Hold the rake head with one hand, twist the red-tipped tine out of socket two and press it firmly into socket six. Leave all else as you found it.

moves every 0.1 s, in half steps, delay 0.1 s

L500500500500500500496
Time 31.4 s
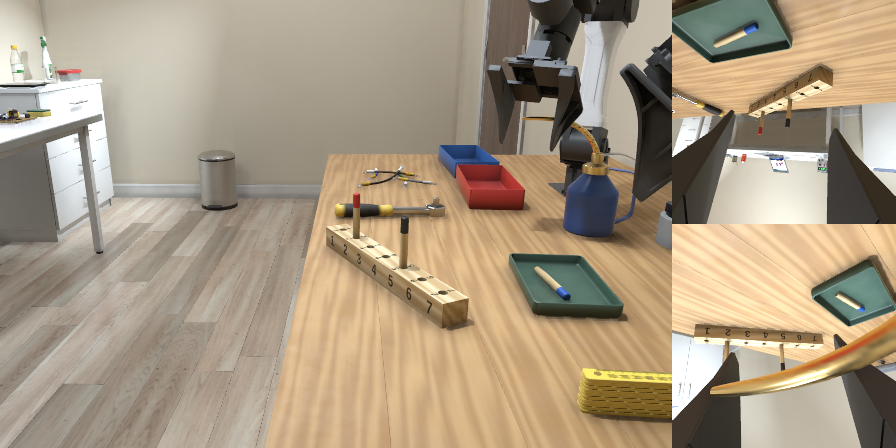C518 R574540467465581454579499439075 L577538387454580538438501421075

R499486502 L489504511500496500500
R497464505501500498500 L470510527499490498495
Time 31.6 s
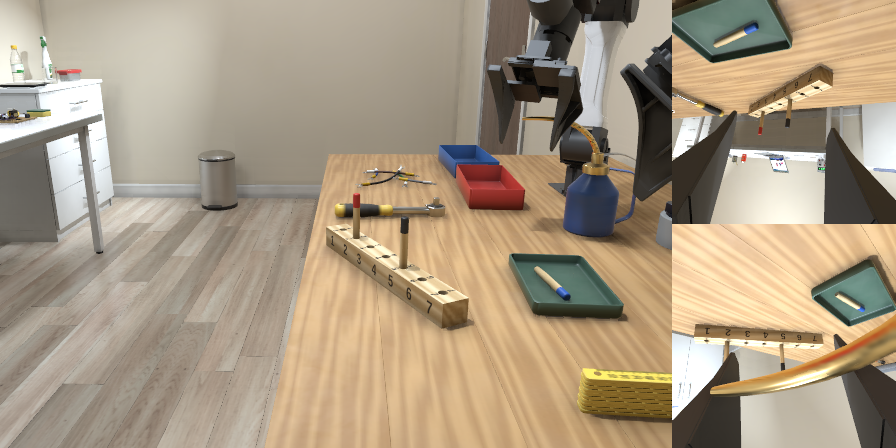C518 R574540468465582454579499439075 L576538387453580538439501421071

R479446509500494500500 L451514545499484498500
R451442514496486501496 L438512560500476500492
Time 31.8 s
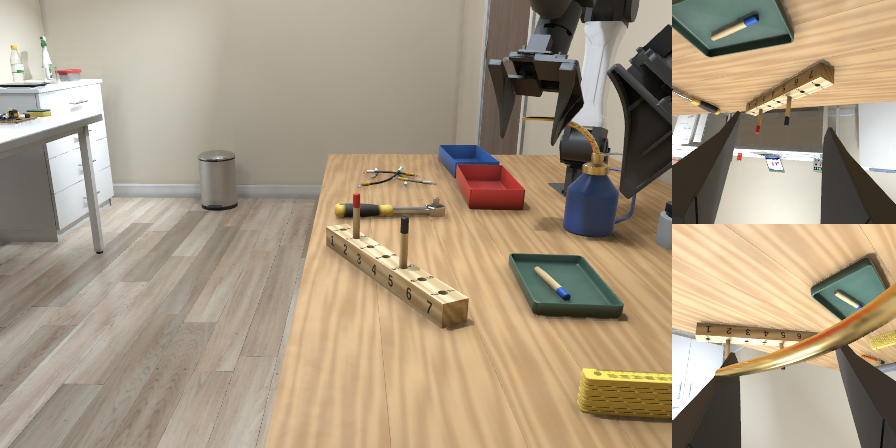C518 R573535468466582454580499440075 L572539391452581535442502419066

R422464522494478500500 L425506573501470504500
R402490527494468500500 L413502584500466506493
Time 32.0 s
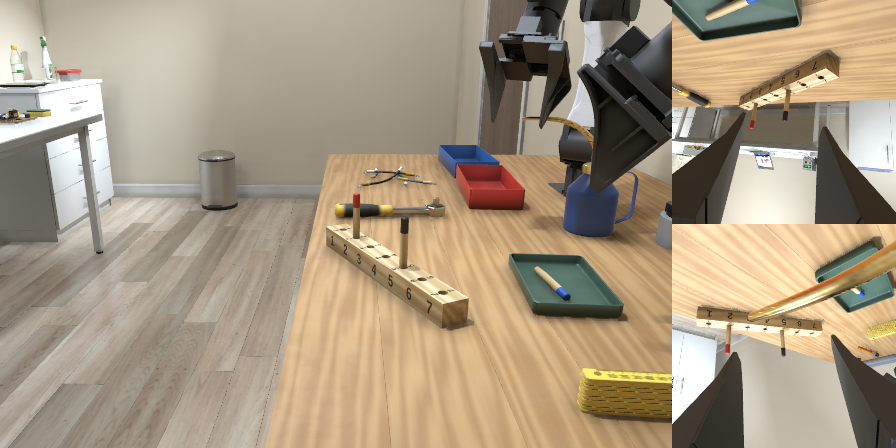C518 R566530470468580450584499445071 L565539398448580531450501414058

R390512531492464500500 L408504589500464506500
R386522532489462501497 L402506594500464506493
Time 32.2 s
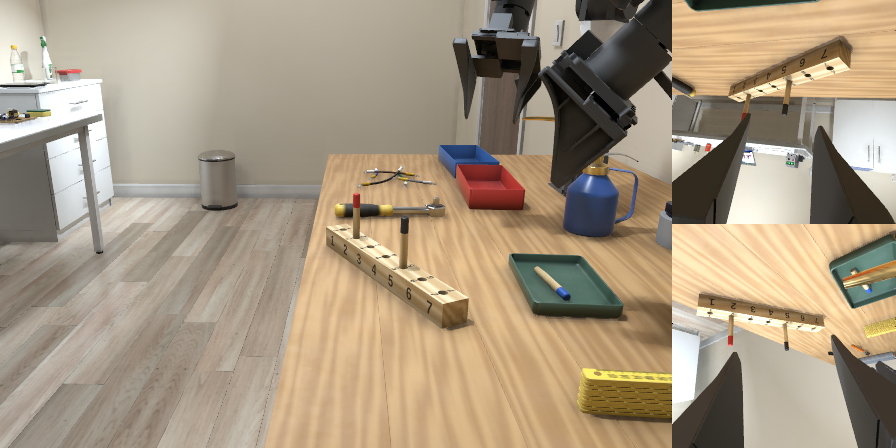C518 R555531473475579444590498456071 L557540406445580524460500409051

R386530532489462501500 L401510598502464507500
R392538531489462501500 L408516597504466507493
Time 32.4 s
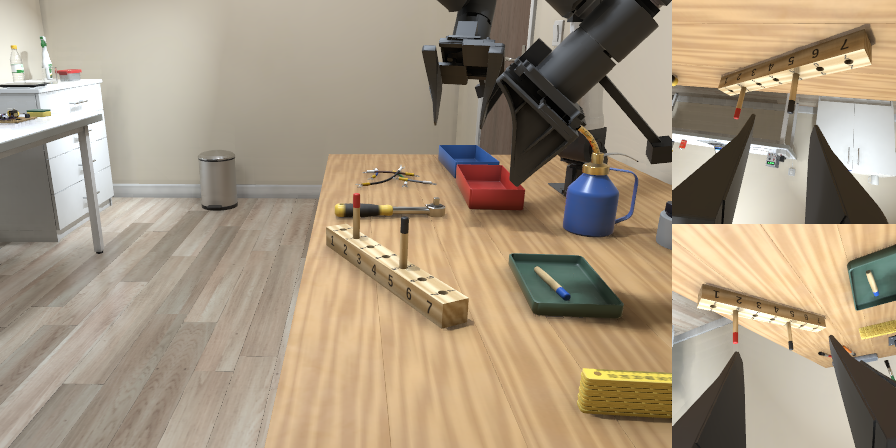C518 R544534476481577439595497468068 L547542414441579517471499404044

R394552525489462501500 L408524597504468507500
R402568519489464501500 L410532590502466507497
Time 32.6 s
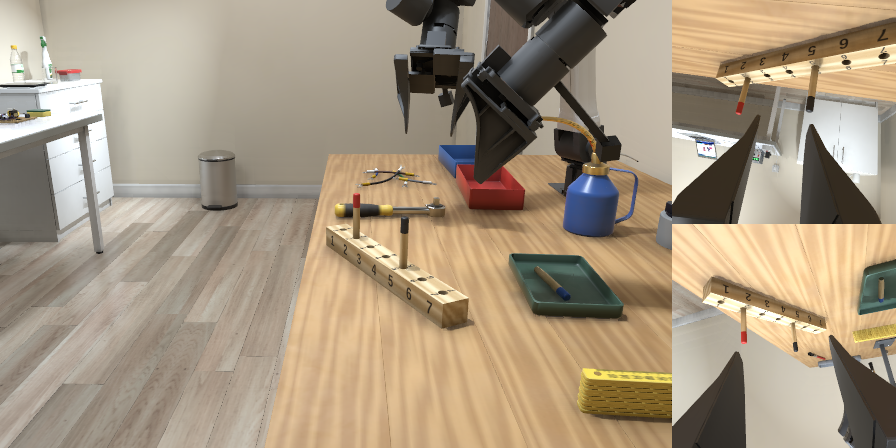C518 R533539478489575434598498481068 L539544424438578511482500402037

R410582511490464499500 L413538584501466504500
R420592505490464499497 L418542584499466504500
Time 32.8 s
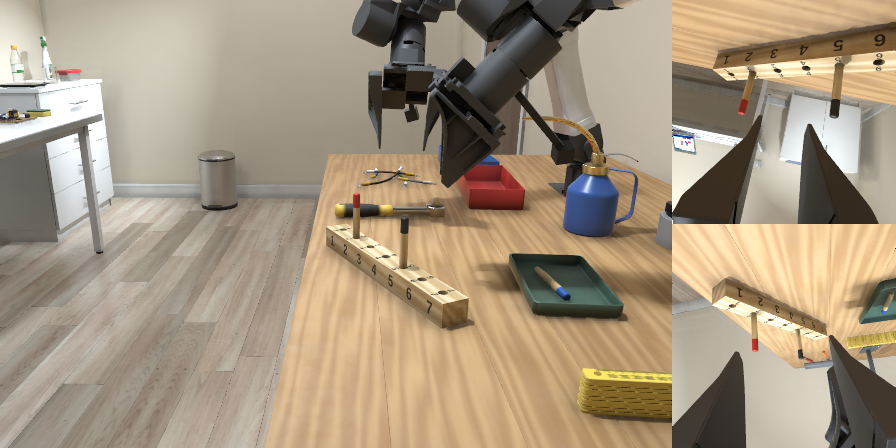C518 R524546479497572431600498494068 L531548431437577504494500400034

R429592502492466500500 L421540578499470504500
R442586501492470500500 L428536570499474504500
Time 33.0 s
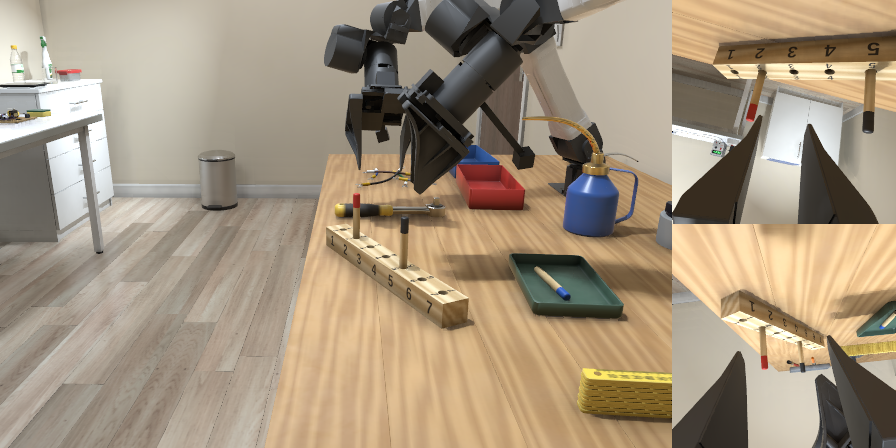C518 R517555479505571429600499506065 L523551439435576497504500400034

R452572500492474498500 L441532557499478502500
R465558501494482498500 L458528542498482499500
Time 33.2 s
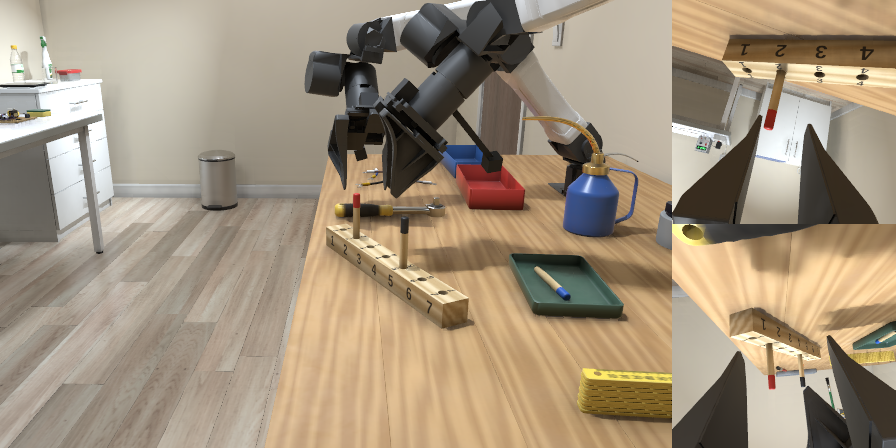C518 R511562479511569429599500515065 L516554444435575492512500401034

R479538501497490497500 L477522525498490499500
R491522502497494497500 L488514513
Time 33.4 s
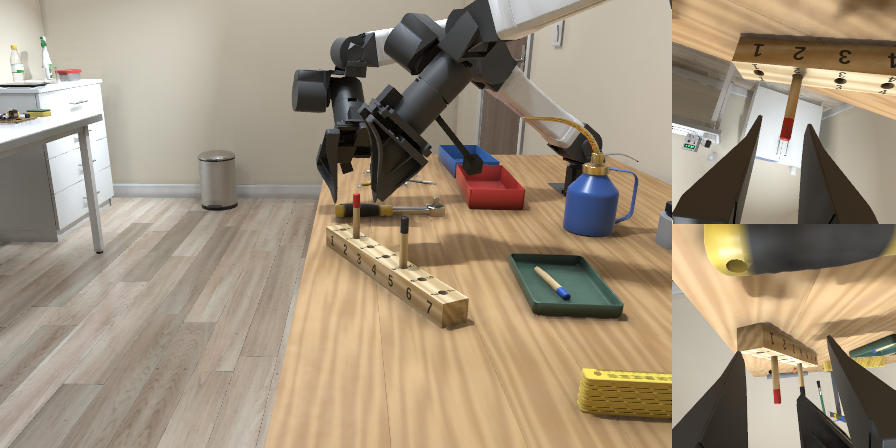C518 R509565479514569429598500519065 L514556447436576490516500401034

L496508507498498499500
hold
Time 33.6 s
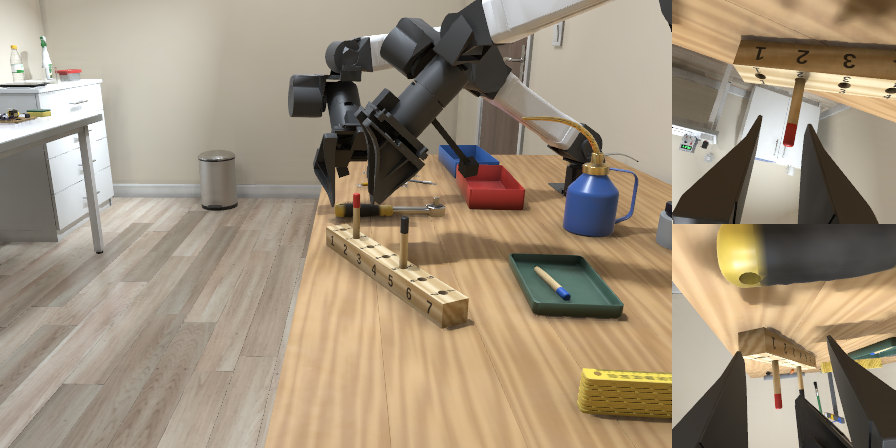C518 R509565479515568429598500520065 L513556447436576489516500401034

hold
L498504501
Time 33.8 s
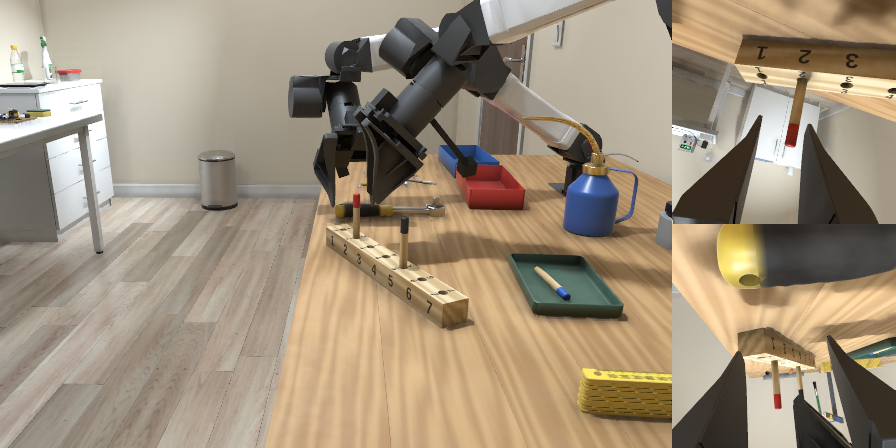C518 R509565479515568429598500520065 L513556447436576489516500401034

L488512493
L477520484494500498496
L468528481492500498500
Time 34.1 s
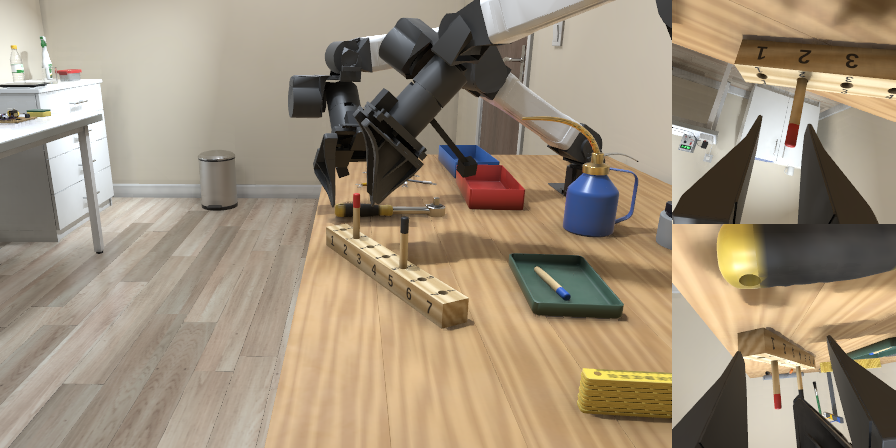C518 R509565479515568429598500520065 L512557446436576489516499401034

L464536478490500497500
L460540485
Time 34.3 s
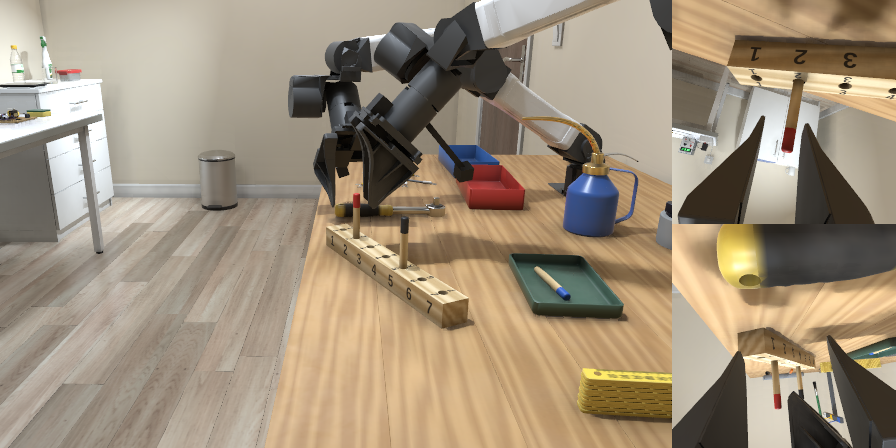C518 R509565479515568429598500520065 L510559445437576487516496401030

L463538492498502499500
L469526498
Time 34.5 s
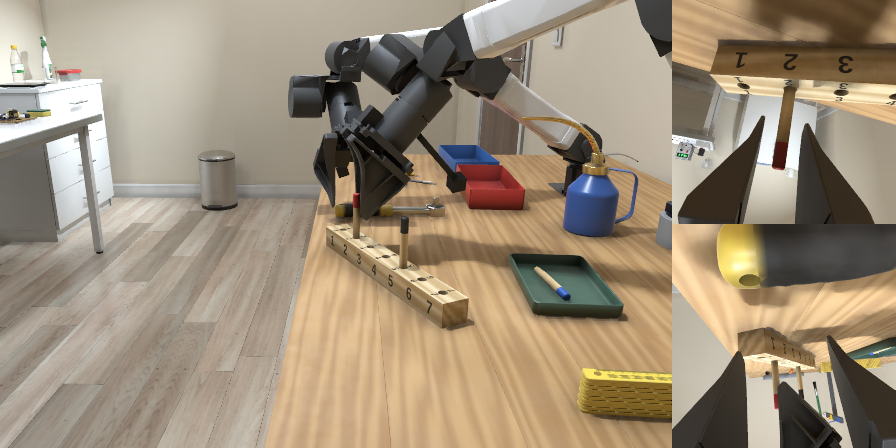C518 R509565479515568429598500520065 L507563443438577485516494401030

L479516501
L484510504499500502470
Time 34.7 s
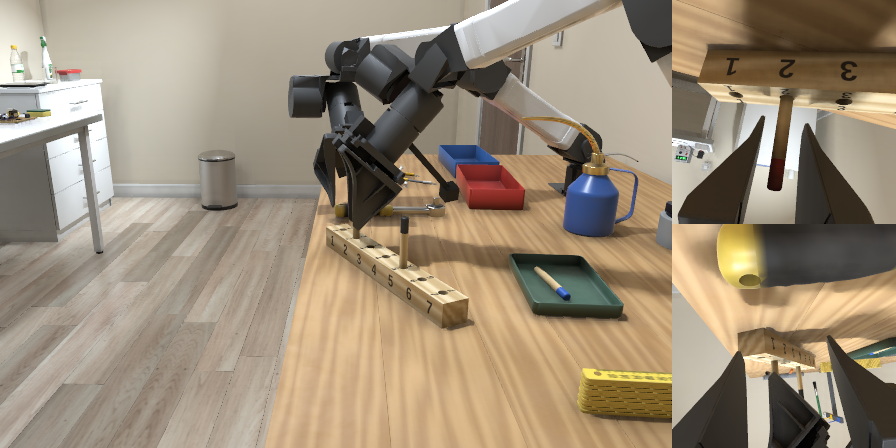C518 R509565479515568429598500520065 L505565442438577485515493401030

hold
L489506501500500500500
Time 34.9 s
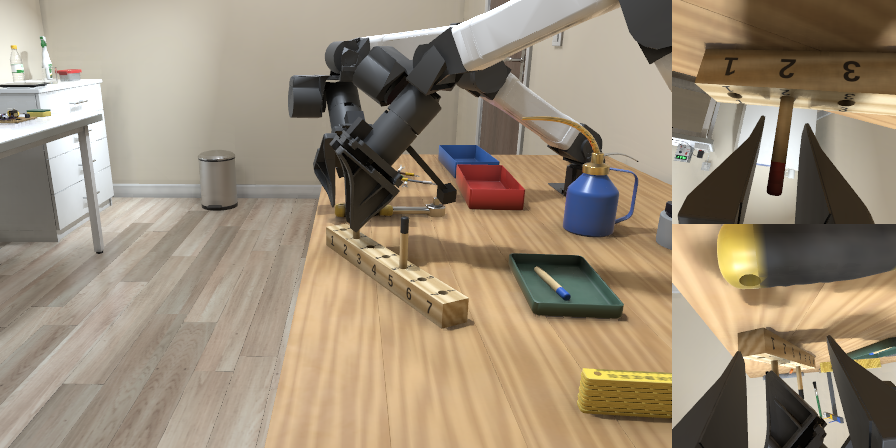C518 R509565479515568429598500520065 L505566443437576485515493401011

hold
hold
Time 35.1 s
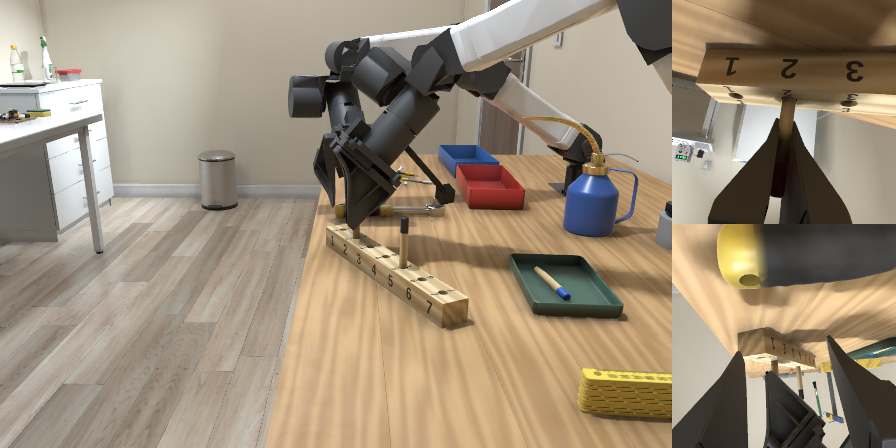C518 R509565479515568429598500520065 L505566443437576485515493401008

hold
L501502511502506501500
L511498520502514501500
L517498527502520501500
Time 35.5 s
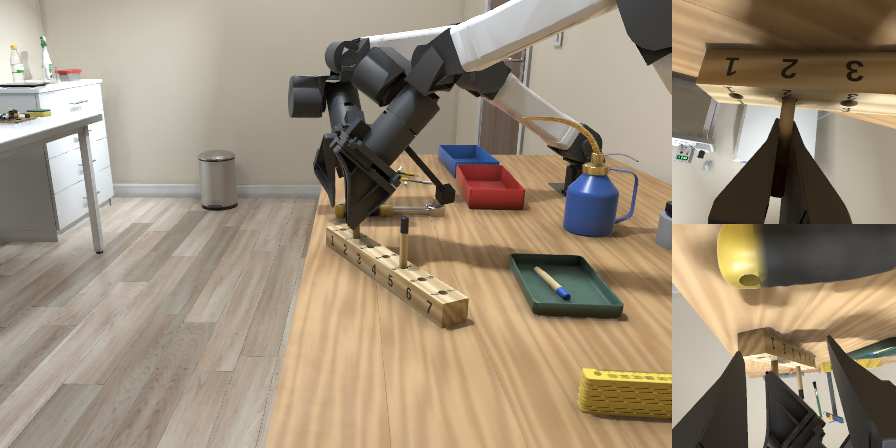C518 R509565479515568429598500520065 L505565444437576487513493401008

L525498540502526499500
L532498550505530497500
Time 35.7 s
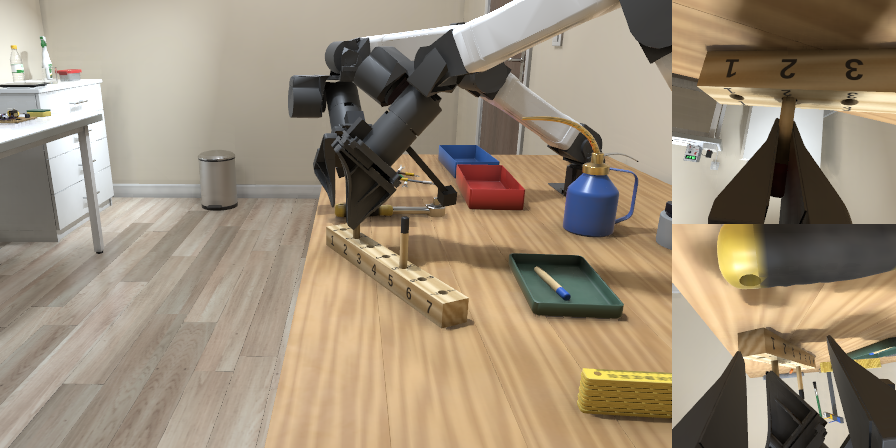C518 R509565479515568429598500520065 L506565445436576490507492401008

L535498553505532495500
L533498546503528495500
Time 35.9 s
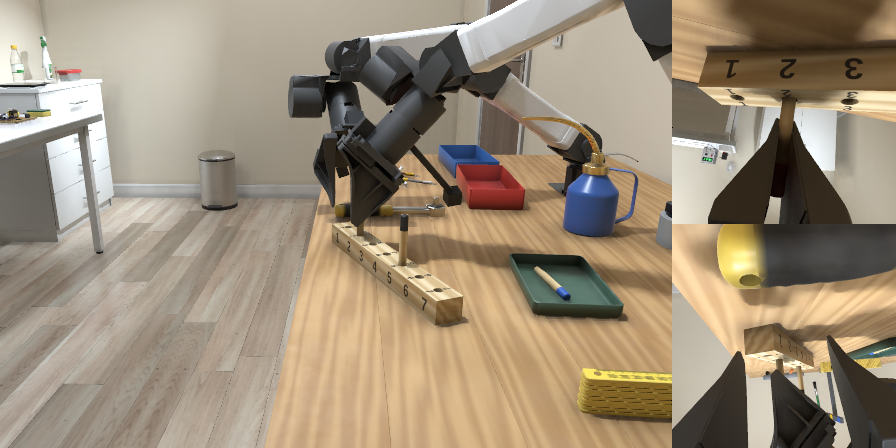C518 R509565479515568429598500520065 L508566449436576496499493400008

L528498534503522497500
L521498522
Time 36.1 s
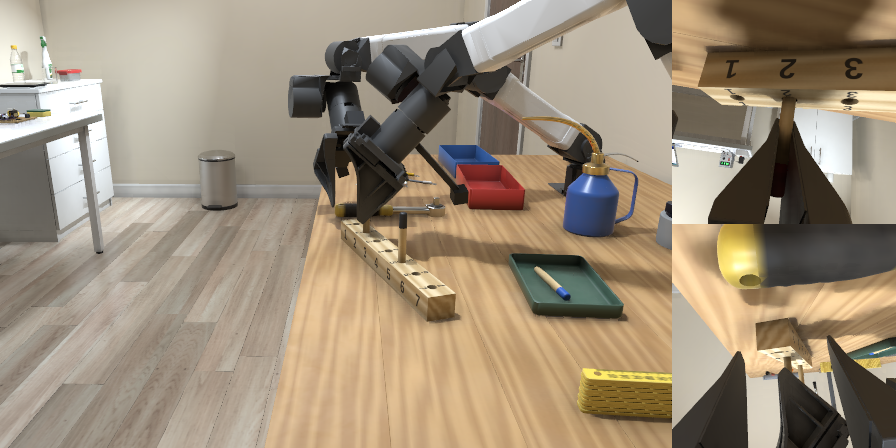C518 R509565479515568429598500520065 L510566451436577499493493400008

hold
hold
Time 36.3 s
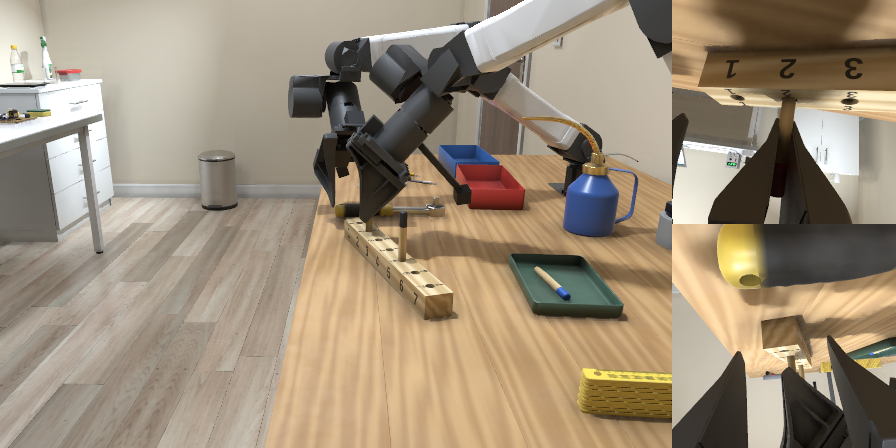C518 R509565479515568429598500520065 L510566452436577500492493401008

R509506484 L518496517502510499500
R517506467497500497496 L523496521502512499500
R521510460495500495500 L525496523503512497500
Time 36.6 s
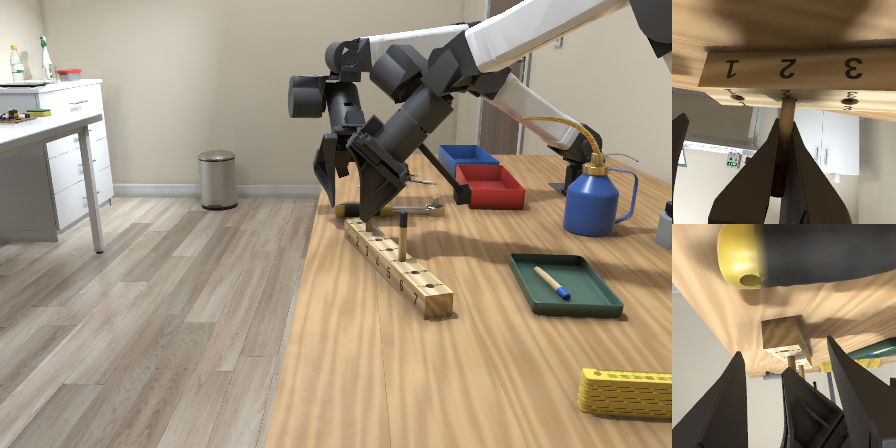C518 R510567477515568429598500520063 L511566452436577501491493401008

R519506453493500496500 L523498523503510497500
R515504452 L520496520
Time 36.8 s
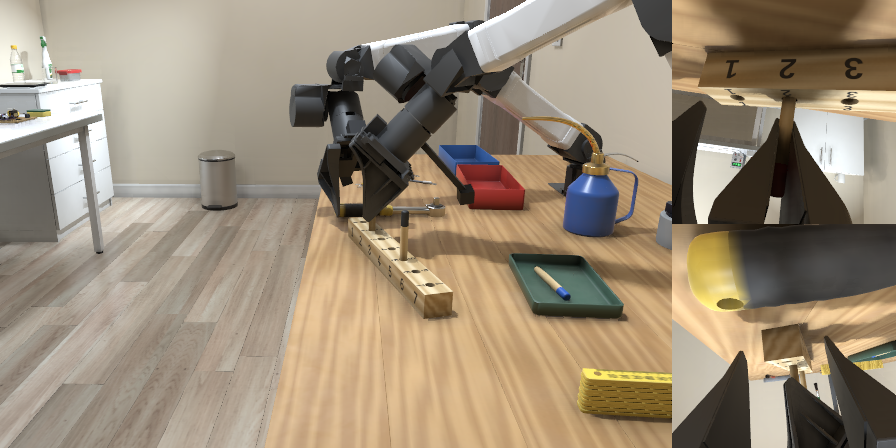C518 R512570474517567428598496520061 L512566453436577502489494401008

R511506457494500500500
R506500469
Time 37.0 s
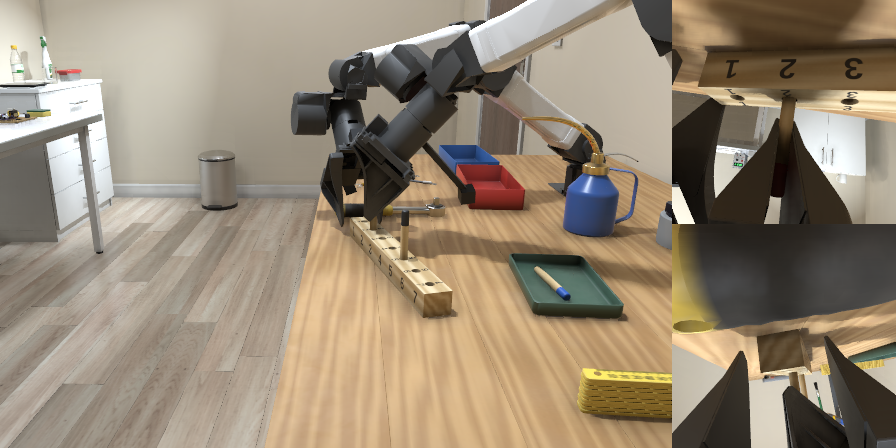C518 R513573470518566427598496520061 L512566454436577502489493401008

R501492480498500501460 L517496515
R503490488498500501460
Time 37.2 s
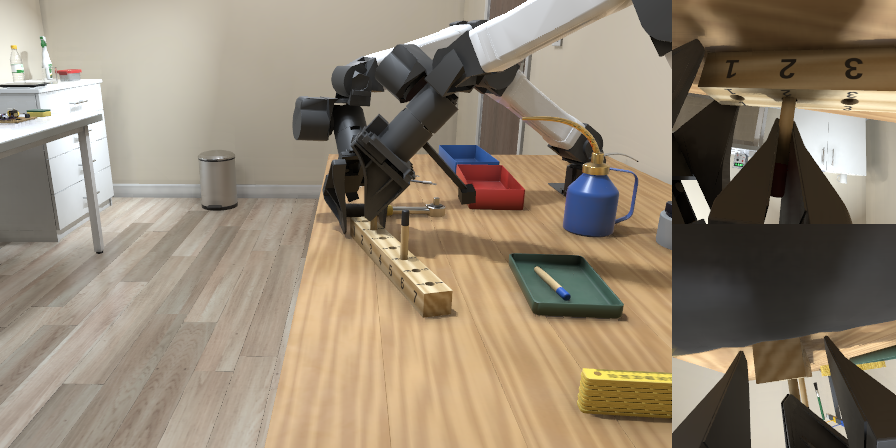C518 R513573468518566427598496520061 L512566454436577502489493401008

R502490492498500501460
R505490495498500499465 L517496515502508499500
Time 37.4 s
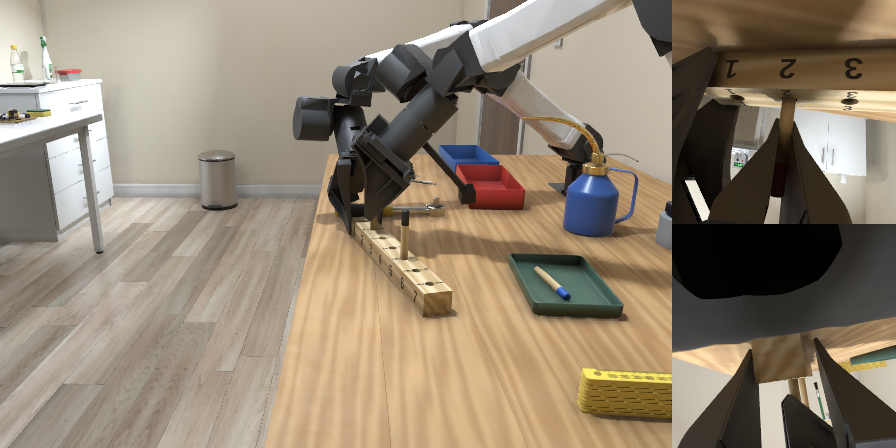C518 R513573468517566427598497520035 L512566454436577502489493401008

hold
R506490493
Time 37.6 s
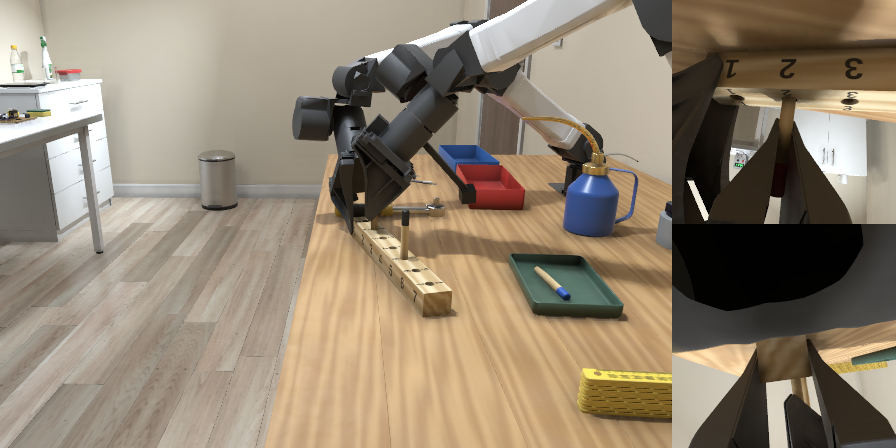C518 R513573468517566427598497520035 L512566454436577502489493401008

hold
hold
R519552530523500492500 L493466517508520508500
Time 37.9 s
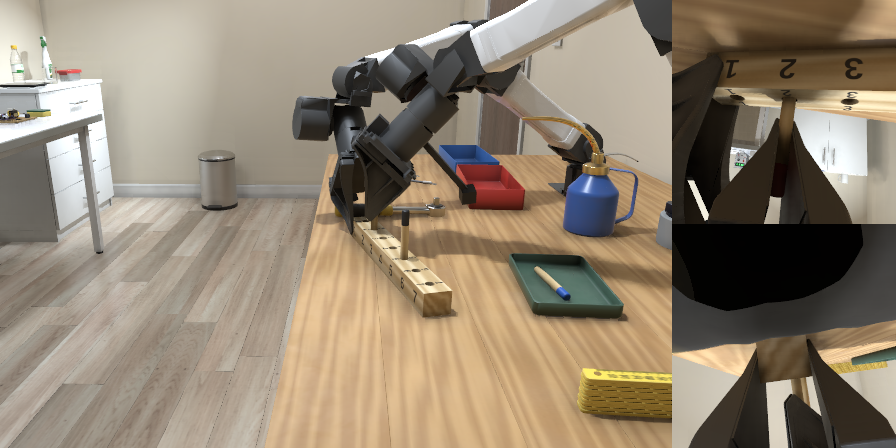C518 R513573467517566427598497520035 L512566454436577502489493401008

R530602560543500485500 L472434521513534520500
R533610563546500483500 L456398532520544532500
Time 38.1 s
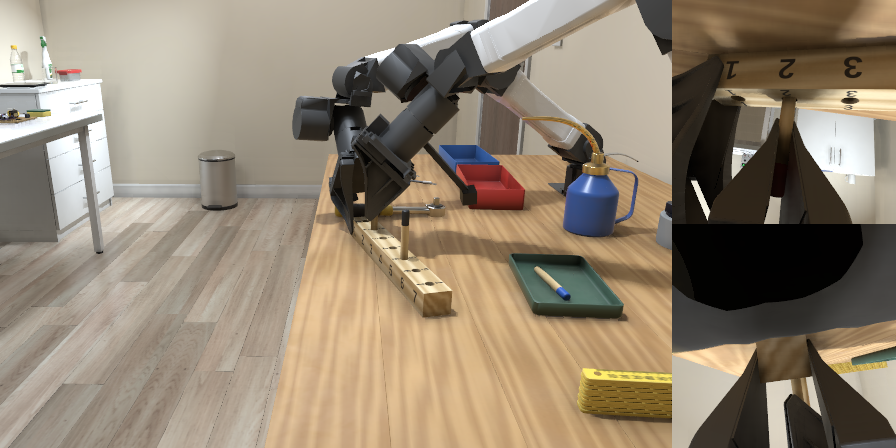C518 R513574468517567428598496520035 L512566454436576508479494402008

R533610563544500483500 L445364543525550540500
L442350547527550545500
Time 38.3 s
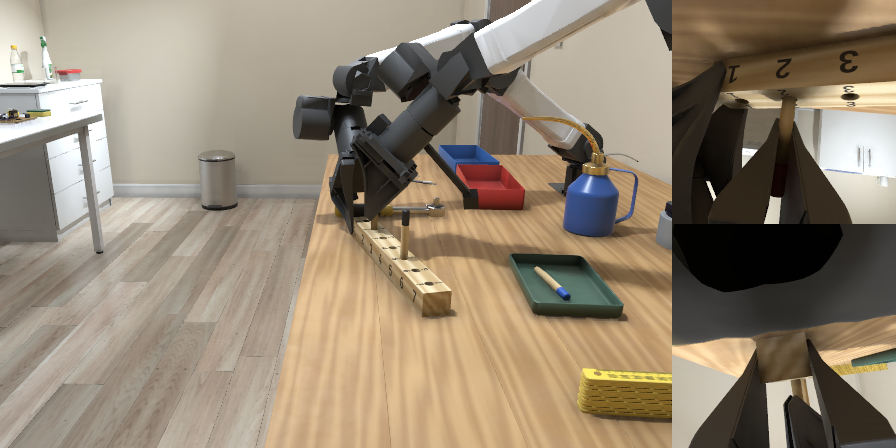C518 R513574468517568428598497519035 L511566454439577519464494407008

L440342548529550547500
L441344550529550547500
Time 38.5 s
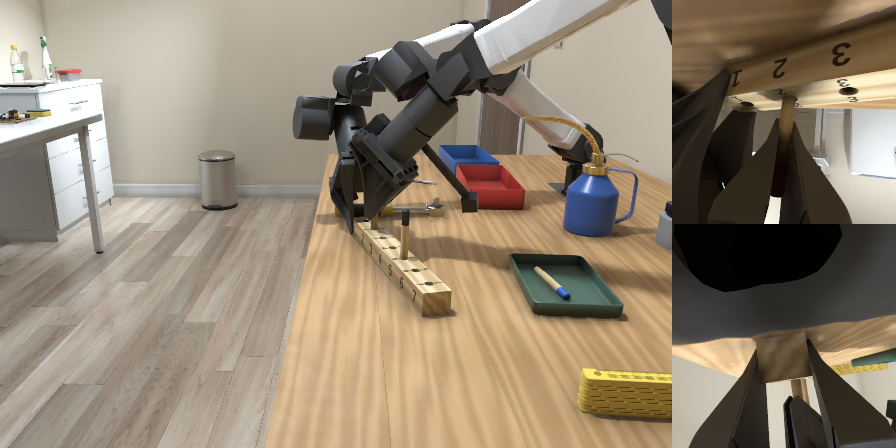C518 R513574468517568428598497520035 L512565455444577529449496414008

L441348550527552545500
L443350551527552545500
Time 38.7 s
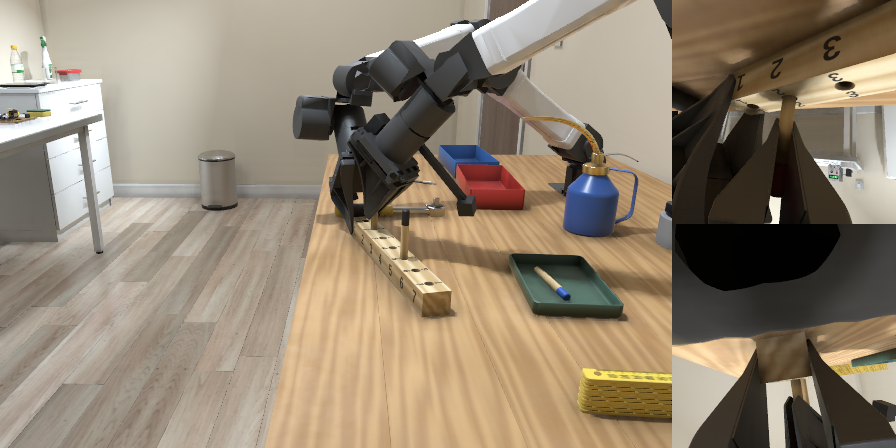C518 R513574468517568428598497520035 L512566455450578538436497423008

L443352549528548543500
L441346549532516544500
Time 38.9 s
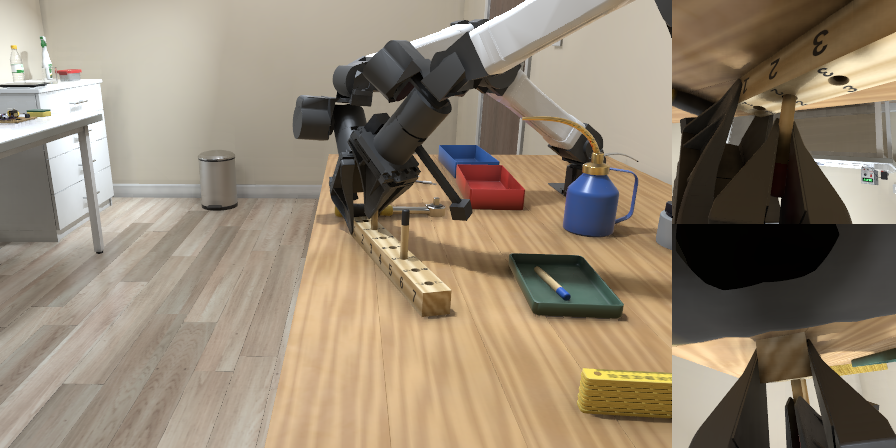C518 R513574468517568428598496520035 L512565456457577546425497434008

L438342547534480544500
L433342542535458547500
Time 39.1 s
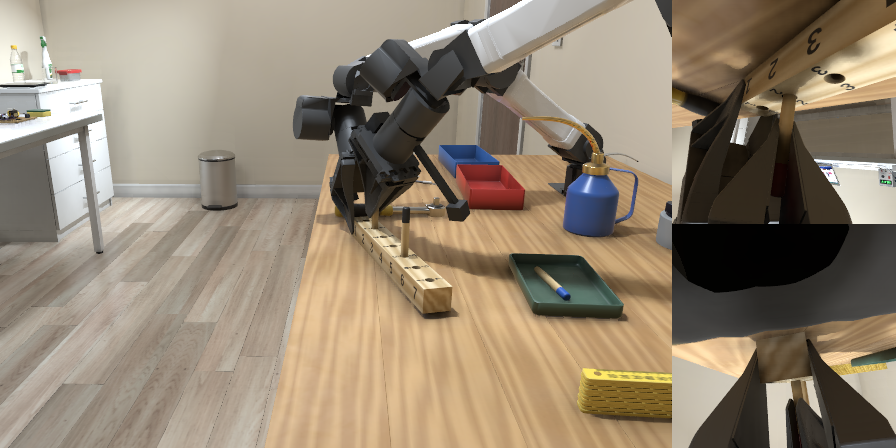C518 R513574468517568428598496520035 L513565456455578544428498431008

L433342542533452546500
L433348540533450546500
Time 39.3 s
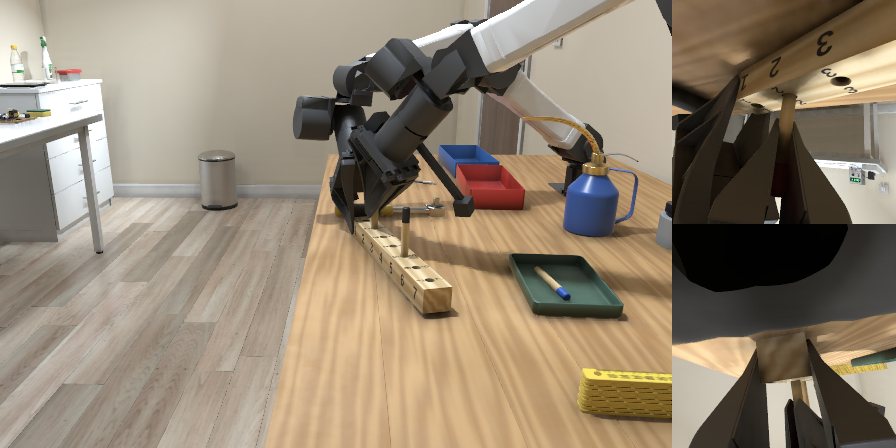C518 R513574468517568428598496520035 L512565455448578535440496420008

L435354541532450544500
L436356539532448542500
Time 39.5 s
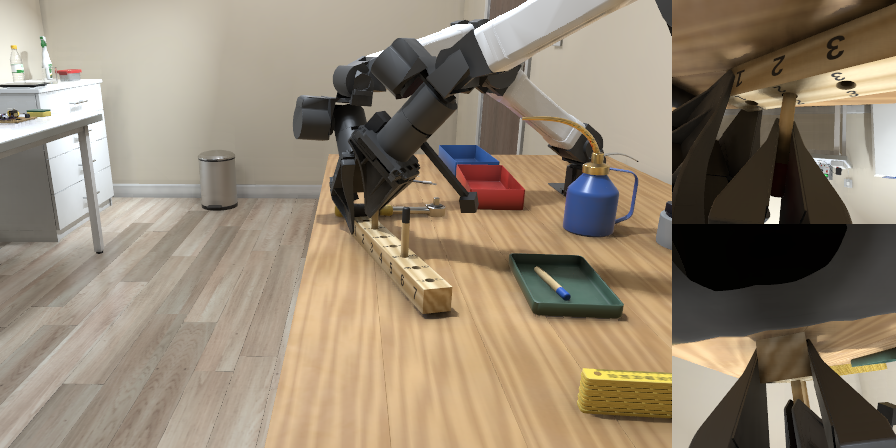C518 R513574468517568428598496520035 L512565455442577526454495411008

R531608560 L439362535530448541500
R528602557540500484500 L447384529524448535500
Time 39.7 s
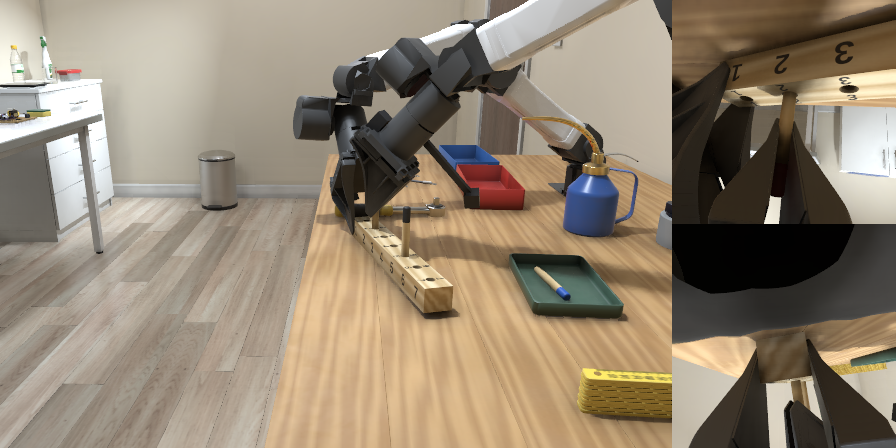C518 R514574468518568429598496520035 L512564454438577515469494405008

R522596556537502485500 L454406525519454530500
R523594552 L454410525519468530500
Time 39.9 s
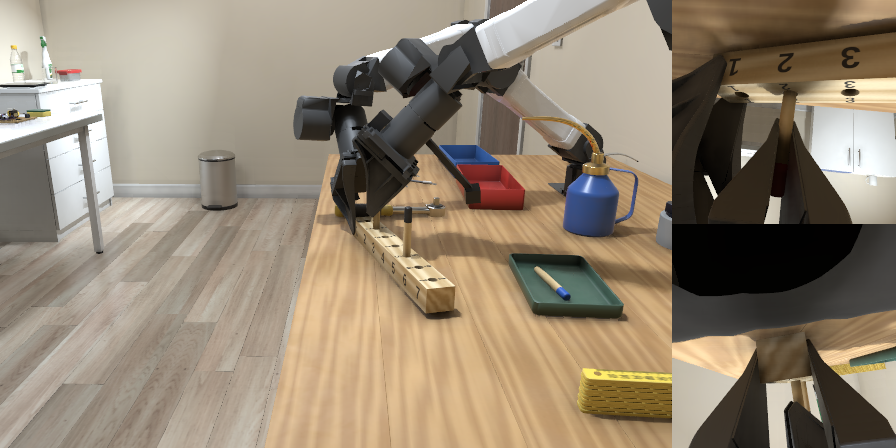C518 R514574468518568428598496520035 L512564454436577504486493401008

R523596554535502485500 L455412527517482529500
hold
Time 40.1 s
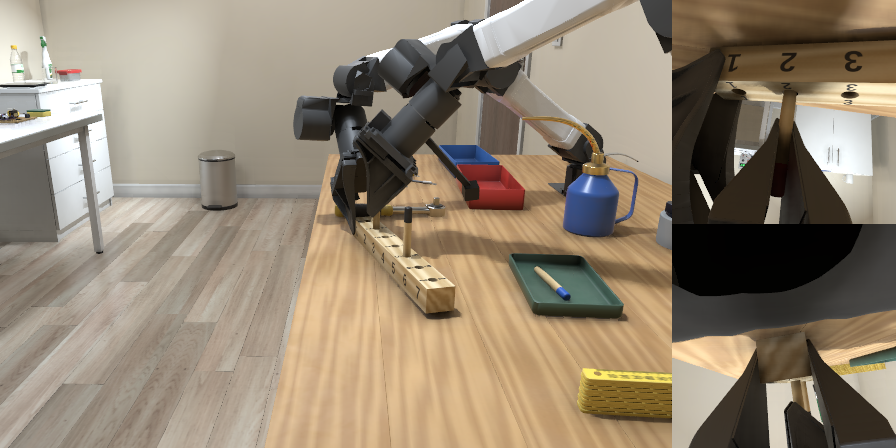C518 R513574468517568428598496520035 L512564453436577502488493401008

L455414527517494529500
hold
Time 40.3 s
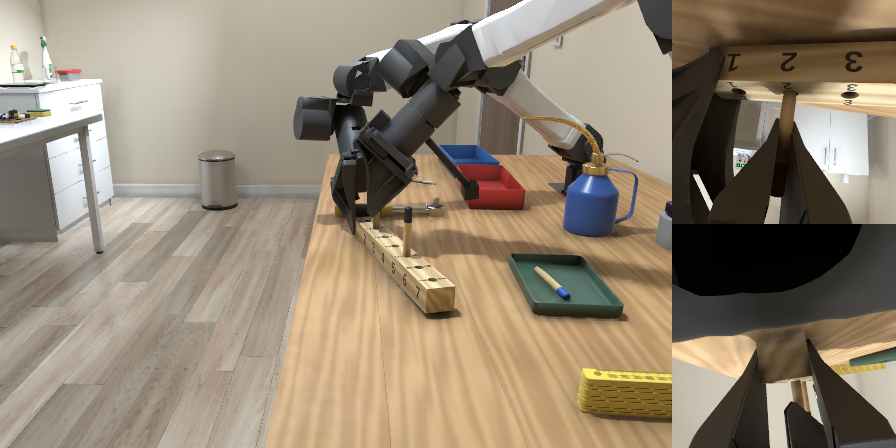C518 R514574468517568428598496520035 L512564453436577502488493401008

R523594552
R523598554 L455410529519498530500
R524610558540502484500 L444382533523514537500
R526624565542502482500 L435354541529534545500
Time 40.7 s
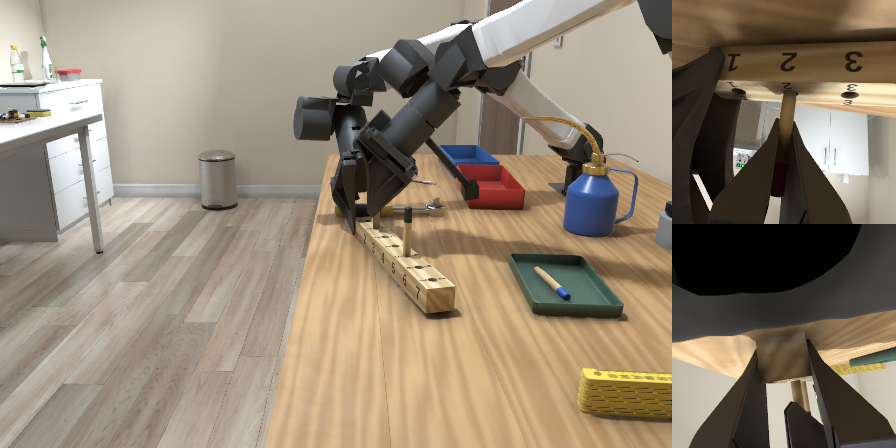C518 R513574468517568429598496520035 L512564453436577504485492401008

R527626567542502482500 L436348545531546548500
L436344547531548548500
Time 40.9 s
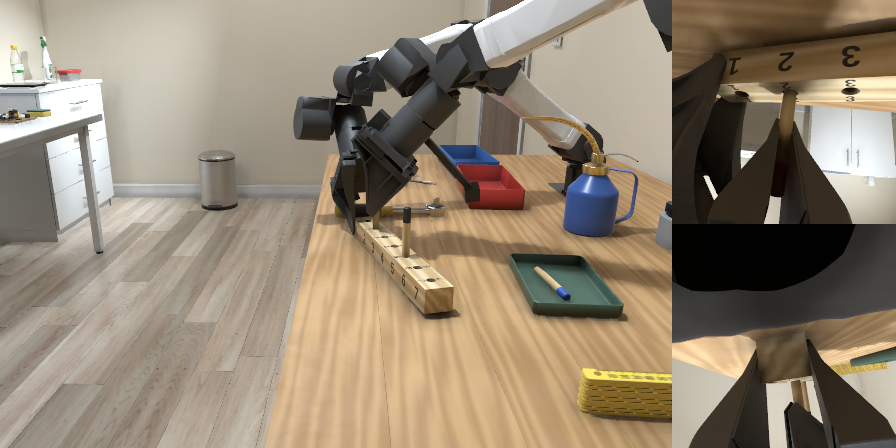C518 R513574468517568429598495519035 L512564454438577515470494405008

L437342549530550550500
L437344549531544548500
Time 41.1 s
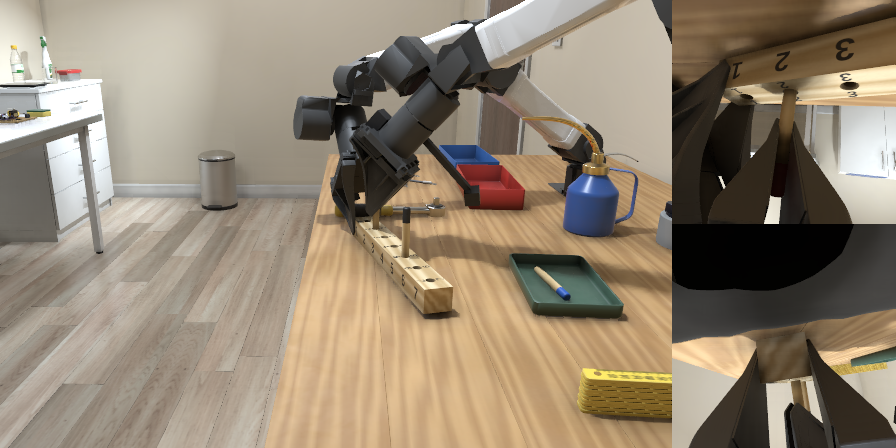C518 R513574468517568429598495519035 L512564454442578525454495411008

L441360544529512545500
R526624565 L444376539527476538500
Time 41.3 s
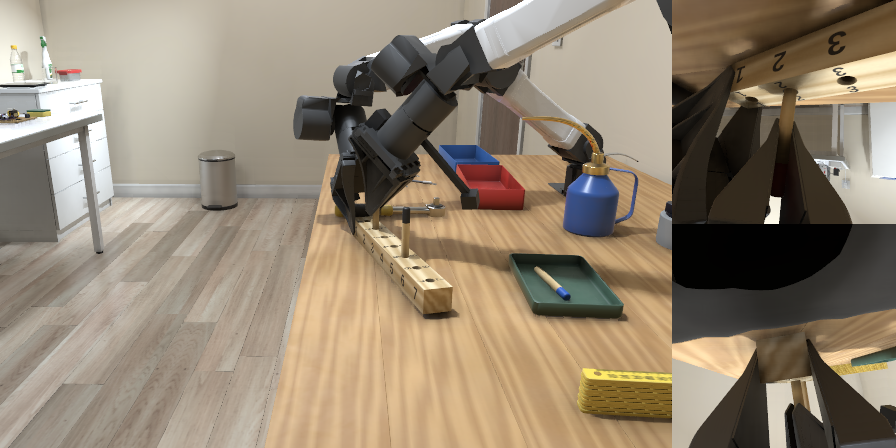C518 R513574468517568429598495519035 L512564455445578530447495415008

R523616560538500483500 L447390527524454533500
R519606553533500486500 L454402523519448530500
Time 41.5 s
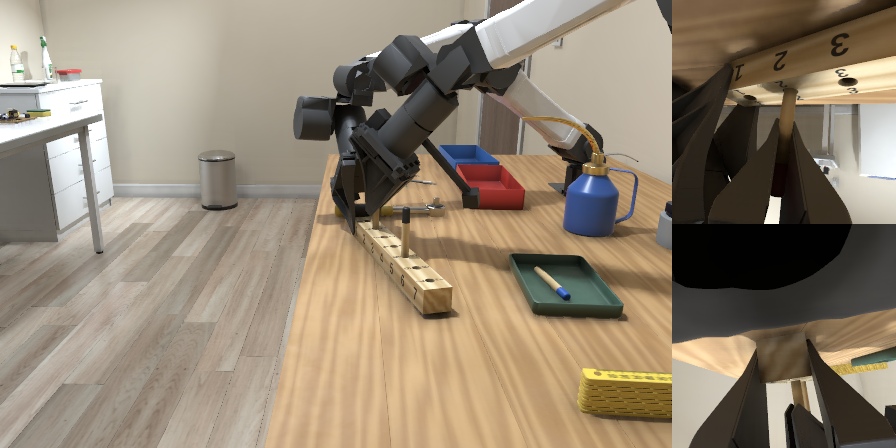C518 R513574468517568429598495519035 L512563454441578522460495409008

R517596546530500487500 L462414519514448524500
R514588541526500488500 L469430515509452519500
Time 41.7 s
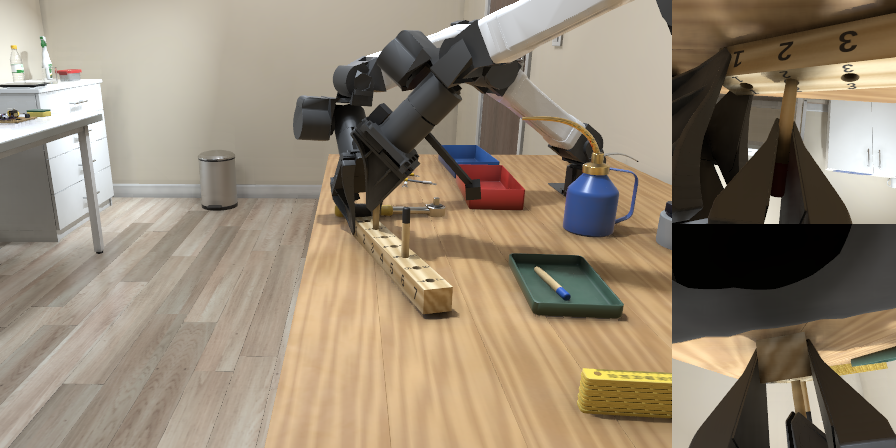C518 R513574468517568429598495519035 L512559454436576512476495403008

R512576534522502489500 L481452509507468512500
R509566527517502492500 L504486499498486499500
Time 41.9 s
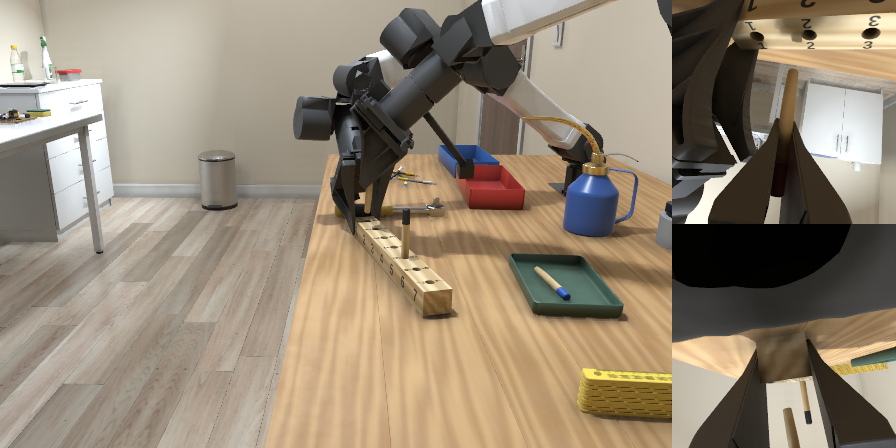C518 R513574468517568428598495519035 L509551455429570507489498401008

R509564527 L514510493
L511512497495500495500
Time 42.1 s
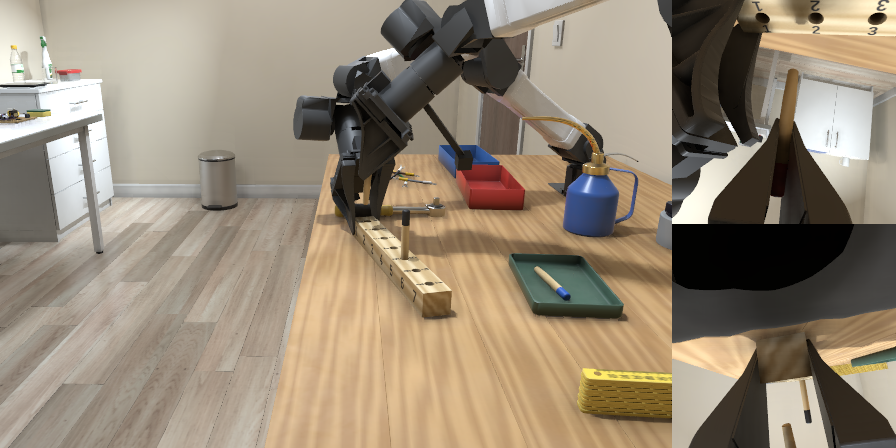C518 R513574468517567428598495519035 L510551454431572505490497401008

L503508503
hold
R507564527517500492500 L506506500499498498500
R504558524514500493500 L518502480499492498500
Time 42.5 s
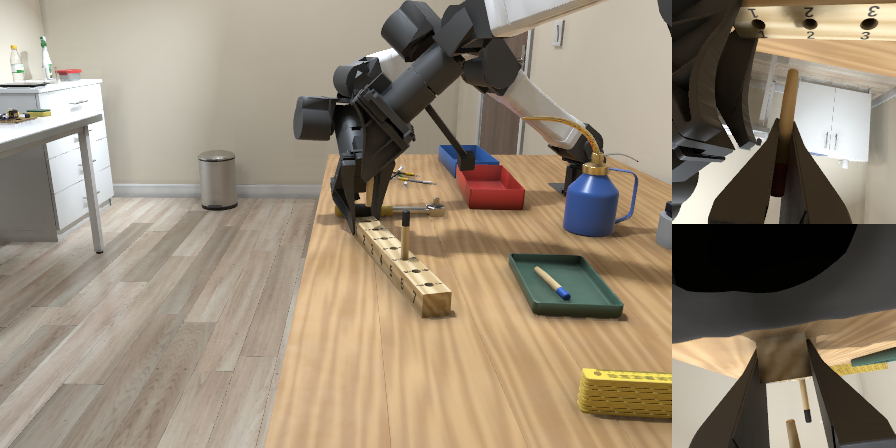C518 R513574468517568428598495519035 L510551454431572505490497401008

R501550519511500497500 L534496457499486498500
R500544516509500498500 L557492434499478498500
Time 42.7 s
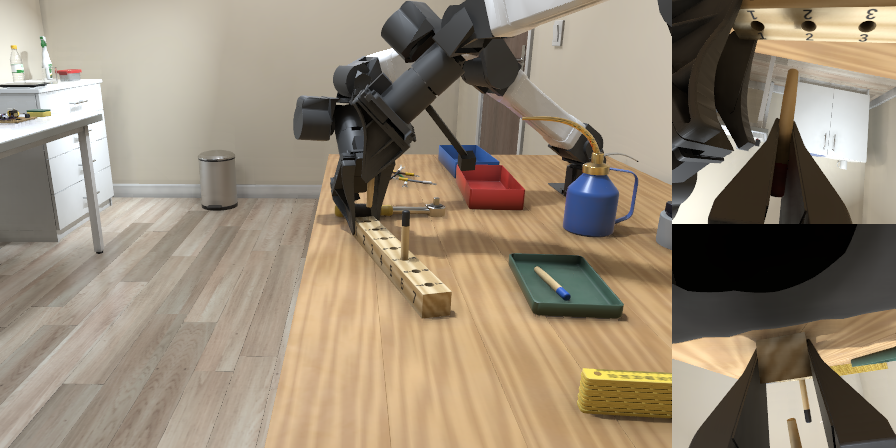C518 R513574468517567428598495519035 L511552452432573502493496400008

R498540514507500498500 L565484420498470499500
R497540512 L569482405498466499500
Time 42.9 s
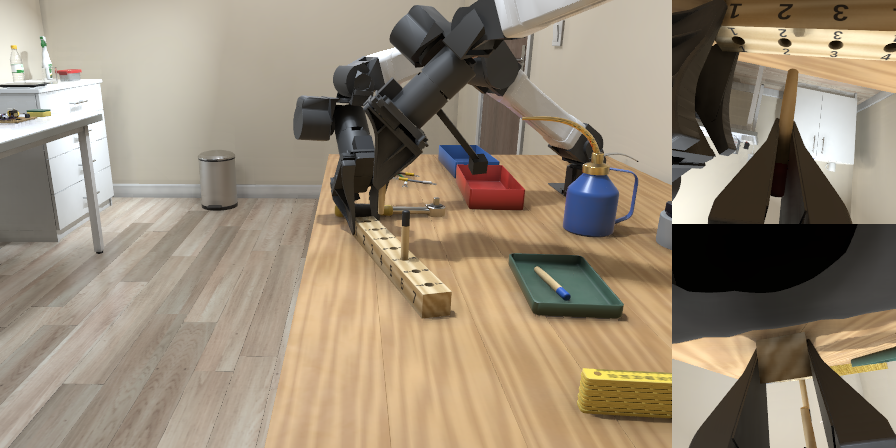C518 R513574468517567428598496519035 L517553446433574497500496400008

L567486396498464499500
L557496379499460498500
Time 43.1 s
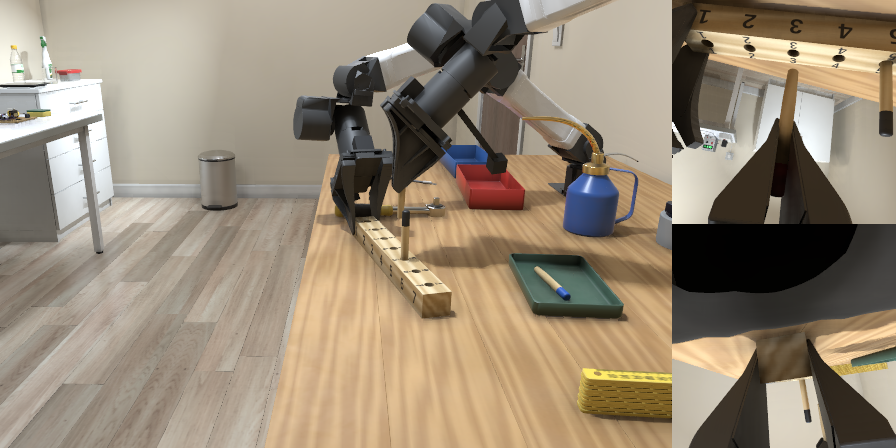C518 R513574468517567428598495519035 L523551437434574489511495401008

L536506375497460495500
L504520391497470495500
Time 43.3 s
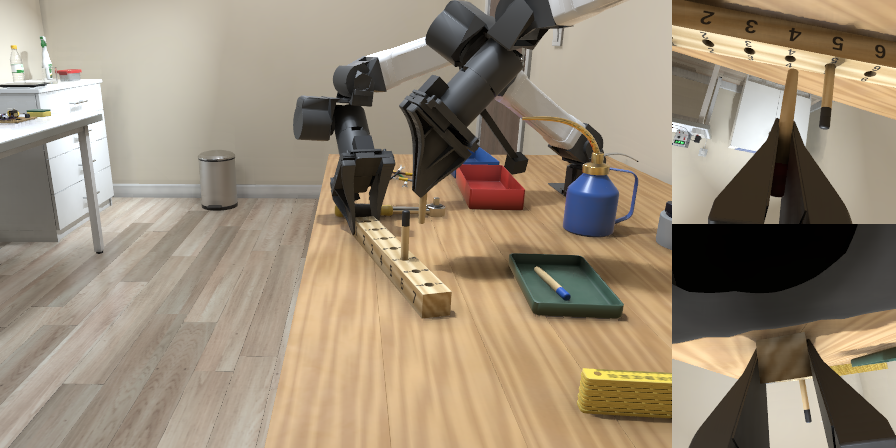C518 R513574468517567428598495519035 L528551426436574481524495403008

L478530420497482495500
L466528448
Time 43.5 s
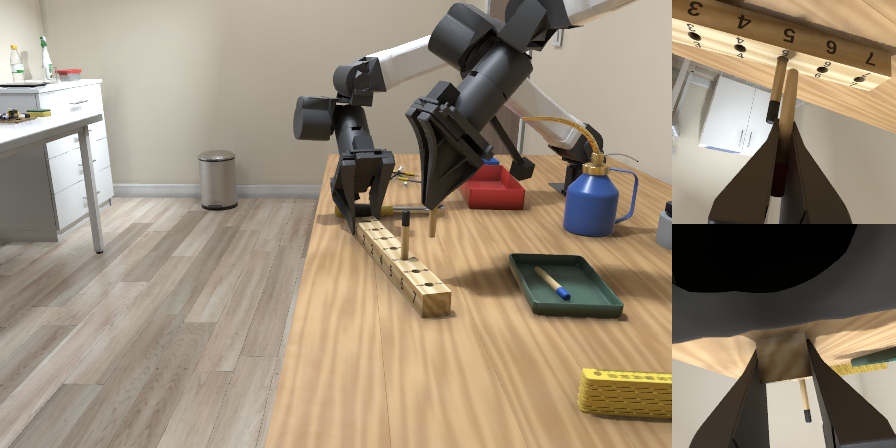C518 R513574468517567428598495519035 L527554415440575473534494406008

L467522468
L480522482501500498500
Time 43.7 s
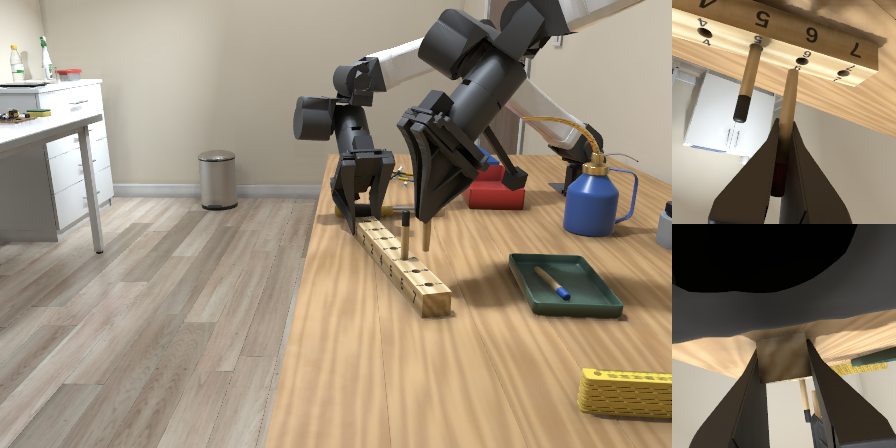C518 R513574468517567428598495519035 L524554413440575473535494406008

hold
L499516498
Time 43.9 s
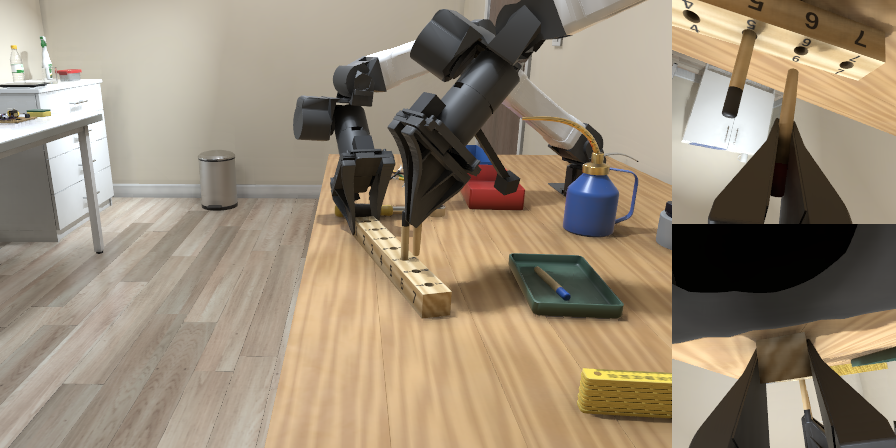C518 R513574468517567428598495519035 L522555411440575473535495407008

hold
L501514498499500496500
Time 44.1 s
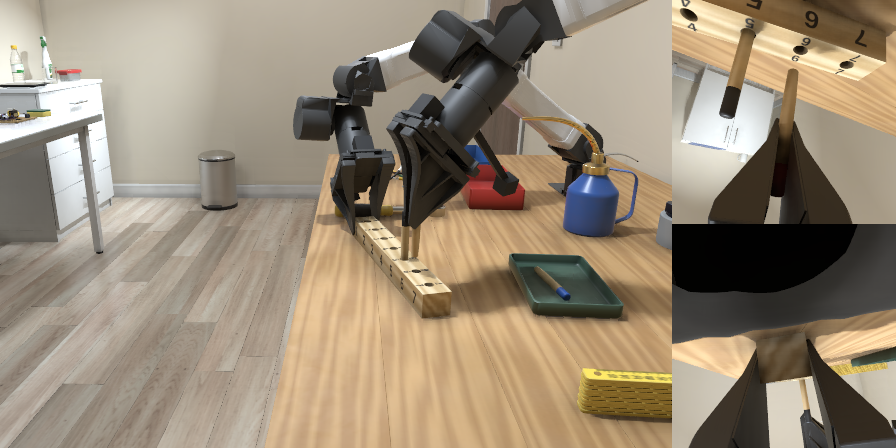C518 R513574468517567428598495519035 L522555411440575473535494407008

L503522495498498493500
L505528491496494493500
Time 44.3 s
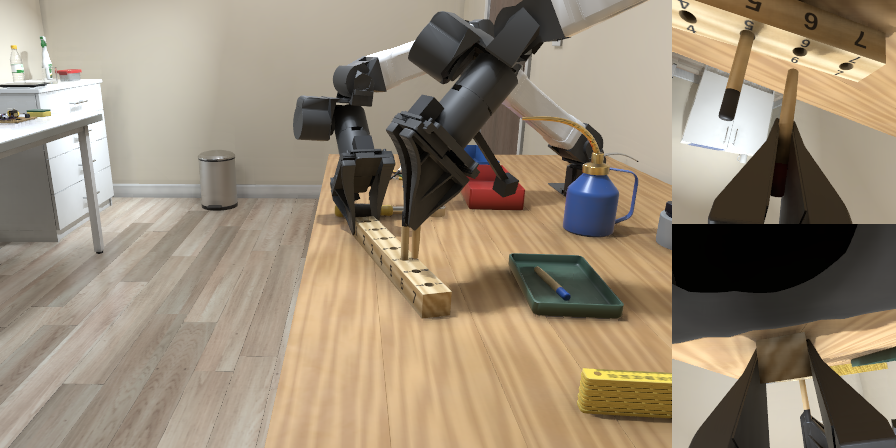C518 R513574468517567428598495519035 L522556411440575472535494407008

L505528491498492493500
L504522493
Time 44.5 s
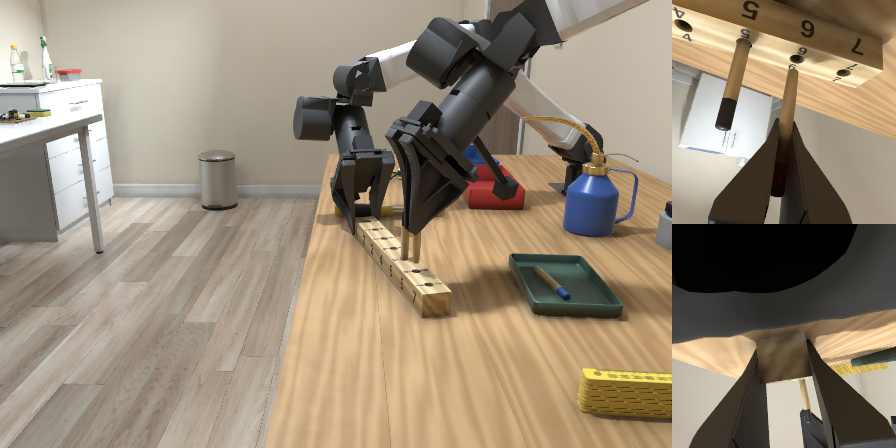C518 R513574468517567428598495519035 L523558411442576471537493407008

L502520492499494496500
L504524493497492495500
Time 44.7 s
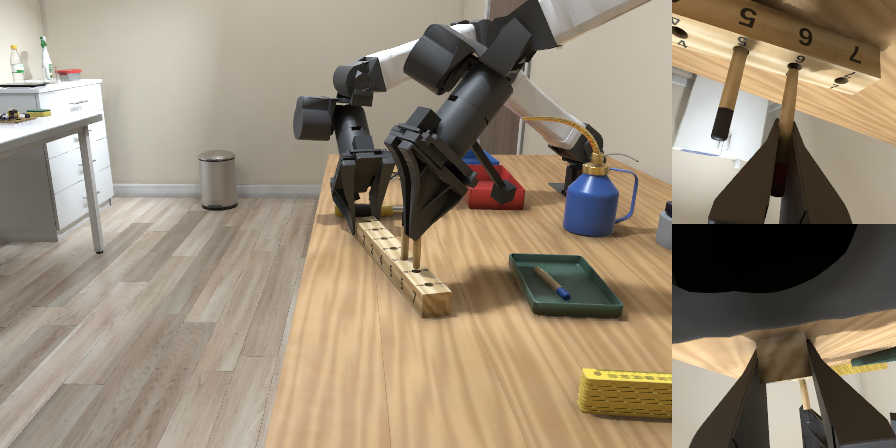C518 R513574468517567428598495519035 L523559411443576471538493408008

L508530494498492493500
L510532492498492491500
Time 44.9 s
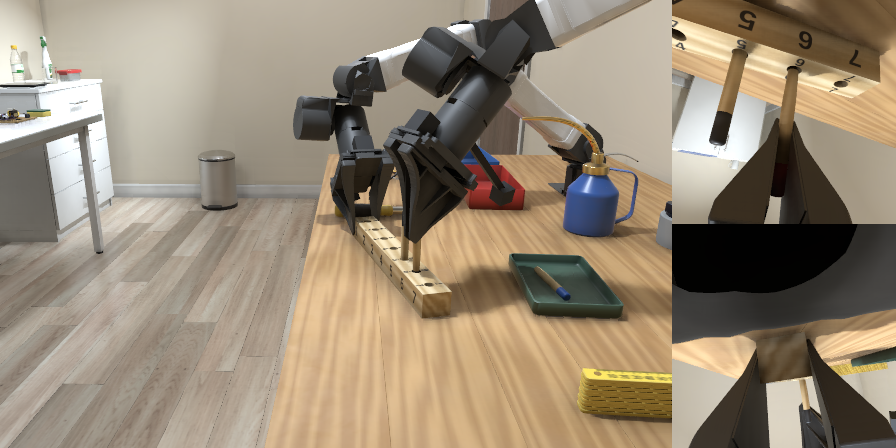C518 R513574468517567428598495519035 L523561411444577469540492408008

L510524492
L512522495496498493500
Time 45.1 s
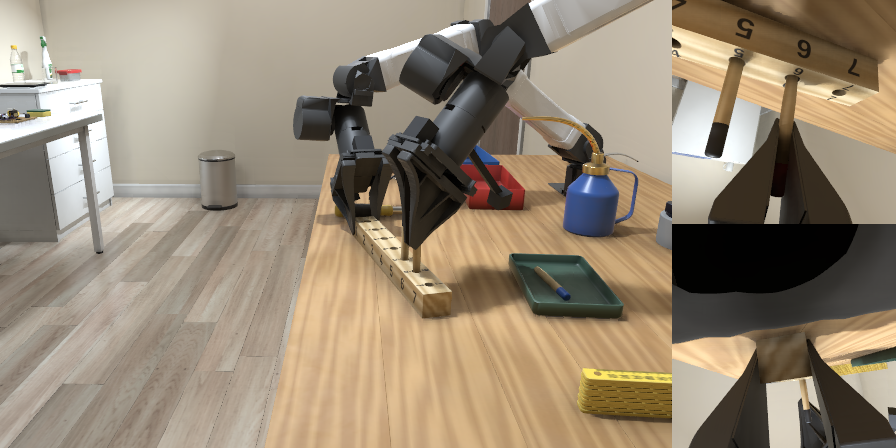C518 R513574468517567428598495519035 L523562411445577469541493409008

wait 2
L511520497496500499500
L516524502498500501500
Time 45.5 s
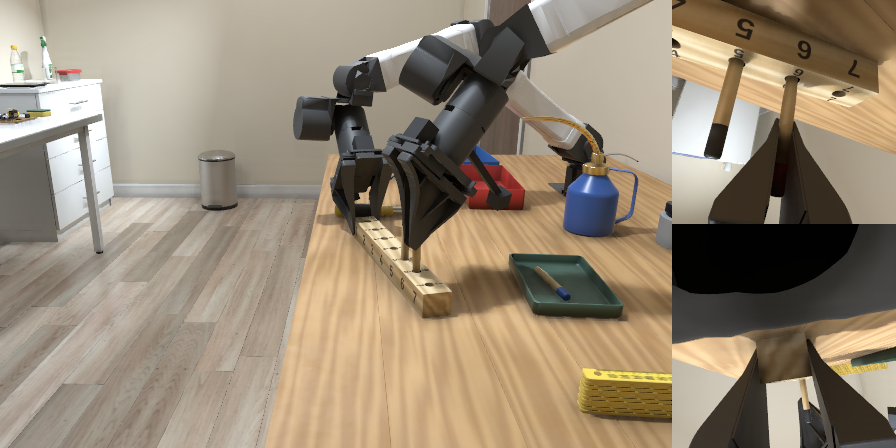C518 R513574468517567428598495519035 L523562411445577469541493409008

L527546499496502493500
L543572493496506478500
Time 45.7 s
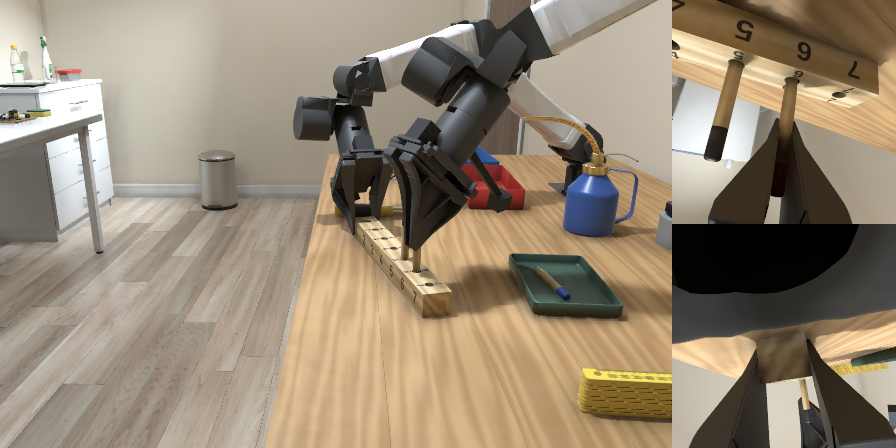C518 R513574468517567428598495519035 L523562411442575468541493409008

L561588487497522466500
L580600480495538455500
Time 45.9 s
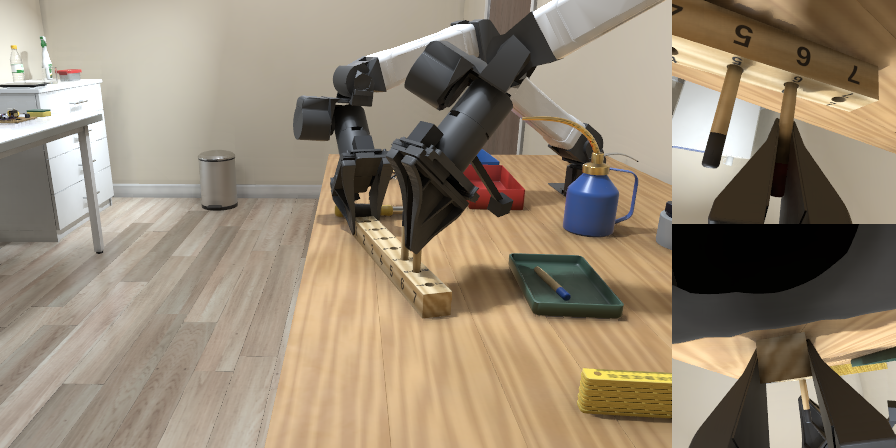C518 R513574468517567428598495519035 L523564411442575469539493408008

L606616475497548443500
L629632468494550430500
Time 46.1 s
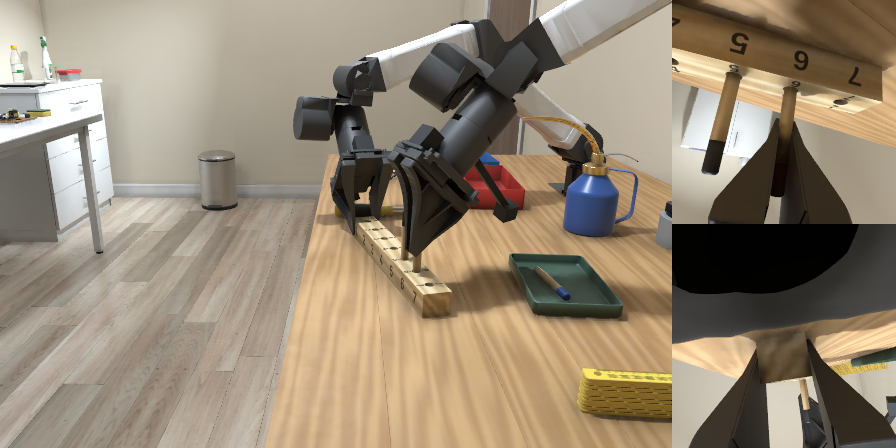C518 R513574468517567428598495519035 L523564411438575477527493404008

L636634464492550428500
L640634463491550427500
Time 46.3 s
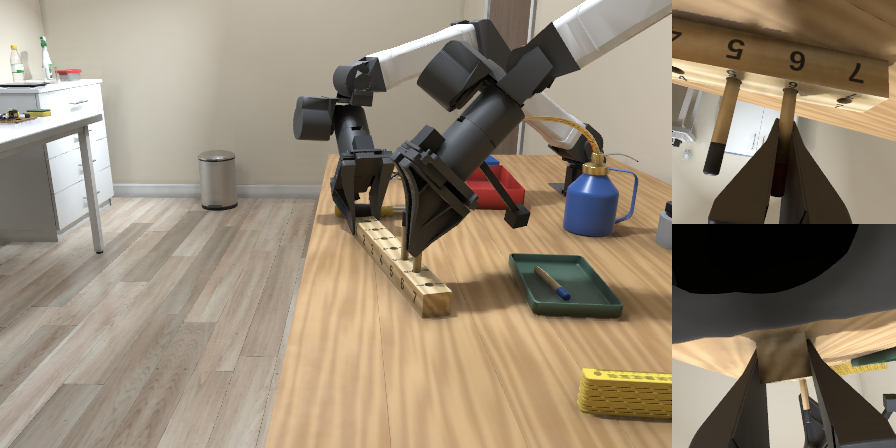C518 R513574468517567428598495519035 L524565412437576487512494401008

L641632461491552427500
L643630460489550425500
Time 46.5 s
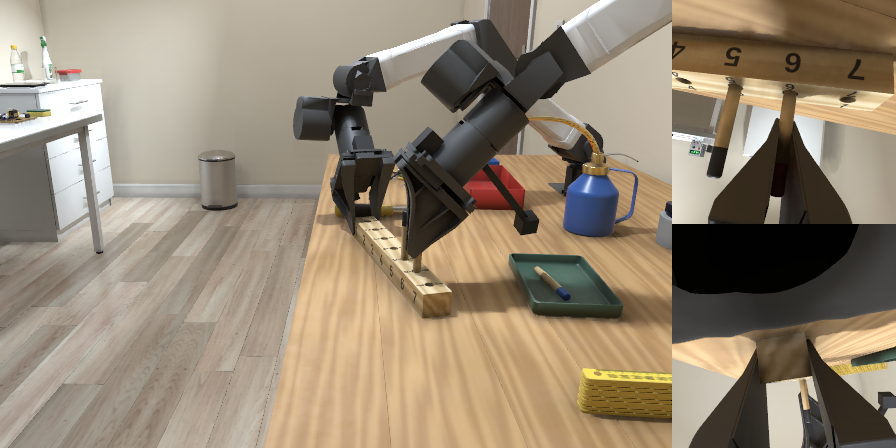C518 R513574468517567428598495519035 L524566412436577498496494400008

L644628458489548425500
L644628458489548427500
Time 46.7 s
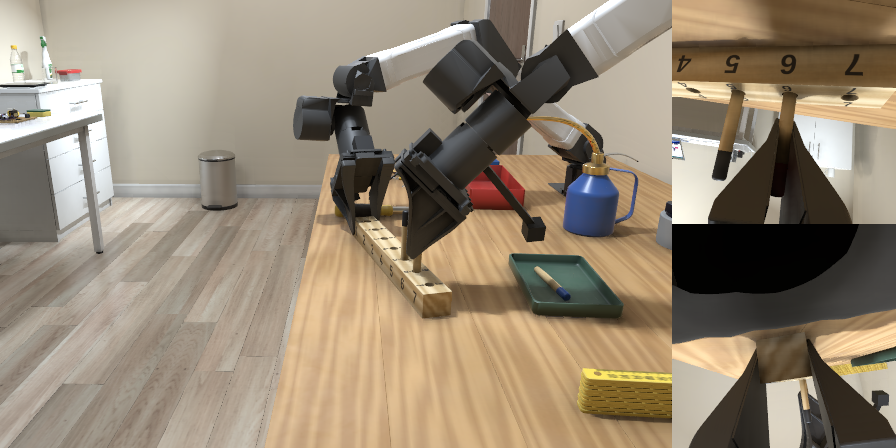C518 R513574468517567428598495519035 L524567413438578509480495402008

L644626456489546427500
L644626456487540426500
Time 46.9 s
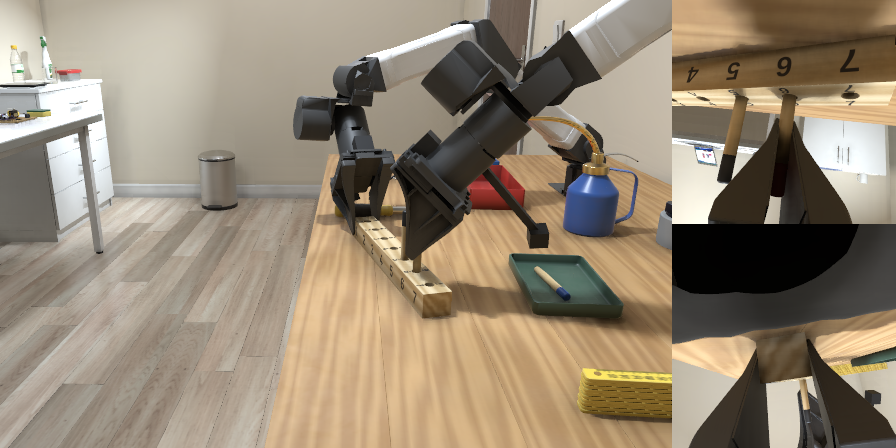C518 R513574468517567428598495519035 L524567413441578520465497406008

L643622453479514430500
L643620451472486435500
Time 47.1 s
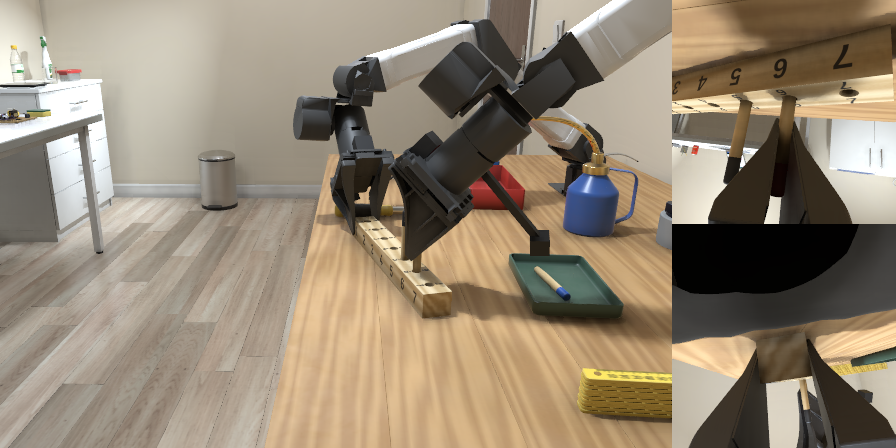C518 R513574468517567428598495519035 L524567414444578527454498411008

L642618449470470436500
L641618447468466435500
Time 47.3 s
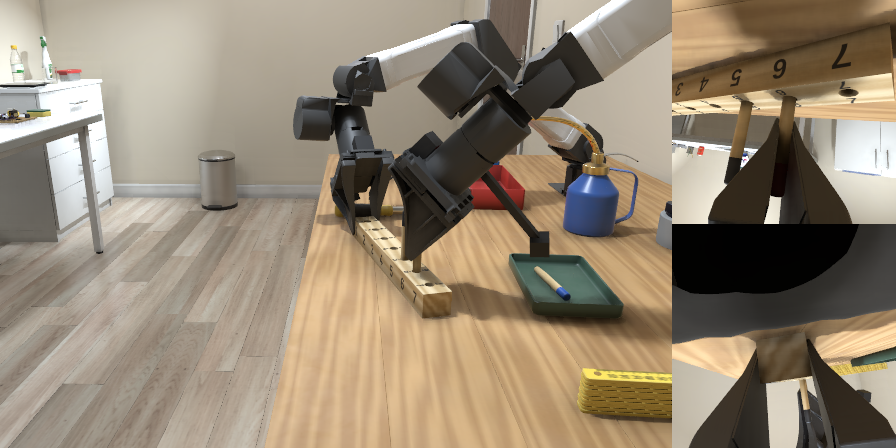C518 R513574468517567428598495519035 L524567414442578523460498408008

L642620449468464435500
L635618451468466435500
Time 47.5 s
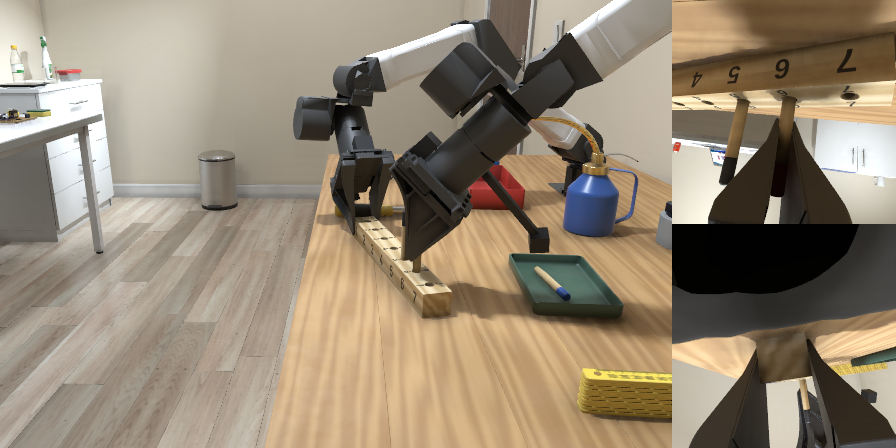C518 R513574468517567428598495519035 L524567413440578516471497404008

L608600461475476446500
L576576473484488460500
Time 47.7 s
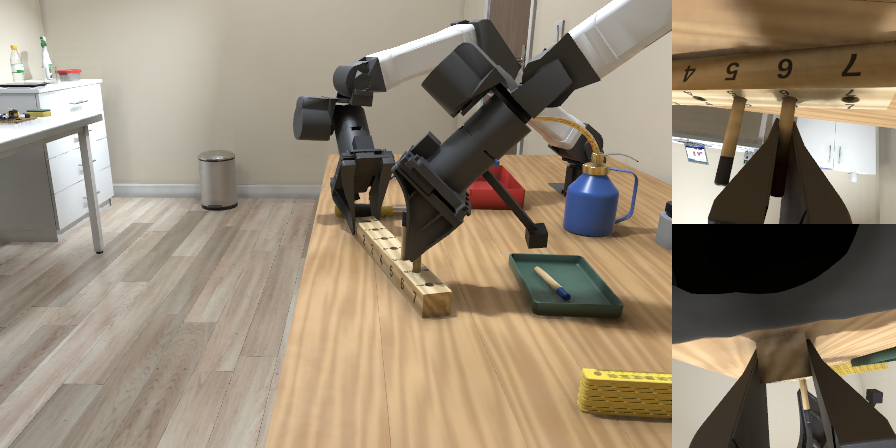C518 R513574468517567428598495519035 L524567413438578508481495402008

L548550484490494475500
L520524493495496488500
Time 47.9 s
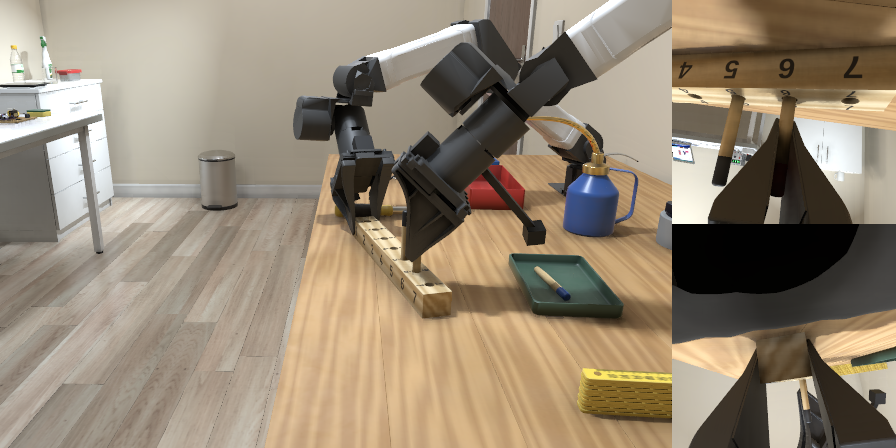C518 R513574468517567428598495519035 L523567413437577507484495401008

L502502501499496498500
L486486505500496506500
L484482504502496509500
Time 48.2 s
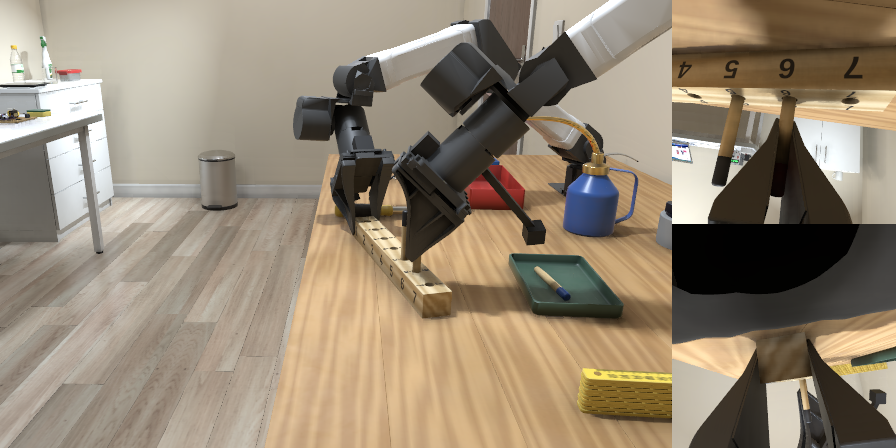C518 R513574468517567428598495519035 L523567413436577506485495401008

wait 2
R498528508504500499500 L490492506501498504500
R499518504502500499525 L495498505501498502517
R498518506 L495498503
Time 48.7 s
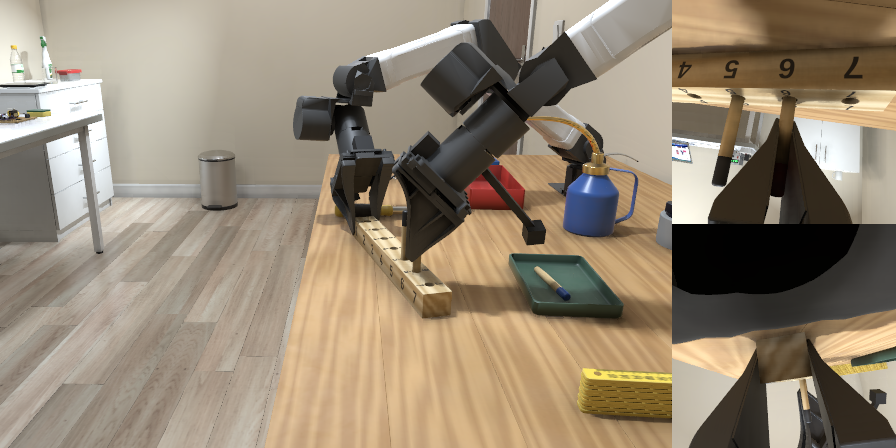C518 R513574468517567428598496519035 L523567413436577506484495401013

L495498503
R499518504 L497500503
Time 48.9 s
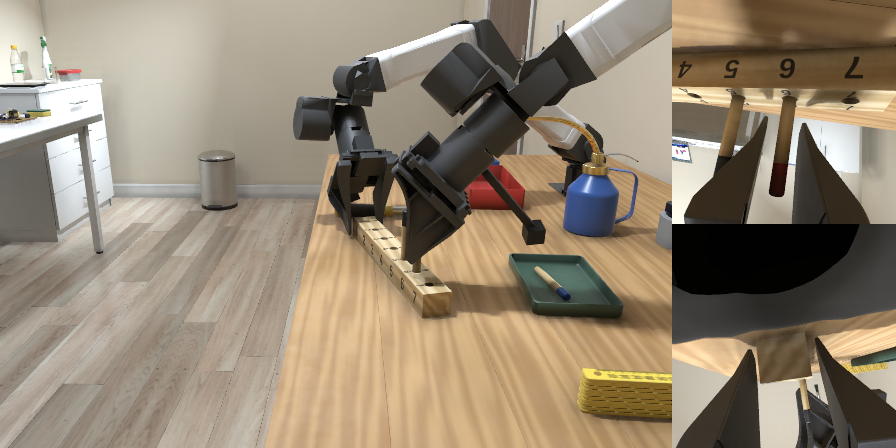C518 R513574468517567428598495519060 L522566413436577507485496401025

R498514506 L499500502499500502500
R496500515 L513492499500500500500
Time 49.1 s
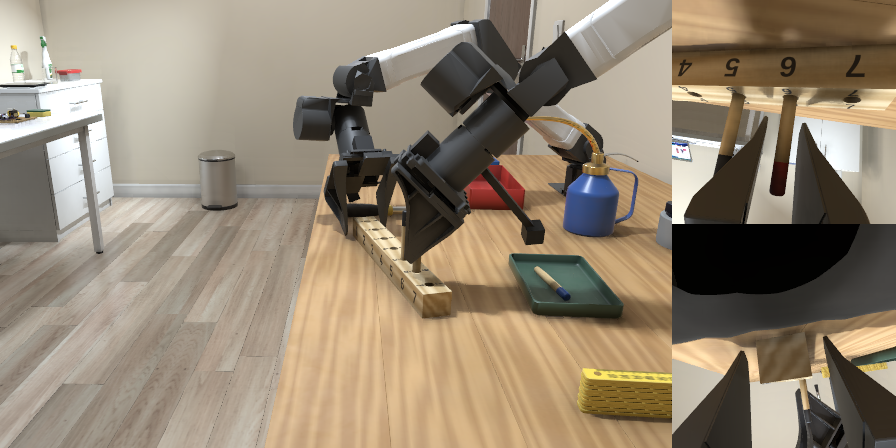C518 R513574468517567428598495519060 L522566413436576507484496401025

R495480526500500500500 L528480495499500498500
R493454542499500502500 L543456493
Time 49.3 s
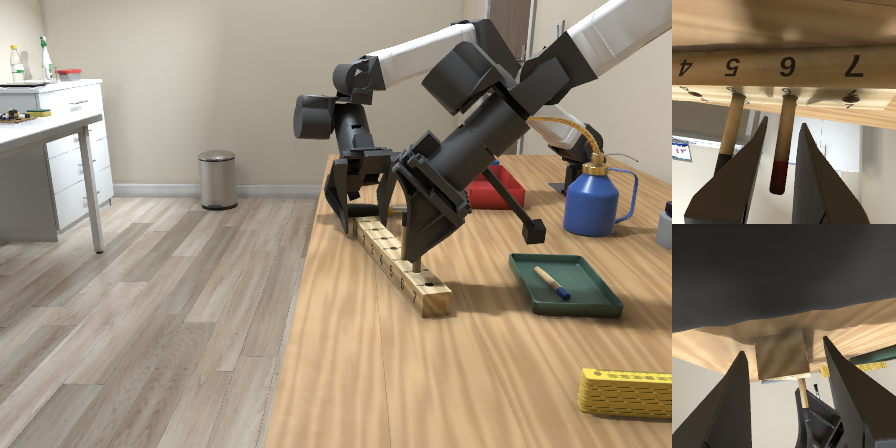C518 R513572470518567428598495520060 L524565413437577507484495401025

R498432553 L549432495499498502500
R504420553 L551418495
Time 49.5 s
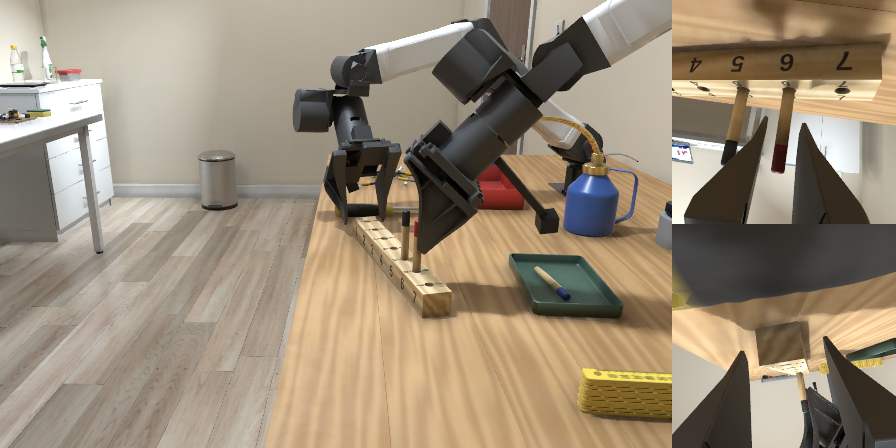C518 R513567475518567428598494519060 L529560412436577507484495401025

R512422547 L547414494501498502500
R515428537498502506500 L536420495
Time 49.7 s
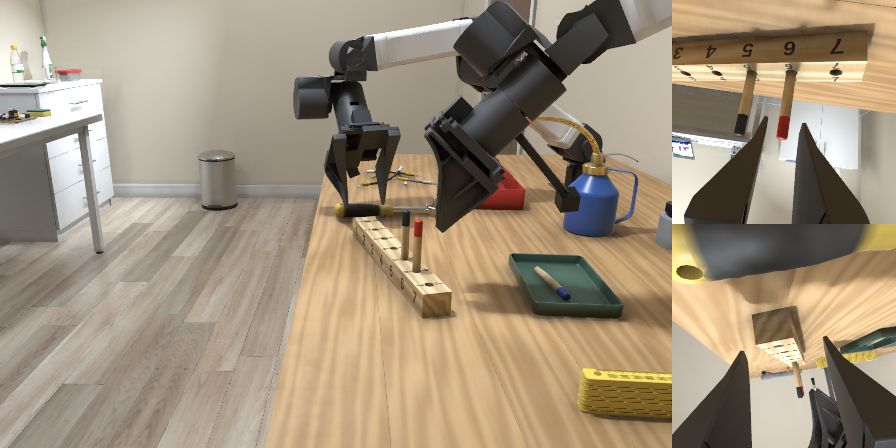C518 R515562479519567428598493519060 L534553412437577507484496401025

R509444521 L528432497
R504464509 L516454500
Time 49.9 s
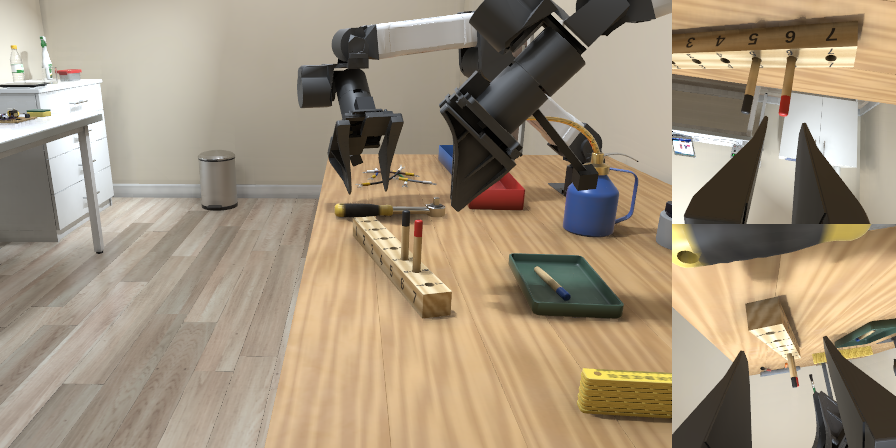C518 R515557481517567428598495518060 L536547411437577507485496401025

R503482505
hold
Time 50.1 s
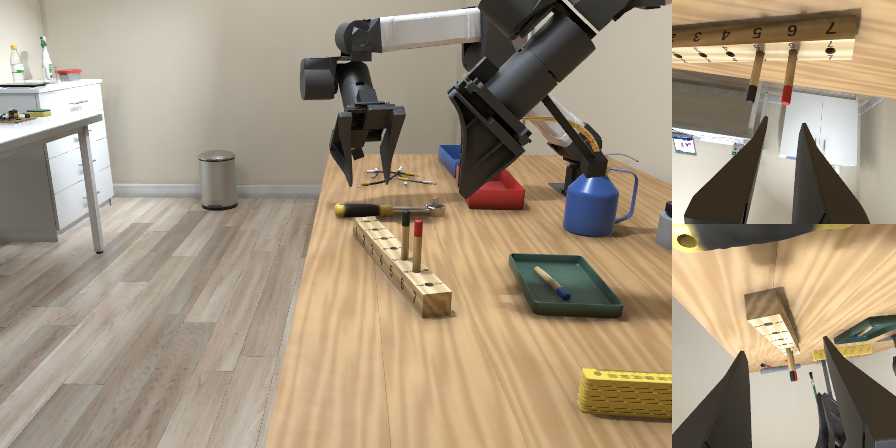C518 R516557482517567428598495518060 L537546411437577507484496401025

L500484500
hold
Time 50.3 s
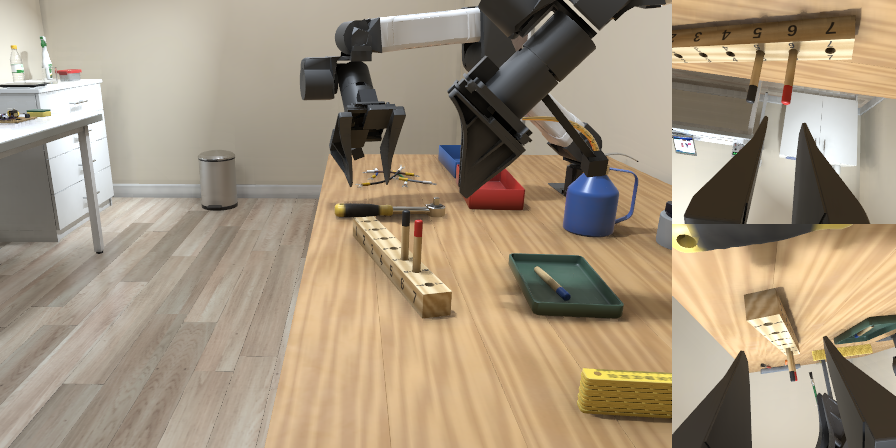C518 R516557481517567428598495518060 L537546411437577507484496401025

hold
hold
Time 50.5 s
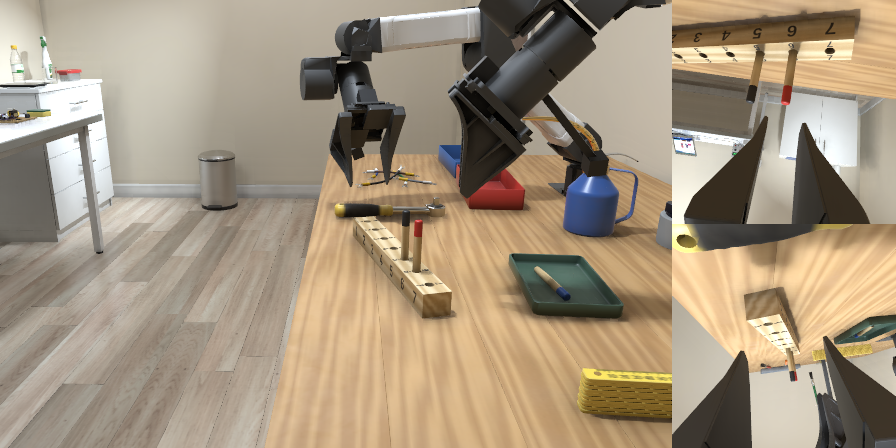C518 R516557481517567428598495518060 L537546411437577507484496401025

hold
hold
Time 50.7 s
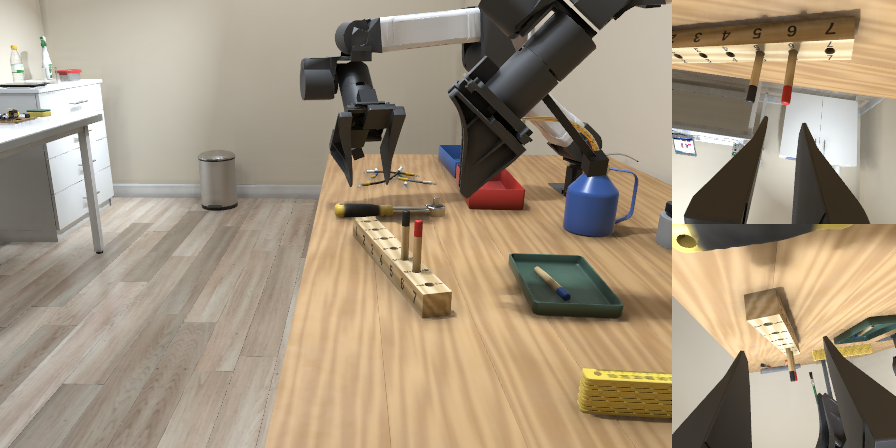C518 R516557481517567428598495518060 L537546411437577507484496401025

hold
hold
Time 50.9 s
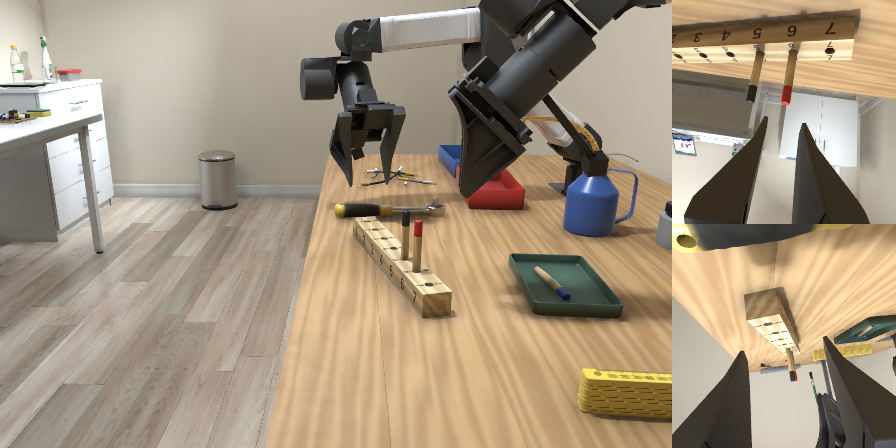C518 R516557481517567428598495518060 L537546411437577507484496401025

done
